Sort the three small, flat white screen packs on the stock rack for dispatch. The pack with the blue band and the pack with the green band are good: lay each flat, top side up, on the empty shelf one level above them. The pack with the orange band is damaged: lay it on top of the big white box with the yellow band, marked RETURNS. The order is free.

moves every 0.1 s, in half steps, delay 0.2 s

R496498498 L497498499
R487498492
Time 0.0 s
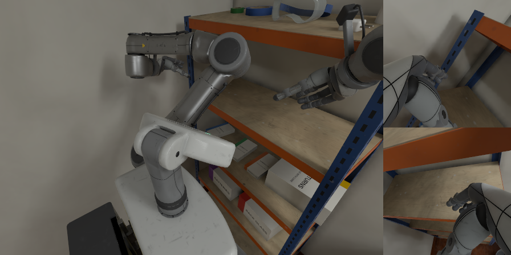C538 R561560358440563549579538548104t509490633i525612635m507613635r489613631e611571265 L488572452587544525526502404104t509510633i525388635m506387635r489387631e524541380

R475498483
R466500477
R463498476
R472498483
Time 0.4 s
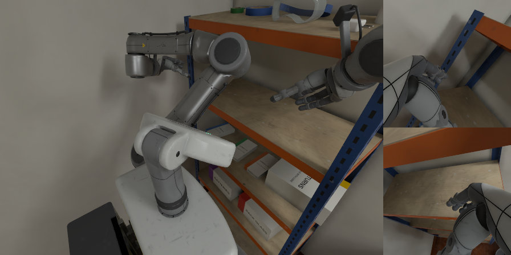C538 R558560356440563549579538548104t509490633i525612635m507613635r489613631e611570264 L488572452587544525526502404104t509510633i525388635m506387635r489387631e524541380

R487498492
L499500498
R499500498
hold
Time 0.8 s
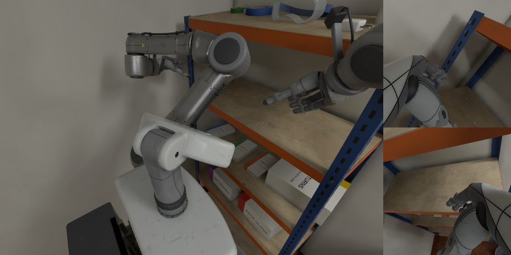C538 R553560353440563549579538548104t509490633i525612635m507613635r489613631e610569263 L488572452587544525526502404104t509510633i525388635m506387635r489387631e524541380

R496494498 L496494498
R496484498e501488502 L496484498e504490499
R496470498e503474501 L496470498e506474501
R497458499e502462499 L497458499e504462499
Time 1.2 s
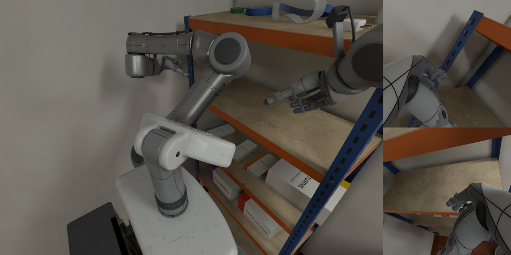C538 R554560353440563549579538548104t509490633i525612635m507613635r489613631e610569263 L488571452587544525526502404104t509510633i525388635m506387635r489387631e524541380

R497450499e499456503 L497450499e503460498
R497446499e498454504 L499446498e504460495
R496450498e499458503 L498450497e505460497
R498456497e503462501 L496458498e504462499
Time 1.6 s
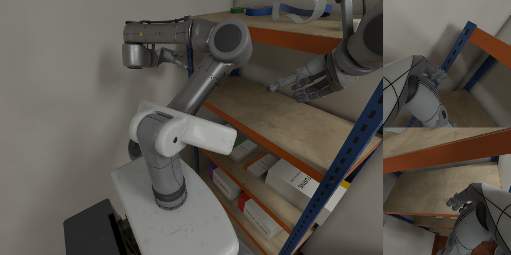C538 R553550353440563549579538548104t509490633i525612635m507613635r489613631e610561264 L488562452587544525526502404104t509510633i525388635m506387635r489387631e524533380

R499458498e503462501 L497460499e504462502
R497456499e501460502 L497456499e504460499
R497458499e501460502 L496456498e504462499
R496458498e500462500 L496456498e504464499
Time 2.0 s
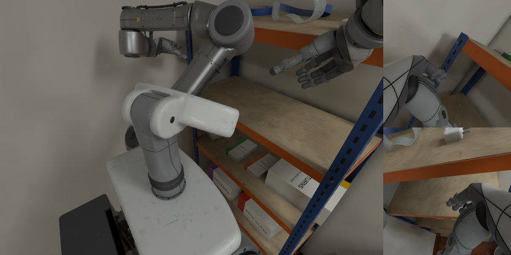C538 R554541353440563549579538548104t509490633i525612635m507613635r489613631e610551264 L488553452587544525526502404104t509510633i525388635m506387635r489387631e524524379

R496460498e502464499 L496460498e506464501
R497458499e503462501 L499460498e506464501
R499460498e503462501 L499460498e506462501
R499468498e504466499 L497466499e505462504
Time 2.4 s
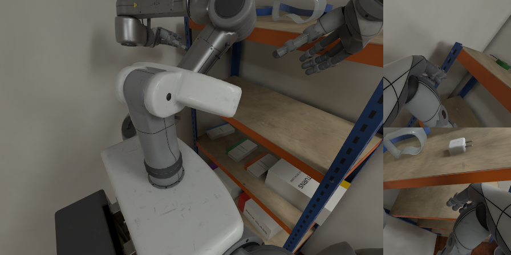C538 R553532353440563549579538548104t509490633i525612635m507613635r489613631e609542264 L488544452587544525526502404104t509510633i525388635m506387635r489387631e524515379

R496480498e504480499 L496480498e503476505
hold
R497498499 L497498499
hold
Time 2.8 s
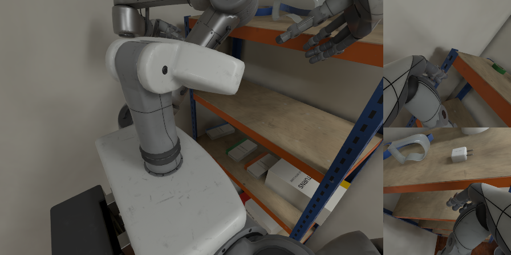C538 R553527353440563549579538548104t509490633i525612635m507613635r489613631e610535263 L488538451587544525526502404104t509510633i525388635m506387635r489387631e524507380

hold
hold
Lt500501500i500499500
Lt499507498i500491496m500495498r500498499
Lt498517492i500482490m500490493r500491495
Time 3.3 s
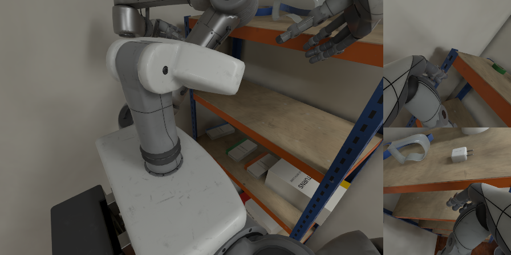C538 R553527353440563549579538548104t509490633i525612635m507613635r489613631e610535263 L488538452587544525526502404104t509510633i525387635m506387635r489387631e524507380

Lt497524485i500475483m500475483r500482488
Lt498521486i500477480m500476481r500476482
Li500486485m500485487r500483486
Lt500506494i500493491m500493492
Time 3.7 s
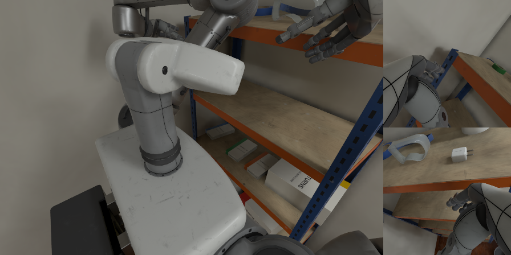C538 R553527353440563549579538548104t509490633i525612635m507613635r489613631e610535263 L488538452587544525526502404104t506531622i525367624m507369624r489373623e524507380

Lt500502497r500494494
Lr500496496
L486502497498498501500t500499501i500504504m500503504r500504504e494494494
L462508494494494506500t500495503i500508508m500507508r500510509e478476488
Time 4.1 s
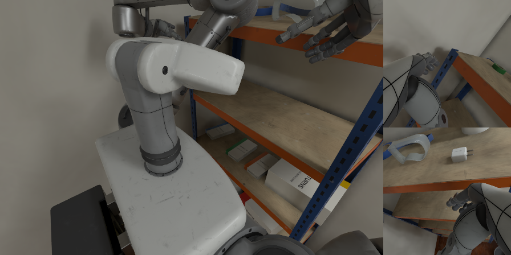C538 R553527353440563549579538548104t509490633i525612635m507613635r489613631e610535263 L488538452587544525526502404104t506539615i525358612m507358612r488358610e524507380

L436514490489488509500t501493507i500511510m500510510r500512511e471474503
L411518484484482513500t501490509i500511509m500511509r500511509e473484525
L396520480481476515500t501489508i500505505m500506505r500505504e475492538
L391520473478474517500t500495504i500505504m500506504r500504503
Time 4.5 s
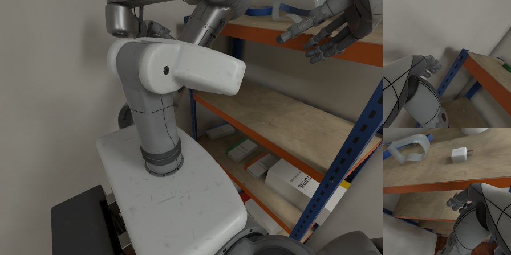C538 R554527353440563549579538548104t509490633i525612635m507613635r489613631e610535264 L479541450583549527532498405104t506533620i525367621m507366621r489368619e519503380

L392516466476470518500t500498501i500504503m500504503
L395512457475464516500r500501501
L399508449474460515500t500499500
L407504446474458515500t500501500i500501501
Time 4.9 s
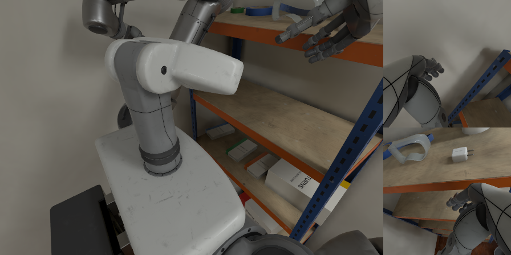C538 R553527353440563549579538548104t509490633i525612635m507613635r489613631e610535263 L455545445570563534552488415104t507525627i525374626m507374627r489374624e512500388

L413498447474456515500t499496502i500503502m500502501
L418496451475454514500t500499500i500501500m500500499
L424494454478452514500t500497501i500502500m500501500
L428490456480452513500t499494502i500503501m500502500
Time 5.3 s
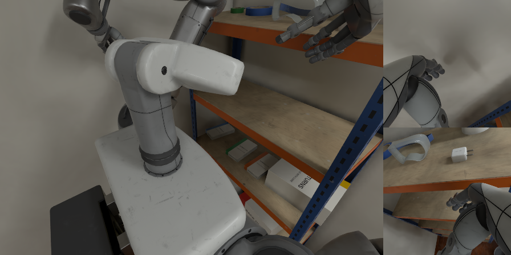C538 R553527353440563549579538548104t509490633i525612635m507613635r489613631e610535263 L436546434551576541577481439104t507524627i525376628m507375628r489374624e511503396

L433488456480452513500t499491503i500505502m500503501
L438486457481452515500t499493503
L441486457483452514500t499505497i500495498m500497499
R498498497 L446484459484450513500
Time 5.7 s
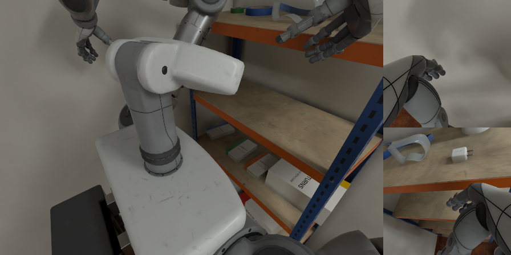C538 R553527353440563549579538548104t509490633i525612635m507613635r489613631e610535263 L420545425529586543594483472104t508517630i525380629m507377628r489374624e510509408

L448484460485450514500
L455484465487450513500m500499500
L466486470488450515500
L481488474490452518500
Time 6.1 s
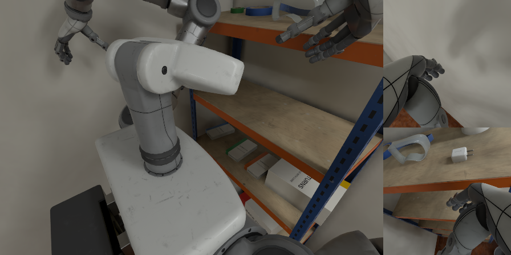C538 R553527353440563549579538548104t509490633i525612635m507613635r489613631e610535263 L408542417505592540599491508104t507523626i525375627m507374627r489374624e506519422

L498492482493452522500
L516498492496454524500
L533504500499456527500
L547510510502458532500
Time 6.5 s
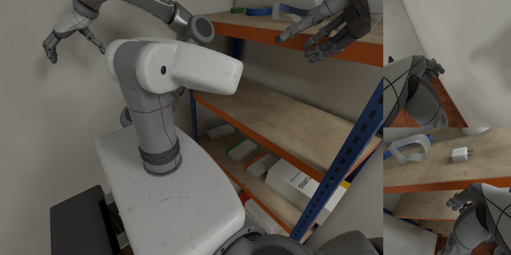C538 R553526353440563549579538548104t509490633i525612635m507613635r489613631e610535263 L405540413476592530588508547104t507523626i525375627m507374627r489374624e503542439

L559520524506464534500
L569532539510470537500e515690509
L573546553513478534500e515694490
L572560563515490533500
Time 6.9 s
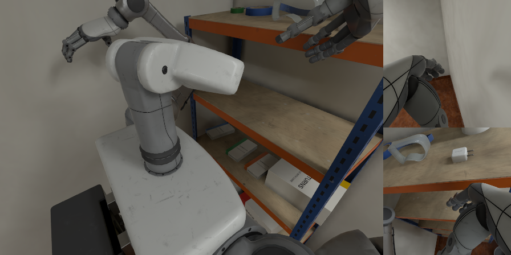C538 R553527353440563549579538548104t509490633i525612635m507613635r489613631e610535263 L414543416449583524570523567104t507523626i525375627m507374627r489374624e504569446

L569568565513502530500
L569574562510512527500
L571578554510524522500
L573580545509532521500
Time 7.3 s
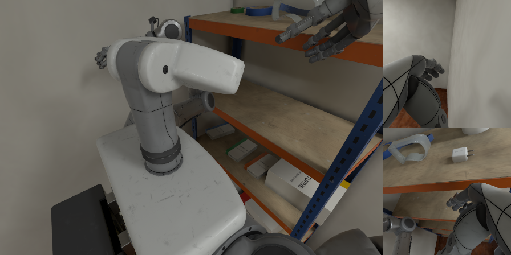C538 R553527353440563549579538548104t509490633i525612635m507613635r489613631e610535263 L429555430429564528558533574104t507523626i525375627m507374627r489374624e505609441

L575580537508538519500
L574582533505544518500e490620390
L572584529504546517500e474614388
L571586528504548514500e456602393
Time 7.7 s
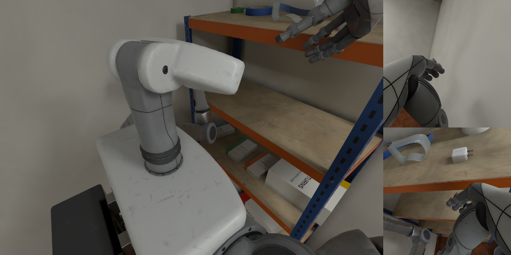C538 R553527353440563549579538548104t509490633i525612635m507613635r489613631e610535263 L445572441428550549569539561104t507523626i525375627m507374627r489374624e506639422

L568586527503548512500e446590396
L566584528501548509500e445576398
L566586528500548507500e425564418
L569586529500548507500e414554427
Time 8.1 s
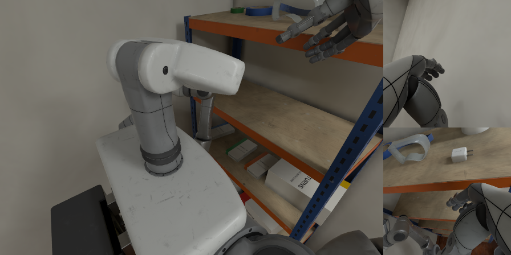C538 R553526353440563549579538548104t509490633i525612635m507613635r489613631e610535263 L463593449447540575582547533104t507523626i525375627m507374627r489374623e493666393

L567586530499548506500e408544443
L566586531497550502500e405534457
L564586532495550503500e391524480
L563586530494550502500e389514491
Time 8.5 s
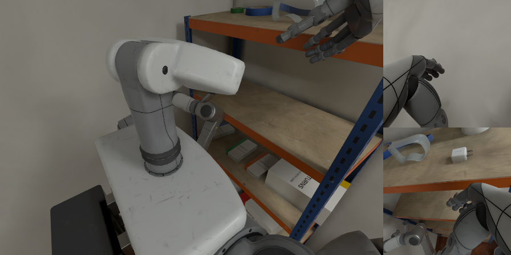C538 R553526353440563549579538548104t509490633i525612635m507613635r489613631e610535263 L477609455471538588586551507104t507523626i525374627m507374627r489374623e478674383

L562588529494550499500e388504504
L561590524492550498500e400500504
L562590522491548497500e416498493
L563588519489546495500e435496485
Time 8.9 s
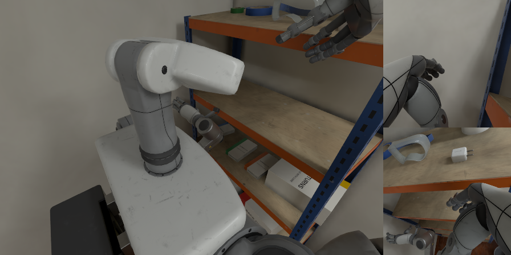C538 R553527353440563549579538548104t509490633i525612635m507613635r489613631e610535263 L492629462503541591582551475104t507523626i525374627m507374627r489374623e455678379

L561590517488546493500e444494487
L563590519487544492500e450492497
L563588523486542490500e461490509
L564588528483540489500e470490520
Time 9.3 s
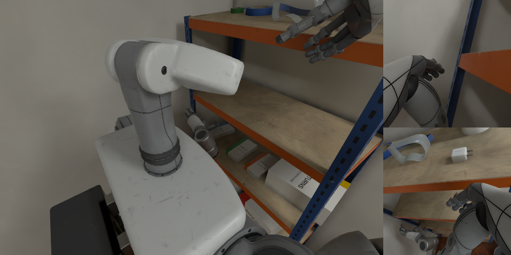C538 R553527353440563549579538548104t509490633i525612635m507613635r489613631e610535263 L506649465533547582571545446104t507523626i525374627m507374627r489374623e439677376

L560584537482536488500e482490531
L559580550481532489500e497490543
L553576563479526490500e509488554
L544568574477522491500e515486562
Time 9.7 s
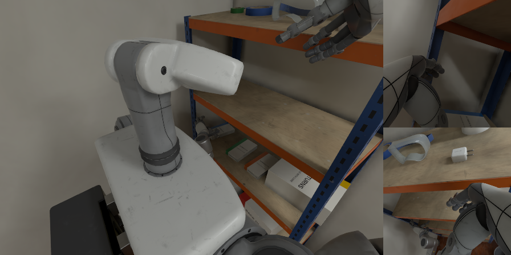C538 R553526353440563549579538548104t509490633i525612635m507613635r489613631e610535263 L521669471557553563556531424104t507523626i525374627m507374627r489374623e433675379

L530560578477516491500e517484563
L518550574480512492500e515482559
L508538564484508494500
L503528553488506496500
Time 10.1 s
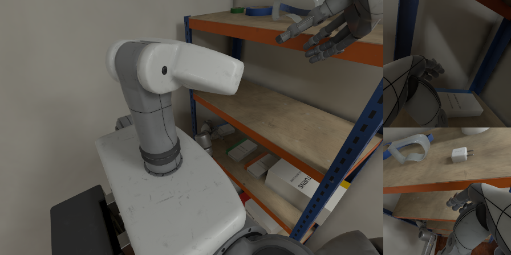C538 R553527353440563549579538548104t509490633i525612635m507613635r489613631e610535263 L530686484568558545546513412104t507523626i525374627m507374627r489374623e435673390

L502516539492504498500
L500504522
hold
hold
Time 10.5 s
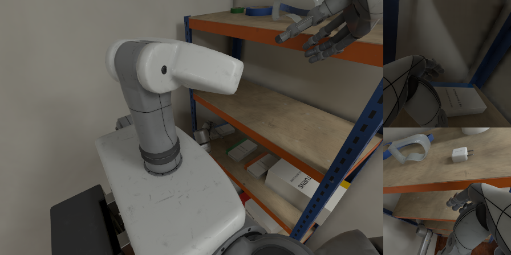C538 R553527353440563549579538548104t509490633i525612635m507613635r489613631e610535263 L532693494572559537543504410104t507523626i525374627m507374627r489374623e437670398

hold
hold
hold
L499494498
hold
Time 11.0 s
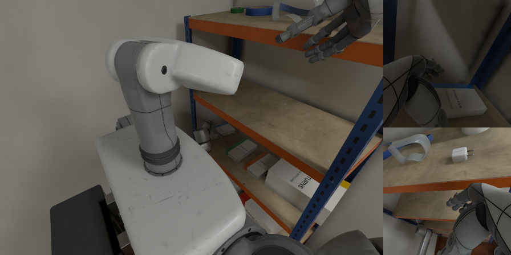C538 R553526353440563549579538548104t509490633i525612635m507613635r489613631e610535263 L532692494572559537543504410104t507523626i525374627m507374627r489374623e437670399

hold
L499496498
hold
L500496500
L506500520
L512504544
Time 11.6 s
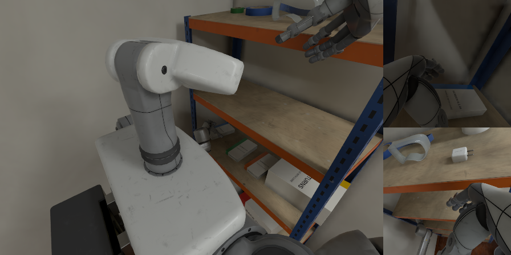C538 R553527353440563549579538548104t509490633i525612635m507613635r489613631e610535263 L532692494572559537543505410104t507523626i525374627m507374627r489374623e437670399

L518516564e541484545
L521528572497500499500
L517542558
L511550538
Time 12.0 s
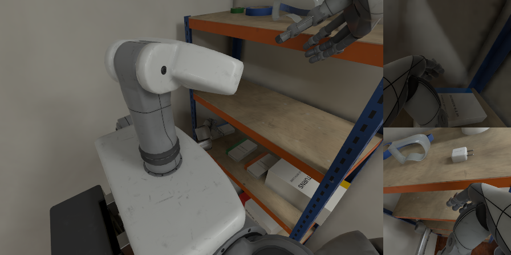C538 R553526353440563549579538548104t509490633i525612635m507613635r489613631e610535263 L534694503572559537543505410104t507523626i525374627m507374627r489374623e442668404

L507548517
L503538505
L499522498
L499506498
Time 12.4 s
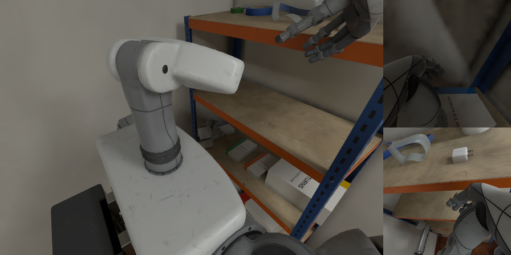C538 R553527353440563549579538548104t509490633i525612635m507613635r489613631e610535263 L538704513572559536542503410104t507523626i525374627m507374627r489374623e452667408

hold
hold
Lt500498500i500502501m500501501r500502501
Lt501495502i500505503m500505503r500506504
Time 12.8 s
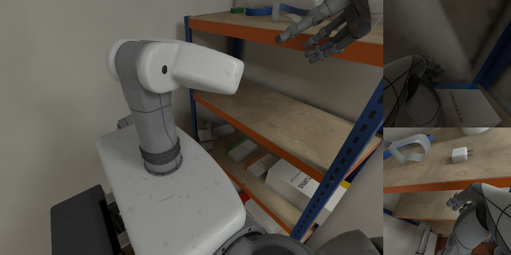C538 R553527353440563549579538548104t509490633i525612635m507613635r489613631e610535263 L538707513572560536543503410104t507523626i525374627m507374627r489374623e454667407

Lt501492504i500508505m500508505r500509506
Lt501490506i500510506m500510506r500510506
Lt501491505i500511506m500511505r500511504
Lt500498501i500511504m500511503r500511502
Li500511501m500511501r500511501
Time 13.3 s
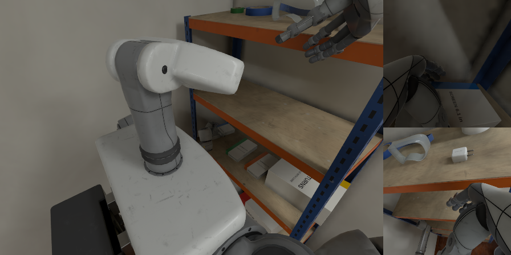C538 R553527353440563549579538548104t509490633i525612635m507613635r489613631e610535263 L538707513572560536543503410104t508515630i525382632m507382632r489382629e454667407

Lt500499500i500510500m500510500r500510500
Lt501494501i500503499m500506500r500498500
Li500503500m500506500
Lt500495502i500504501m500503501r500501500
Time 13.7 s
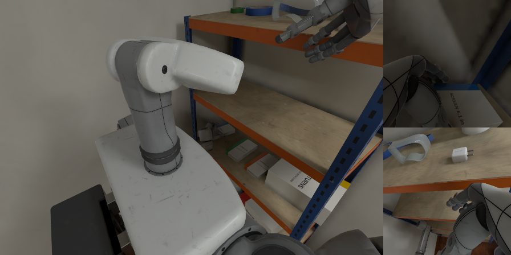C538 R553527353440563549579538548104t509490633i525612635m507613635r489613631e610535263 L538707513572560536543503410099t509512632i525397635m506396635r489396631e454667407

Lt500481503i500512501m500508500r500503500
Lt500465503i499519500m500512500r500505501
Lt500461501i499519499m500515499r500506501
L499496498t500461501i499516498m500525498r500509501
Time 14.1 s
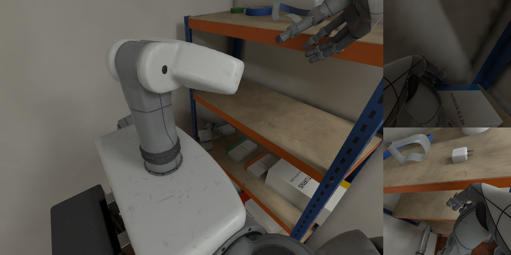C538 R553527353440563549579538548104t509490633i525612635m507613635r489613631e610535263 L538707513572559536543503410093t509509633i525404636m506396635r489395631e454667407

L498486497t500464499i499508498m500528497
L496472498t499470500i500499500m500521499e486494512
L496456498t498475500i500491501m501520499r501509501e481490515
L495450496t498479501i501490501m501519499e481490515
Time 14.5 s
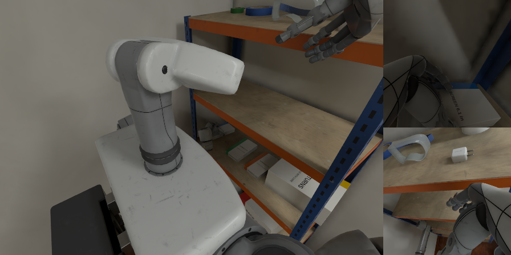C538 R553527353440563549579538548104t509490633i525612635m507613635r489613631e610535263 L538706513572560536543503410077t510502635i524423634m506393635r488394631e454667407

L497464495t497482501m501518499r501508501e488492510
Lt497483501i500503500m500521499r501505501
Lt497480501i499506500m500521499
Lt497478502i499506500
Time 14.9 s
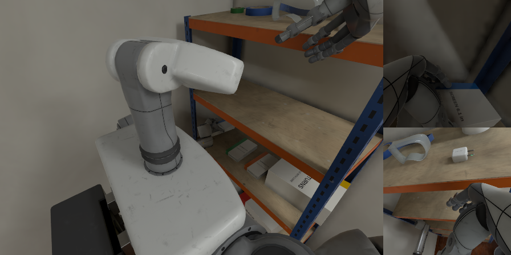C538 R553526353440563549579538548104t509490633i525612635m507613635r489613631e610535263 L537698512572560536543503410083t510503634i525413635m506394635r489394632e449666409

Lt497479501i500502499m500516499
Lt496481502i500498500r500504500
Lt496483501i500496500m501515499
L497496495t496485501m501514499r500503500
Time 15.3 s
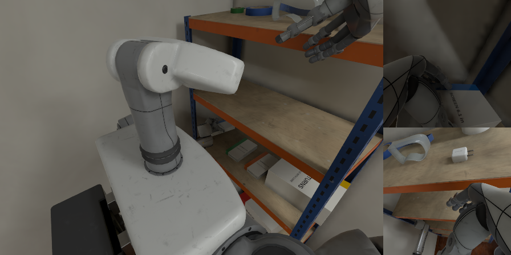C538 R553527353440563549579538548104t509490633i525612635m507613635r489613631e610535263 L537698513572560536543503410081t510505634i524419635m506395635r489395632e449666410

Lt496485501i500499500m500517499
Lt496484502m500517499r500504500
L501496497t496484502m500516499
Lt495485501m500514499
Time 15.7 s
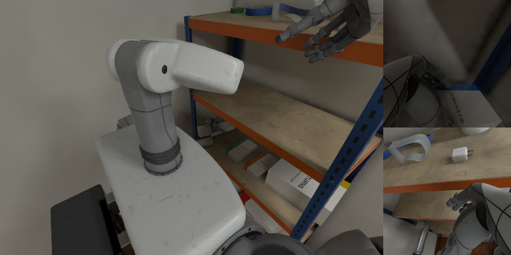C538 R553527353440563549579538548104t509490633i525612635m507613635r489613631e610535263 L537698512572560536543503410084t509506633i524415635m507396635r489395632e449666409

L497490488502498499500t495483502m500515499
L487480466502494499500t495483502
L479468442502490499500t495484502i500499500m500513499
L470458422500486500500t495484501m501514499e468522452
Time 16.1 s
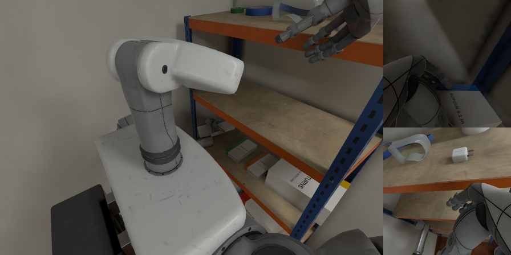C538 R553527353440563549579538548104t509490633i525612635m507613635r489613631e610535263 L537698512572559537543504410084t509507633i524416635m506397635r489396631e449666409

L465452410500484500500t495483501e467522445
L461450408502484499500t495482502i500501500m500515499r501504500e469522439
L459450408502484499500t495484502m500513500e473520437
L453448414500484500500t494485502i500499500m500512500e475518440
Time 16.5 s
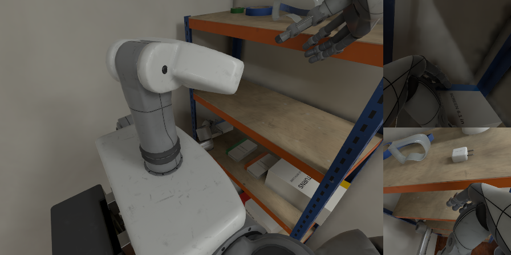C538 R553526353440563549579538548104t509490633i525612635m507613635r489613631e610535263 L530690497568559544552504415085t509507633i524415635m507397635r489396631e441671399

L446446418498484501500t494485501m500513499e476514442
L441444421498484501500t494485501e477510443
L436442425500484500500t495482502i500501500m500514499r500504501e479508447
L434440429500482500500t495483502e482508450
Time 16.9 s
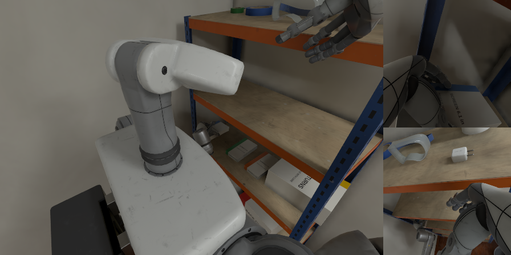C538 R553527353440563549579538548104t509490633i525612635m507613635r489613631e610535263 L520679479562559552562504421085t509507633i524414635m507397636r489397631e435674385

L433440434500482500500t494484502i500500501m500512500e488506456
L432438440498482501500t494485502r500502500e492504462
L430434448499480503500t494485502i500499500e497502473
L426430460502478503500t494485501m500513499e503502486
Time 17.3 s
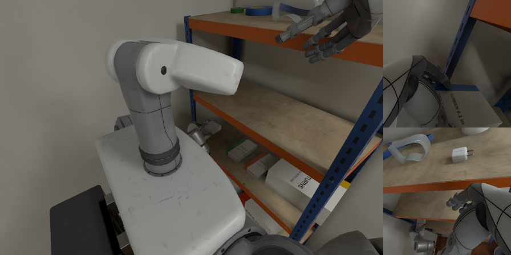C538 R553526353440563549579538548104t509490633i525612635m507613635r489613631e610535263 L506667465555559559571503430085t509508633i524415635m507397635r489397632e430676374

L427428481503476505500t494483502i500501500m500514499r500503500e514502507
L429426508503472505500t494481502i500502500e530504535
L433422529506468506500t494482502r500504501e562506543
L437420534508468504500t494483502e586508544
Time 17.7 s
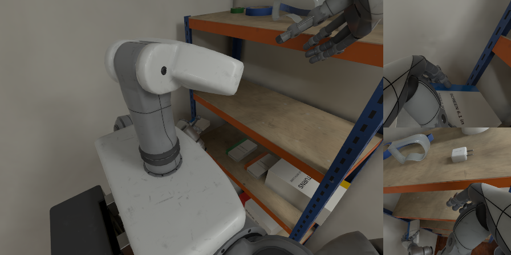C538 R553527353440563549579538548104t509490633i525612635m507613635r489613631e610535263 L490653457544560567581506442085t509507633i524414636m507397636r489397631e430676370

L444416527508466504500t494484502i500499500m501512500e599504552
L453408512507464503500t494484502r500502500e609494567
L472404494506464498500t494485502m500513499e625482574
L501404480506468494500t494483502m500514499e640472571
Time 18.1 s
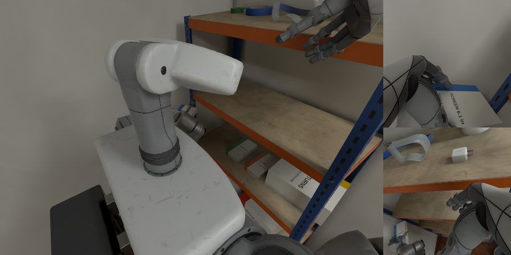C538 R553527353440563549579538548104t509490633i525612635m507613635r489613631e610535264 L476636464526558577592510461085t509507633i524416636m507397636r489397632e445677380

L531410470506478494500t494481502i500502500m500515499r500504501e661464545
L558422464504494495500t494480502e654462516
L580438465503508498500t494480502e620464505
L591454471502520499500t494481502r500503500e584470500
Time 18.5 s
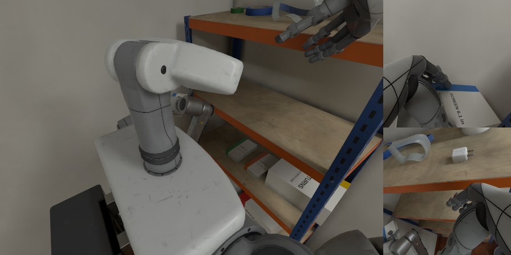C538 R553526353440563549579538548104t509490633i525612635m507613635r489613631e610535263 L475617461511555583598508482085t509507633i524415636m507397636r489396631e474672392

L598470489500528500500t493482502r500502500e562478495
L598480510498534501500t493483501i500499500e549480499
L598486529496536501500t493483501r500503500e541480504
L596490545493536500500t494484501m500514499e537478512
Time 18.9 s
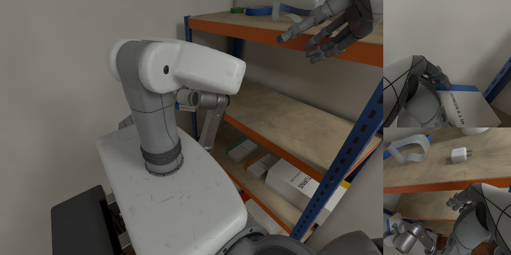C538 R554527353440563549579538548104t509490633i525612635m507613635r489613631e610535263 L494607456521554581595507470084t509507633i524417636m507397636r489396632e494666393

L594490548494538499500t494484501i500499499m500512499e532476515
L591488548494538499500t494485502i500498500e531476518
L584484541494538499500t495486502e528476520
L576480532497540499500t495487502i500498501e513476530
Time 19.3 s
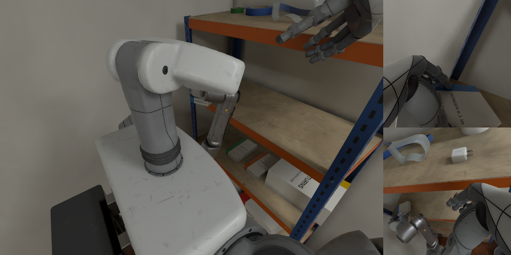C538 R554527353440563549579538548104t509490633i525612635m507613635r489613631e610535263 L516605464541557571585506447084t509507633i524416635m507397636r489397631e502661395

L568484523499538498500t495484502i500501500m501513499e503484527
L563496519502536499500t495481502i500502500m500514499r500504501e500494512
L553514515502528499500t495480502i500503499e492508496
L538536511500518500500t495480502
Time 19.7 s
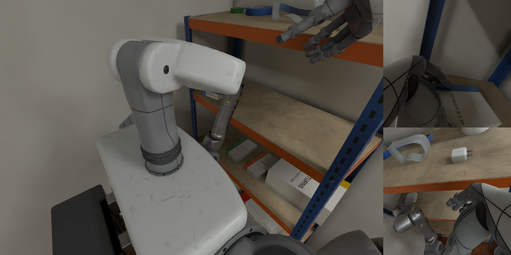C538 R554527353440563549579538548104t509490633i525612635m507613635r489613631e610535263 L533603470558560555567503426086t509508633i524414636m507397635r489397631e505656400

L524544508t495482502r500502500
L511540505t494483501i500499500m501513499e471526481
L504528502t494483501e471520495
Lt494484501i500498500e482510502
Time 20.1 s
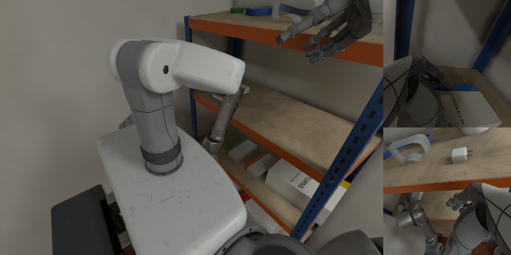C538 R554527353440563549579538548104t509490633i525612635m507613635r489613631e610535263 L543609473565560547556503417084t509507633i524417635m507397635r489397632e503659397

Lt494485502m500512500r500503500
Lt495487502i500497501
Lt495488502m500511500
Lt495485502i499500500m500513499
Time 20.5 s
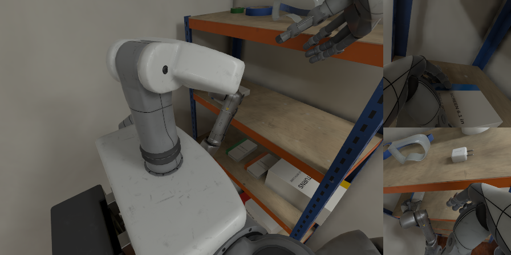C538 R553526353440563549579538548104t509490633i525612635m507613635r489613631e610535263 L543613474565559547556504417085t509507633i525415635m507397635r489397631e499662397

Lt495480502i499504499m500514499r501504501
L497498499t495478502i499505499m500515499
Lt495478502
Lt495479502i500502500r500503500
Lt495481502i500500501r500502500
Lt495482501
L497500499t495486501i500499500m500511499
L497498499t498495501m500504500r500501500
Lt500501500i500500499m500499500r500499500
L496496498i500499500
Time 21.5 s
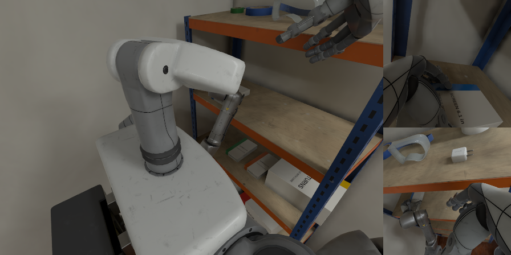C538 R553527353440563549579538548104t509490633i525612635m507613635r489613631e610535263 L543613474565559547556504417086t509508633i525416635m507396635r489396632e499662397

Li500499500r500499500
L495494496t500500501i500498500m500499500r500499500
Lt500502500i500497500m500498500r500497500
Lt499504499i500492500m500494500r500494500
L496496498t499507496i500485500m500491499r500491498
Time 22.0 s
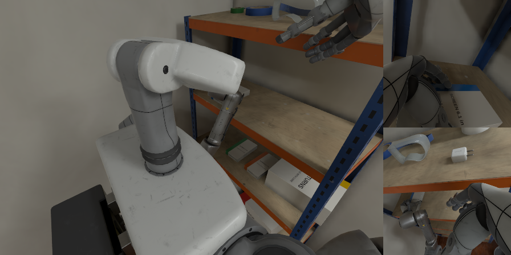C538 R553527353440563549579538548104t509490633i525612635m507613635r489613631e610535263 L543613474565559547556504417090t509510633i525415635m507394635r489394632e499662397

Lt499509495i500482501m500490497r500489496
L495494496502500499500t499510494i500479498m500490495r500490495
L488484489503500493500t499510496i500479494m500490494r500489493
L476468482505500489500t499511495i500482491m500489492r500489492
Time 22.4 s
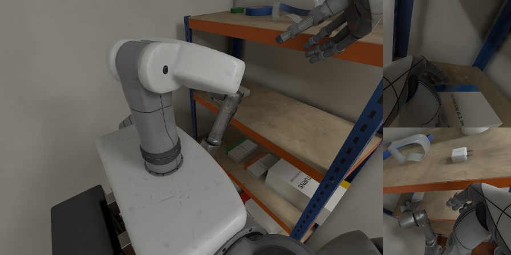C538 R553527353440563549579538548104t509490633i525612635m507613635r489613631e610535263 L543612473565559547556504417104t508518629i525396636m507384633r489383629e499661397

L453452476513500494500t499506497m500493495r500492495
L432444473522498500500t500502499m500498499r500497498e473506520
L417452483533492510500t500499500r500501501e442516524
L414466497539488520500t500498501m500502501r500502502e414528518
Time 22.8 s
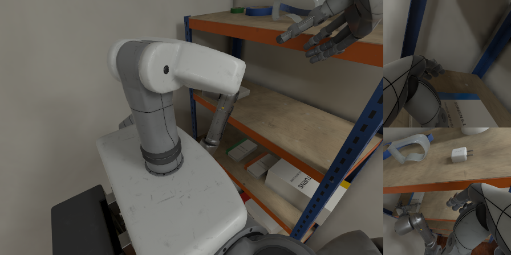C538 R554527353440563549579538548104t509490633i525612635m507613635r489613631e610535263 L536605470568553551557507418104t506529624i525376627m507372626r489371621e499661397

L418480506544488524500t500498501r500502502e391536505
L427488509545490521500t500498500e375540491
L428500507546492523500t500497501e356538477
L426508503546494527500e338534465
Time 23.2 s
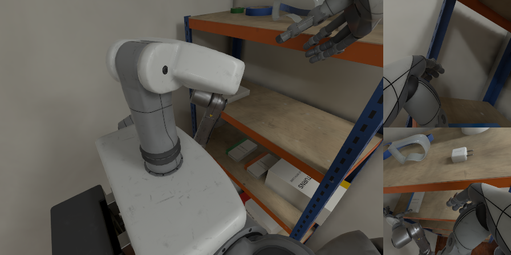C538 R553526353440563549579538548104t509490633i525612635m507613635r489613631e610535263 L518598470556544570560537429104t507526626i525375626m507374627r489373623e482667401

L423520500544500531500t500499500e321522453
L424532497541506533500e311506438
L433546493533514536500
L447558489528520539500
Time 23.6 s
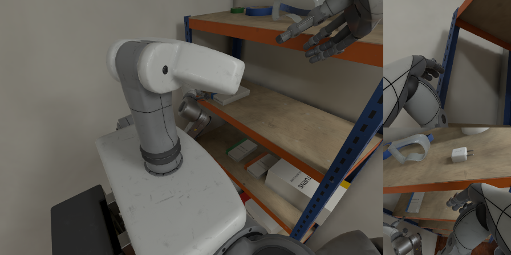C538 R553527353440563549579538548104t509490633i525612635m507613635r489613631e610535263 L502600472547530583550569447104t507523626i525375626m507374627r489373623e449673395

L461568485524524540500
L474574482521526539500e387466419
L484574479515528538500e417468428
L490570478512528537500e450480435
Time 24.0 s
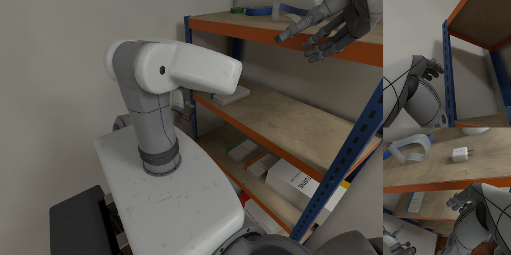C538 R553526353440563549579538548104t509490633i525612635m507613635r489613631e610535263 L492612469550527582521588458104t507523626i525375626m507374627r489373623e414669379

L496568476512528537500
L502568477511528538500
L506572477509528539500
L511574473511528538500
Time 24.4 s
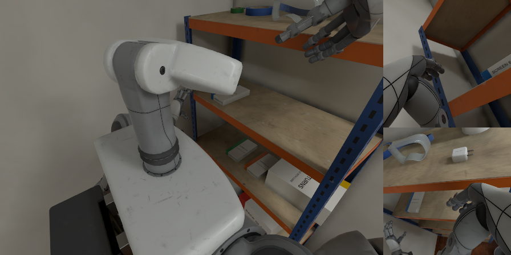C538 R553527353440563549579538548104t509490633i525612635m507613635r489613631e610535263 L491627465557533575488594467104t507523626i525375626m507374627r489373623e403665364

L516576470514532536500
L519576471519534536500
L526578474521534536500e475490516
L532578476520534535500e455482534
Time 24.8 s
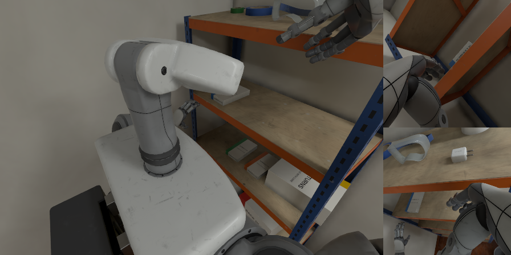C538 R554527353440563549579538548104t509490633i525612635m507613635r489613631e610535264 L495645458562543566453587486104t507523626i525375626m507374627r489373623e417672351

L542578477522534533500e470488541
L550576477524534532500
L559572480526534533500
L564570482526534533500
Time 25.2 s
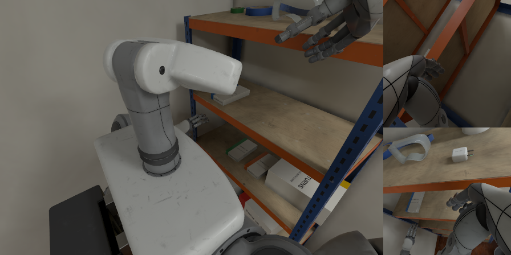C538 R553526353440563549579538548104t509490633i525612635m507613635r489613631e610535263 L502659454565547560435576511104t507523626i525375626m507374627r489373623e412670356

L568568484527534530500
L571566487527534530500
L576562491525534531500
L577560493525532531500e532494589
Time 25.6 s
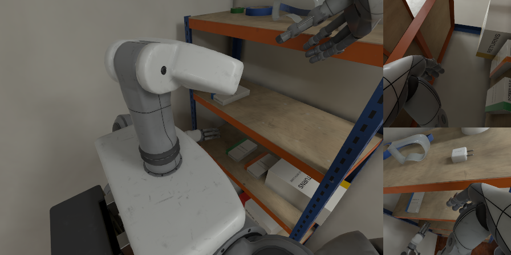C538 R553527353440563549579538548104t509490633i525612635m507613635r489613631e610535263 L517675450568550554427554542104t507523626i525375626m507374627r489373623e413670368

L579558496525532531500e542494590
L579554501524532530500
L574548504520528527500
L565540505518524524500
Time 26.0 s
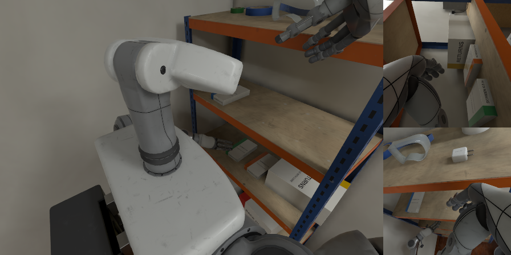C538 R553527353440563549579538548104t509490633i525612635m507613635r489613631e610535263 L534688449568555548431527567104t507523626i525375626m507374627r489373623e419670385

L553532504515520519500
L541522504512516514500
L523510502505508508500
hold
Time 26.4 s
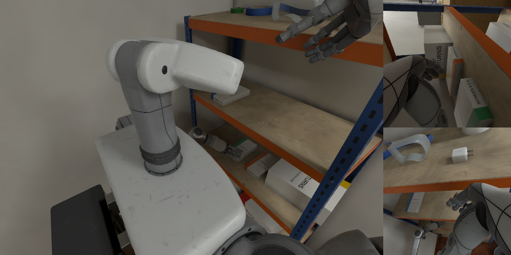C538 R553527353440563549579538548104t509490633i525612635m507613635r489613631e610535263 L548698450567560544441506581104t507523626i525375626m507374627r489373623e431667402

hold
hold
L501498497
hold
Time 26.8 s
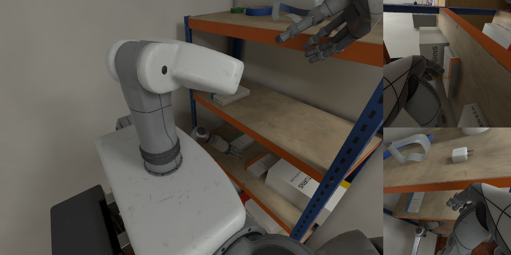C538 R553526353440563549579538548104t509490633i525612635m507613635r489613631e610535263 L549698450566561544442505581104t507523626i525375626m507374627r489373623e432666404

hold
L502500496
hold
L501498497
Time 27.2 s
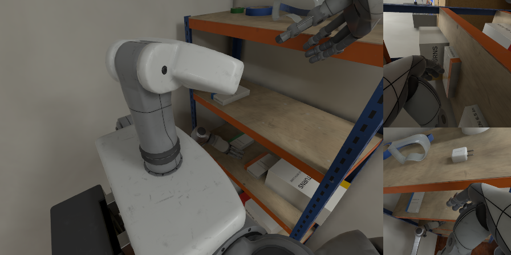C538 R553527353440563549579538548104t509490633i525612635m507613635r489613631e610535263 L549698450566561544442505581104t507523626i525375626m507374627r489373623e433666404

hold
hold
L498498523501502502500
L500500550501504502500
L506502575501504502500
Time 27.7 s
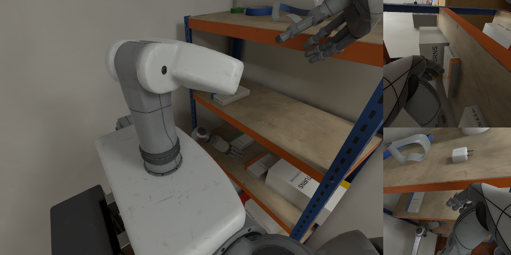C538 R553527353440563549579538548104t509490633i525612635m507613635r489613631e610535263 L549699451566561544442505581104t507523626i525375626m507374627r489373623e433666404

L514508587501504502500
L534516581
L552524564501502502500
L553532544
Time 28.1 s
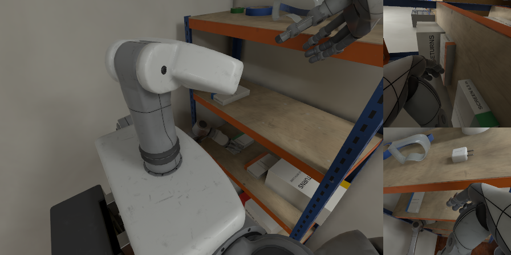C538 R553527353440563549579538548104t509490633i525612635m507613635r489613631e610535263 L552700467567561542445504583104t507523626i525375626m507374627r489373623e441663412

L544534531
L532532520
L522524512
L511512505
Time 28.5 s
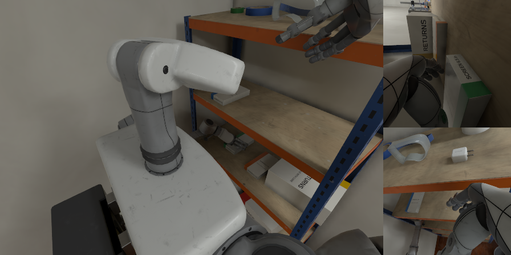C538 R554527353440563549579538548104t509490633i525612635m507613635r489613631e610535263 L562707477568561541446504584104t507523626i525375626m507374627r489373623e458660419

L503502501
hold
hold
hold
hold
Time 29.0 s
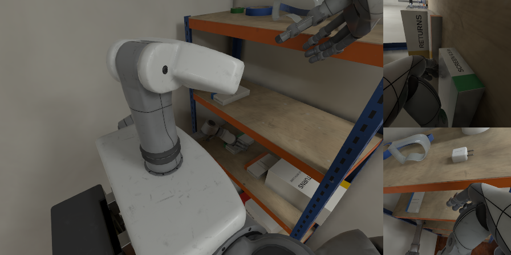C538 R553526353440563549579538548104t509490633i525612635m507613635r489613631e610535263 L564710478567562541446503584104t507523626i525375626m507374627r489373623e463659420

L496496498
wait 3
Lt500496501i500502502m500503502r500504503
Lt501493503i500506504m500506504r500508505
Lt501490505i500509506m500509506r500510506
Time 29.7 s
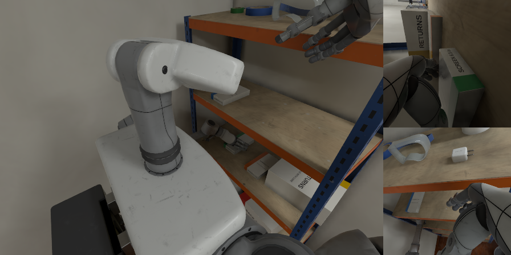C538 R553527353440563549579538548104t509490633i525612635m507613635r489613631e610535263 L564710478567562541445503584104t507523626i525375626m507374627r489373623e463659420

Lt501490506i500511507m500510507r500511505
Lt501495503i500511505m500511504r500511503
Lt500501499i500499499m500511502r500511502
Lt498515493m500511500r500510501
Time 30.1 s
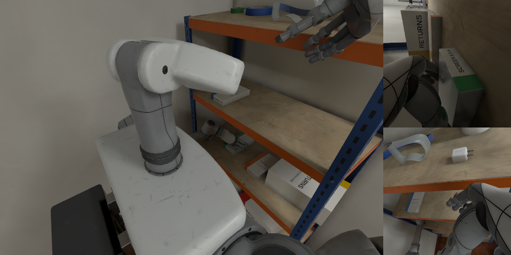C538 R553527353440563549579538548104t509490633i525612635m507613635r489613631e610535263 L564710478567562541445503584104t508513632i525384633m507385634r489386630e463659420

Lt498516492m500506500r500505500
Lm500505500r500504500
Lt499495502i500504502m500501501r500497500
Lt499479508i500513503m500506500
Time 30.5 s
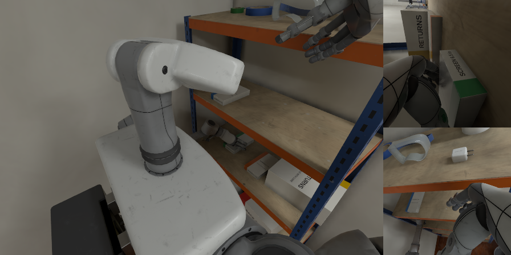C538 R553527353440563549579538548104t509490633i525612635m507613635r489613631e610535263 L564710478567562541445503584104t507526626i525382632m507396635r489397632e463659420

Lt499466511i499520505m500509500
Lt498467507i499518503m500510499
Lt499468505i499516503m499513499r500501500
L499496498t498471503m499514499r500503500
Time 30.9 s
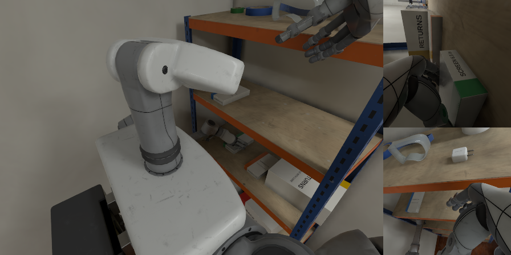C538 R553526353440563549579538548104t509490633i525612635m507613635r489613631e610535263 L564710478567562542445503584104t508517630i525393635m507397635r489394632e463659420

L498482497t500463501i499523501m499523497r500506500e502502499
L497464495t500460503i499525500m500524497r500509500
L496450493t500459503i499522500m500523497r500510500
L495456496t500458503i499519500r500509500
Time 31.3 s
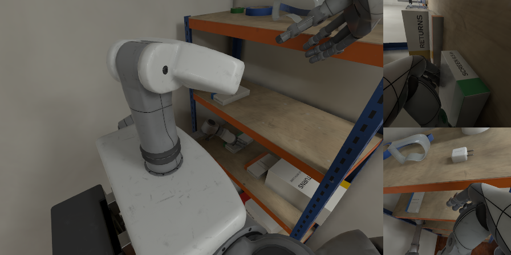C538 R554527353440563549579538548104t509490633i525612635m507613635r489613631e610535263 L564709478567562542445503584094t509510632i524399636m507401635r489397632e462659420

L498476497t500458503
Lt500458503
Lt500458503
Lt500458503
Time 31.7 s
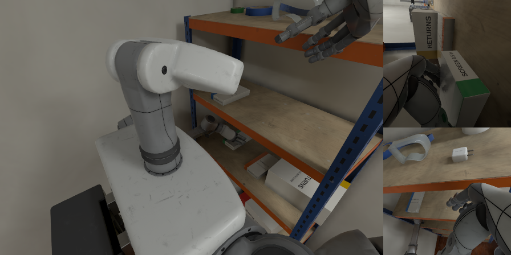C538 R553526353440563549579538548104t509490633i525612635m507613635r489613631e610535263 L563701478567562541445503584092t509510632i525401636m507402636r489409632e459658421

L493490486500502500500t499458503
L486480464500508500500t499458503
L478470440499514498500t499458503
L470462422499520498500t499458503
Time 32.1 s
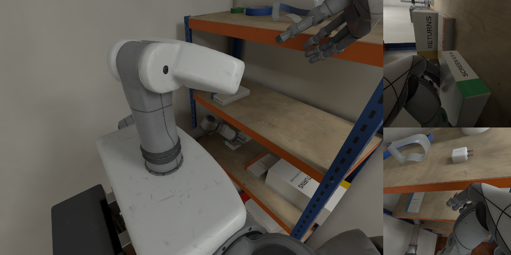C538 R554527353440563549579538548104t509490633i525612635m507613635r489613631e610535263 L563700476567562541446503584093t509511633i525401636m507402636r489409632e456659420

L465454410500522500500t499458503
L461450408502524499500t499459503e447504485
L460450407499524498500t499459503
L460448409499522498500t499459503
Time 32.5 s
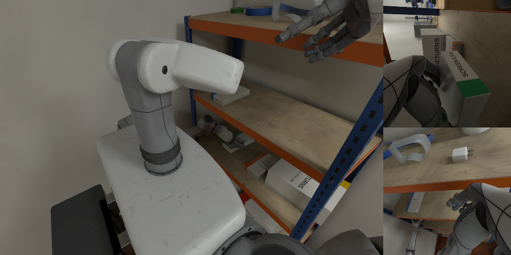C538 R553526353440563549579538548104t509490633i525612635m507613635r489613631e610535263 L558693462571562533456503590093t509511633i525401636m507402636r489409632e446660418

L459446412499522498500t499459503
L458444410497522499500t499459503
L457444413498520501500t499459503
L457442413500520500500t499459503e463492495
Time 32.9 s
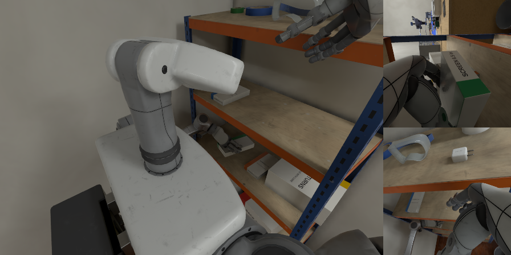C538 R553527353440563549579538548104t509490633i525612635m507613635r489613631e610535263 L549683443576561521471503596093t509511633i525401636m507402636r489409632e434659415

L458438415499520498500t499459503
L460434414499520498500t498459503
L460434416498520501500t498459503
L459434419498518501500t498459503
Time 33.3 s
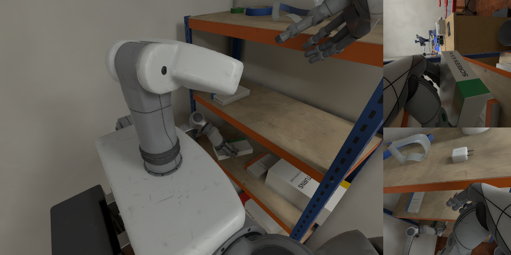C538 R553527353440563549579538548104t509490633i525612635m507613635r489613631e610535263 L540671425578561511484503599093t509511633i525401636m507402636r489409632e424657414

L459430419499518498500t498459503
L460428421499518498500t498459503e487484509
L461426425498516501500t498459503m499522498e493482514
L461420430498514501500t498460503e498478523
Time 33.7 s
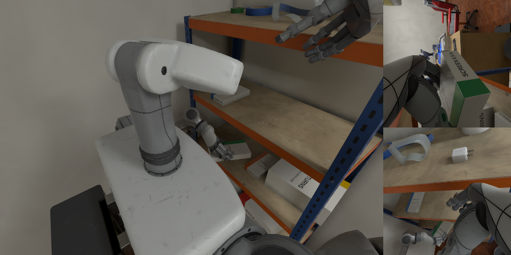C538 R553527353440563549579538548104t509490633i525612635m507613635r489613631e610535264 L530655405579562500498503600093t509511633i525401636m507402636r489409632e416652415

L466414437500514500500t498460503e508476533
L469406446499512498500t498460503
L481398460t498460503
L496392479t498460503
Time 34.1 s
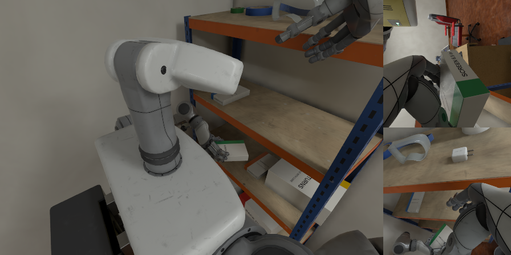C538 R553527353440563549579538548104t509490633i525612635m507613635r489613631e610535263 L523640393578562494506503600093t509511632i525402636m507402636r489409632e416648419

L513392498499496498500t498460503
L532402520499486496500t498460503
L551422538499480496500t497460503e558448555
L568446553499476498500t497460503e557458544
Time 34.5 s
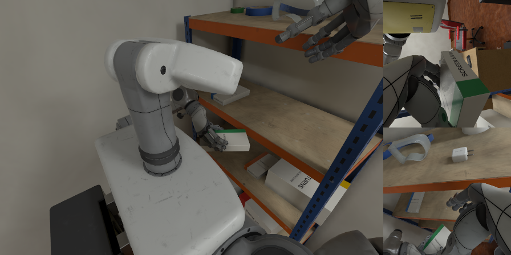C538 R553527353440563549579538548104t509490633i525612635m507613635r489613631e610535263 L522619388578562492507503600093t509511632i525402636m507402636r489409632e424637433

L577466562499472498500t497460503e551466534
L578478568501472497500t497460503e545472525
L579484570502472499500t497460503e546478523
L579488570500472500500t497460503
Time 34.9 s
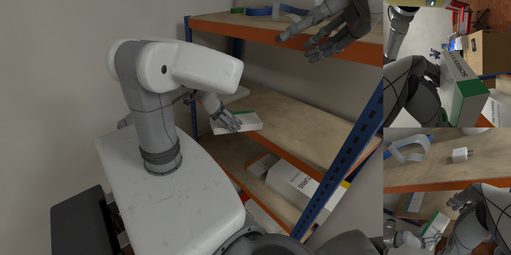C538 R553527353440563549579538548104t509490633i525612635m507613635r489613631e610535263 L536607399579562506490503599093t509511632i525402636m507402636r489409632e435626444

L579494570499472498500t497460503
L580498572501474497500t497460503
L577504567502476499500t497460503
L574512562502476499500t497460503
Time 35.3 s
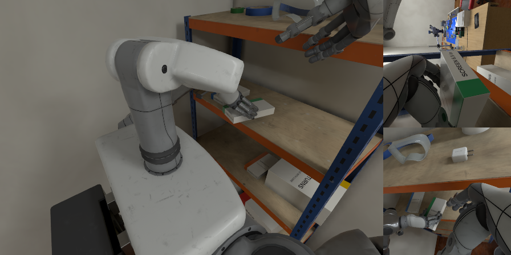C538 R553527353440563549579538548104t509490633i525612635m507613635r489613631e610535263 L553605415576562521471504596093t509511632i525402636m507402636r489409632e445621448

L561526549502482499500t497461503
L540540531502490499500t497461503
L522544515t497461503
L511540505t496461503
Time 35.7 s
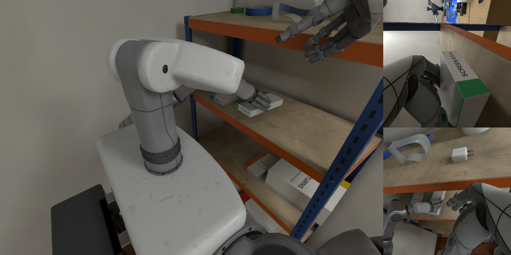C538 R553527353440563549579538548104t509490633i525612635m507613635r489613631e610535263 L568608429571562532457504590093t509511632i525402636m507402636r489409632e454620449

L504526499t496461503
Lt496461503
Lt496461503
L498500497t496461503
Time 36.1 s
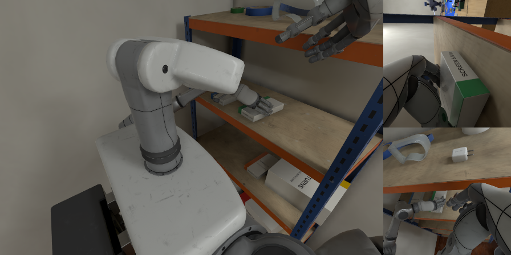C538 R553526353440563549579538548104t509490633i525612635m507613635r489613631e610535263 L572616432571562533455503589093t509511632i525402636m507402636r489409632e454625447

Lt496461503
Lt497481503i499509500m500511499
L498498497t500501500i500501500m500501500
Li500499500m500499500r500499500
L498496497t500499500
L496496498t500498500i500499500m500499500r500498500
Lt500500499r500498500
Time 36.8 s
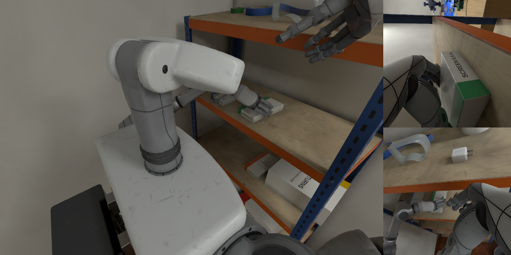C538 R553527353440563549579538548104t509490633i525612635m507613635r489613631e610535263 L572616432571562534455503589099t508516631i525400636m507401636r489409632e454625447

L498496497t500503497i500495500m500495500r500494500
L497494495t499509495i500488499m499487500r500488500
Lt499510495i500481495m499482496r500483500
L498496497t499511496i500484493m499485494r500481497
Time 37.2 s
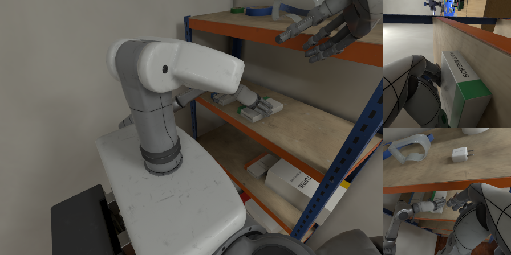C538 R553527353440563549579538548104t509490633i525612635m507613635r489613631e610535263 L571616432571562534455503589102t508516630i525398636m507399636r489406632e454625447

L491488494i500490494m500488493r500482494
L480474487t499504498r500487493e498492504
L462460475t500499500r500492495e487484506
L443446461501500497500t500498501e474478508
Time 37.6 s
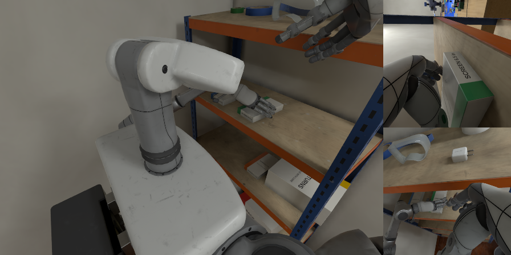C538 R553527353440563549579538548104t509490633i525612635m507613635r489613631e610535263 L571615431571562534455503589104t507528625i525378629m506379631r489383629e453624447

L428450445502504492500t500499500
L420470428501510487500t500498501
L416500423502514484500t500497501
L418530427503514483500t500497501
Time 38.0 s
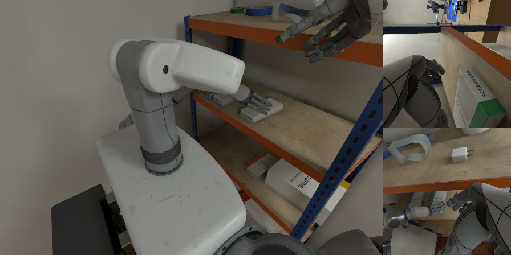C538 R553527353440563549579538548104t509490633i525612635m507613635r489613631e610535263 L560605424573559534456504590104t507526626i525376628m507375629r489375624e446621448

L424556435504512488500
L433576448503508493500t500498500
L448594465503504498500
L470608479503500501500
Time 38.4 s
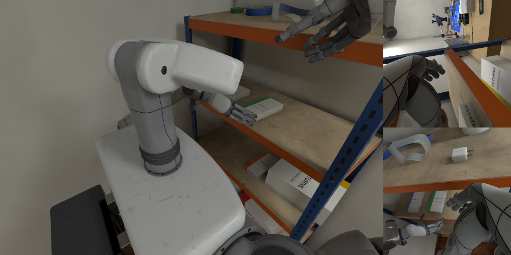C538 R553526353440563549579538548104t509490633i525612635m507613635r489613631e610535263 L543610409582550528465506593104t507523627i525376628m507375629r489375624e428631439

L492614491501496502500
L510614501
L520612506501494502500
L527612509499492503500
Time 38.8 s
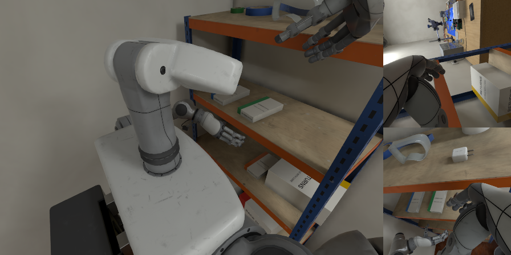C538 R553526353440563549579538548104t509490633i525612635m507613635r489613631e610535263 L536632405583549528465505594104t507522627i525376628m507375629r489375624e413645421

L533610510498490501500
L538608511500490500500
L543604510501490502500
L547602513501488502500
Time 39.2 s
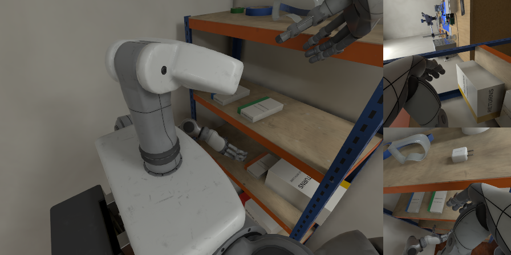C538 R553527353440563549579538548104t509490633i525612635m507613635r489613631e610535264 L542656407581549532460505592104t507522627i525376628m507375629r489375624e413655408

L549600513500488500500
L551596512500488500500
L550584510501488502500
L547572513501488502500
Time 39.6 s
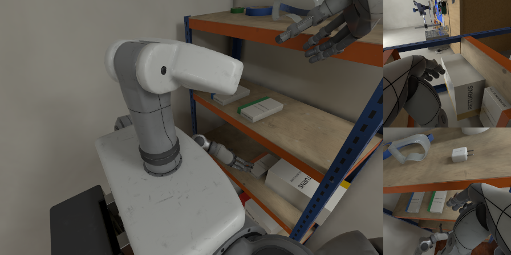C538 R553527353440563549579538548104t509490633i525612635m507613635r489613631e610535263 L553681411578549539452505588104t507522627i525376628m507375629r489375624e423666397

L540556510501490502500
L532544508501492502500
L522528507
hold
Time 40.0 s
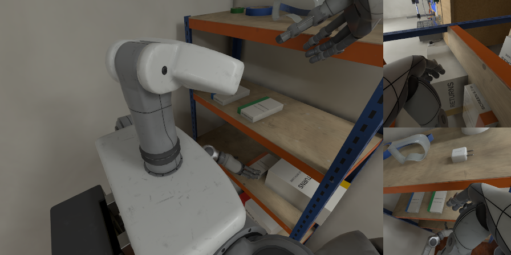C538 R553527353440563549579538548104t509490633i525612635m507613635r489613631e610535263 L563696413574550545446504584104t507522627i525376628m507375629r489375624e432671393

hold
hold
L499498498
L503498501t500498501i500502502m500503502r500501501
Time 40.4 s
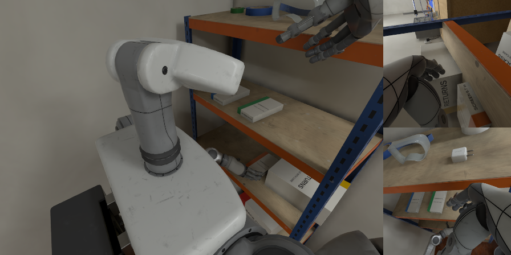C538 R553527353440563549579538548104t509490633i525612635m507613635r489613631e610535263 L564699414573550546445504583104t507522627i525376628m507375629r489375624e433671393

L519500511i500502501m500502501r500503502
L537504524t500491503i500506502m500504501
L551514534t500498501i500502501m500502501
L555522536t499496501i500503501m500502500
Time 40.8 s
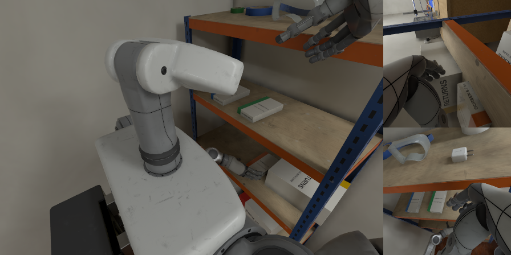C538 R553526353440563549579538548104t509490633i525612635m507613635r489613631e610535263 L566699415573550546445504583104t508520627i525378629m507377630r489376625e435672393

L547532531500498500500t500503499i500498500m500500501
L534538523
L522534515m500499500
L513528508
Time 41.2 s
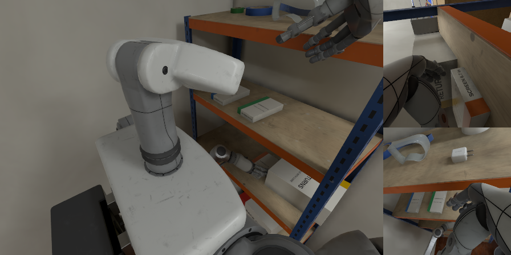C538 R554527353440563549579538548104t509490633i525612635m507613635r489613631e610535264 L577704422573550546445504583104t508516629i525381631m507379630r489378626e447672396

L505516504
L500504500
Li500501500
hold
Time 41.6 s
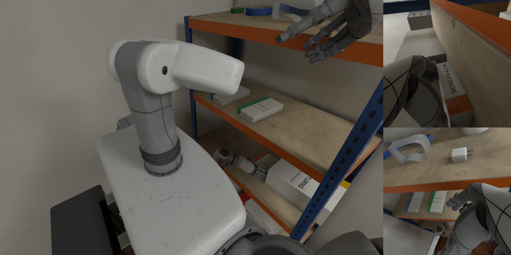C538 R553526353440563549579538548104t509490633i525612635m507613635r489613631e610535263 L581710425573550546444504583104t508519628i525379630m507379630r489378626e453673395

hold
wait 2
L498500501i501500500
hold
hold
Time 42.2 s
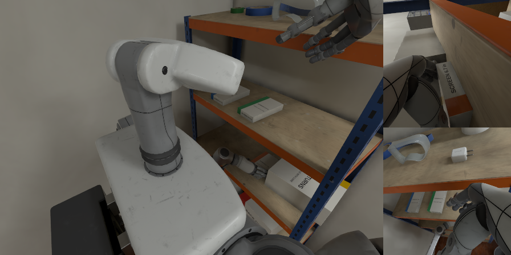C538 R553527353440563549579538548104t509490633i525612635m507613635r489613631e610535263 L581710425573550547444504583104t508519628i524379630m507378630r489378626e453673395

hold
Lt500497502m500504502r500502502
Lt501493504m500507504r500506504
Lt501490505m500510504r500509505
Lt501489504m500511503r500511503
Lt500501499m500511501r500511502
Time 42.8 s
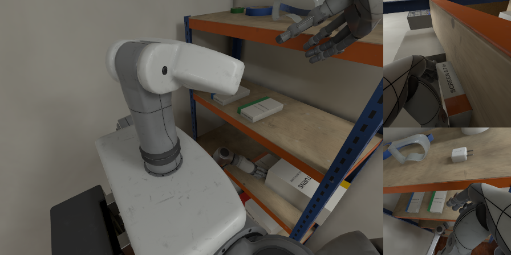C538 R553527353440563549579538548104t509490633i525612635m507613635r489613631e610535263 L581711425573550547444504583104t508516630i525379630m507382632r489380628e453673395

Lt500504498i500501500m500510500r500511500
Lt499496501i500505502m500502501r499499500
Lt500477504i500511504m500501501
Lt501460504i499518505m500505501
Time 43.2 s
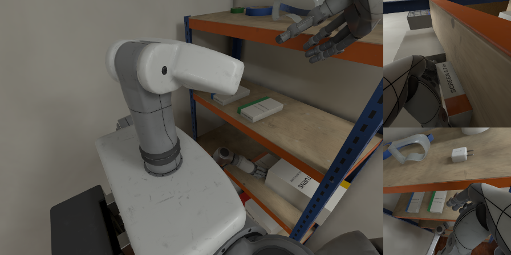C538 R553527353440563549579538548104t509490633i525612635m507613635r489613631e610535263 L581711425573550547444504583104t508513631i525379630m506394635r489395631e453673395

Lt501461501i500518504m500510500
L499494496t500465501i501518505m499520499
L499482496t500463501i501518505m499521498r500504500e499498503
L498464497t499463502m499521499r500505500e495496511
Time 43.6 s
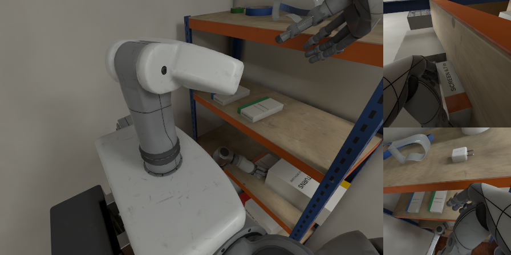C538 R553526353440563549579538548104t509490633i525612635m507613635r489613631e610535263 L581710425573550547444504583096t510502634i523388632m507392636r488390631e453673395

L495450496t499462501m499519499
L495456496t499461501i500517504
L496476498t499461501
Lt499462501
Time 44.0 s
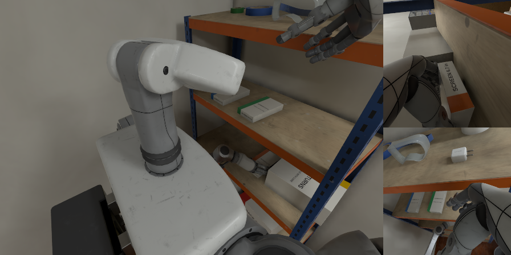C538 R554527353440563549579538548104t509490633i525612635m507613635r489613631e610535263 L580703425573550547444504583096t510503634i525388634m507393635r488395631e450672398

Lt499462501i499517504
Lt499462501
L497484499t499462501
L493458500t499462500
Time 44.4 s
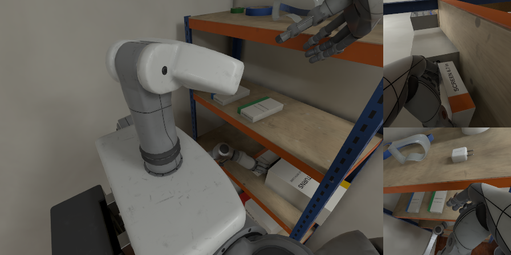C538 R553526353440563549579538548104t509490633i525612635m507613635r489613631e610535263 L580702425573550547444504583096t510503635i525388634m507393635r488395631e450672399

L492432498t499462500
L495412492501500497500t499462500i499516503
L505404478t498462500
L519408456499500498500t498462500m500519499
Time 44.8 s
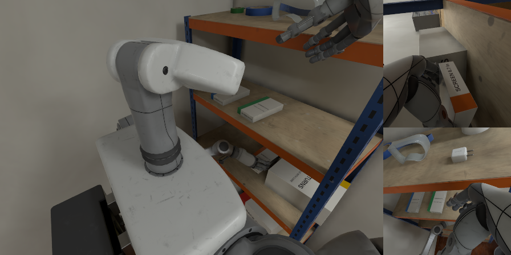C538 R553527353440563549579538548104t509490633i525612635m507613635r489613631e610535263 L579694425573550547444504583095t510502635i525389634m507393635r488395631e448670402

L537428435t498462500i499514503
L550454419t498462500m499520499
L559476411t498462500
L562488409t498462500
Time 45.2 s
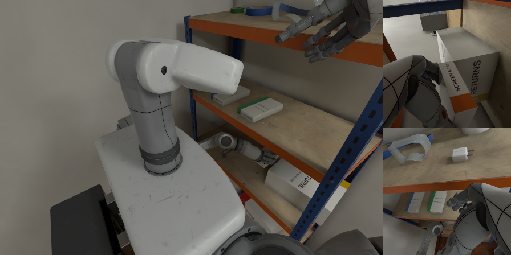C538 R553527353440563549579538548104t509490633i525612635m507613635r489613631e610535263 L584675415573549547444504582094t510502635i525390634m507393635r488395631e455670403

L562494412502498499500t498462500i499513503
L560496420t498462500e566512447
L555502438498500501500t498462500e558496483
L545516466496502505500t497462500e547488510
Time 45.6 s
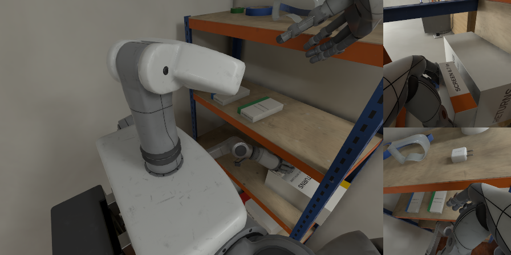C538 R554527353440563549579538548104t509490633i525612635m507613635r489613631e610535263 L596674399573549548443504582094t510502635i525390634m507393635r488395631e466673393

L532528491493502507500t497462500e536488515
L518528505493500507500t497462500e523490513
L507518510496500505500t497462500
L499508506t497462500
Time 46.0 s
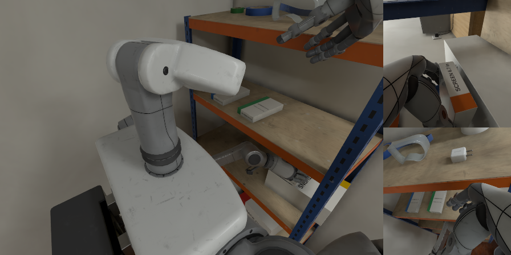C538 R554527353440563549579538548104t509490633i525612635m507613635r489613631e610535263 L607677390571553547443504582095t510502635i525389634m507393635r488395631e476672391

Lt497462500
Lt497462500i500513503
Lt496462500m500520500
L497500499500500500500t498481502i500506502m500510501
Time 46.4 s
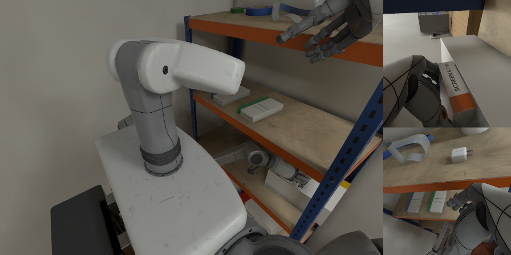C538 R553526352440563549579538548104t509490633i525612635m507613635r489613631e610535263 L608679391569555546442504582095t510502635i525389634m507393635r488395631e477671393

Lt500501500i499500500m499500500
L494500499499500498500i499500500m499500500r500499500
L494500499m500499499
L494498499t500498501i500500501m500499500r500498500
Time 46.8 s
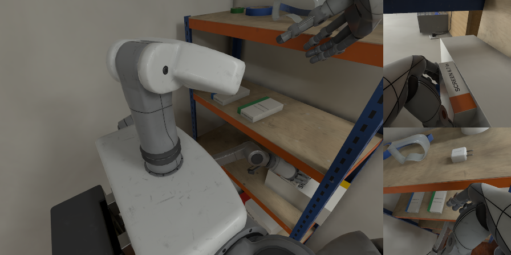C538 R554527353440563549579538548104t509490633i525612635m507613635r489613631e610535263 L608680391569556546442503582098t510504634i525387634m507393636r488395631e478671393

Lt500498501r500498500
L494498499t500502499i501497500m500495500r500494500
Lt499507496i501495498m500492497r500488498
L496498498t499513492i501493496m500490495r500487495
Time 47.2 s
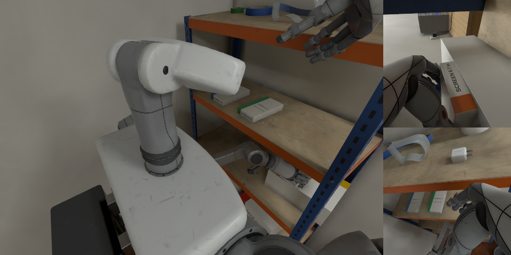C538 R554527353440563549579538548104t509490633i525612635m507613635r489613631e610535263 L608679391569556546443504582104t509508634i524384633m507390635r488393631e477672393

L496498498i501492495m500493496
L489494495t499505498i501491494
L480484487i501492494e489502502
L465474475t500500501i500498498e479504502
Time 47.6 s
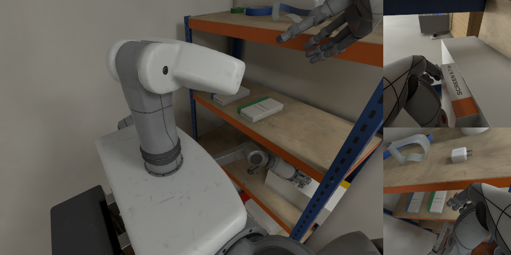C538 R554527353440563549579538548104t509490633i525612635m507613635r489613631e610535263 L607679390569556546442504582104t508518627i525380632m507380631r488380627e477672392

L447466463i500502500e468510492
L433462456499502498500i500505502
L426464453497504499500
L424468454496506501500
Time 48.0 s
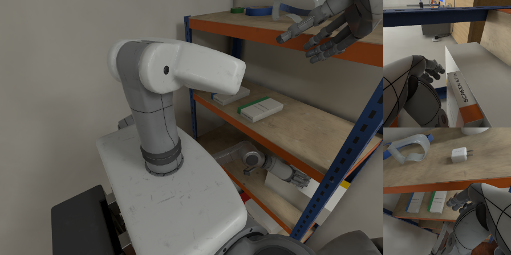C538 R554527353440563549579538548104t509490633i525612635m507613635r489613631e610535263 L600675386569555546442504582104t508519628i525375628m507379631r488379626e472673391

L423474455494508502500e448506491
L428480459496506501500e450504492
L437484462496504501500
L448488467497504499500
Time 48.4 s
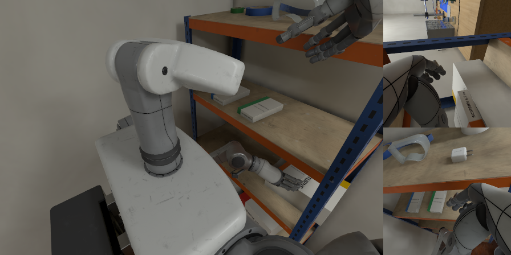C538 R553526353440563549579538548104t509490633i525612635m507613635r489613631e610535263 L585668376571556542446507584104t508519628i525379630m507379631r488379626e461676387

L456490474498504501500
L470492484
L486496493
hold
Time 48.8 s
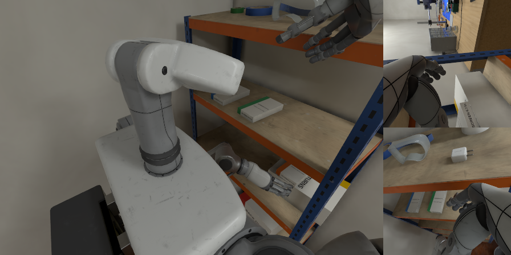C538 R553526353440563549579538548104t509490633i525612635m507613635r489613631e610535263 L573665369573557538448508585104t508519628i525379630m507379631r488379626e452677384

hold
hold
hold
hold
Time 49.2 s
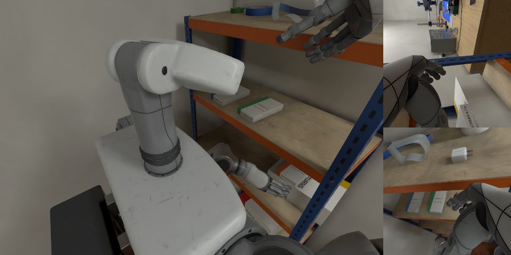C538 R554527353440563549579538548104t509490633i525612635m507613635r489613631e610535263 L572665368572558538448508585104t508519628i525379630m507379631r488379626e450677383

hold
hold
hold
hold
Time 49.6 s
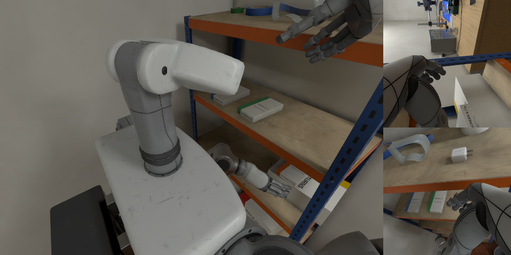C538 R553526353440563549579538548104t509490633i525612635m507613635r489613631e610535263 L571665368572558538448508585104t508519628i525379630m507379631r488379626e450677383

hold
hold
hold
hold
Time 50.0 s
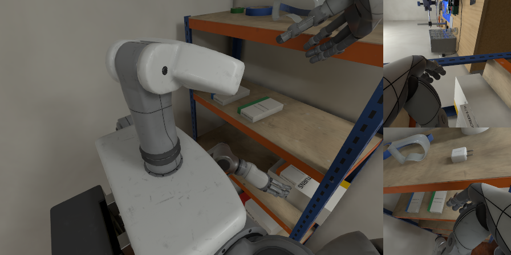C538 R554527353440563549579538548104t509490633i525612635m507613635r489613631e610535263 L572665368572558538448508585104t508519628i525379630m507379631r488379626e451677383

hold
hold
hold
hold
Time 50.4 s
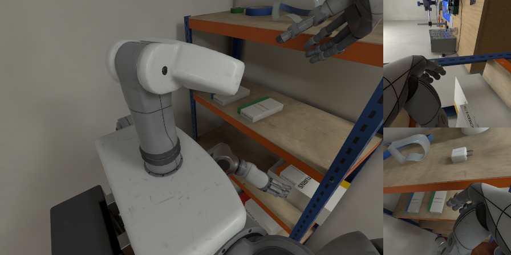C538 R554527353440563549579538548104t509490633i525612635m507613635r489613631e610535263 L572665368572558538448508585104t508519628i525379630m507379631r488379626e451677383

done
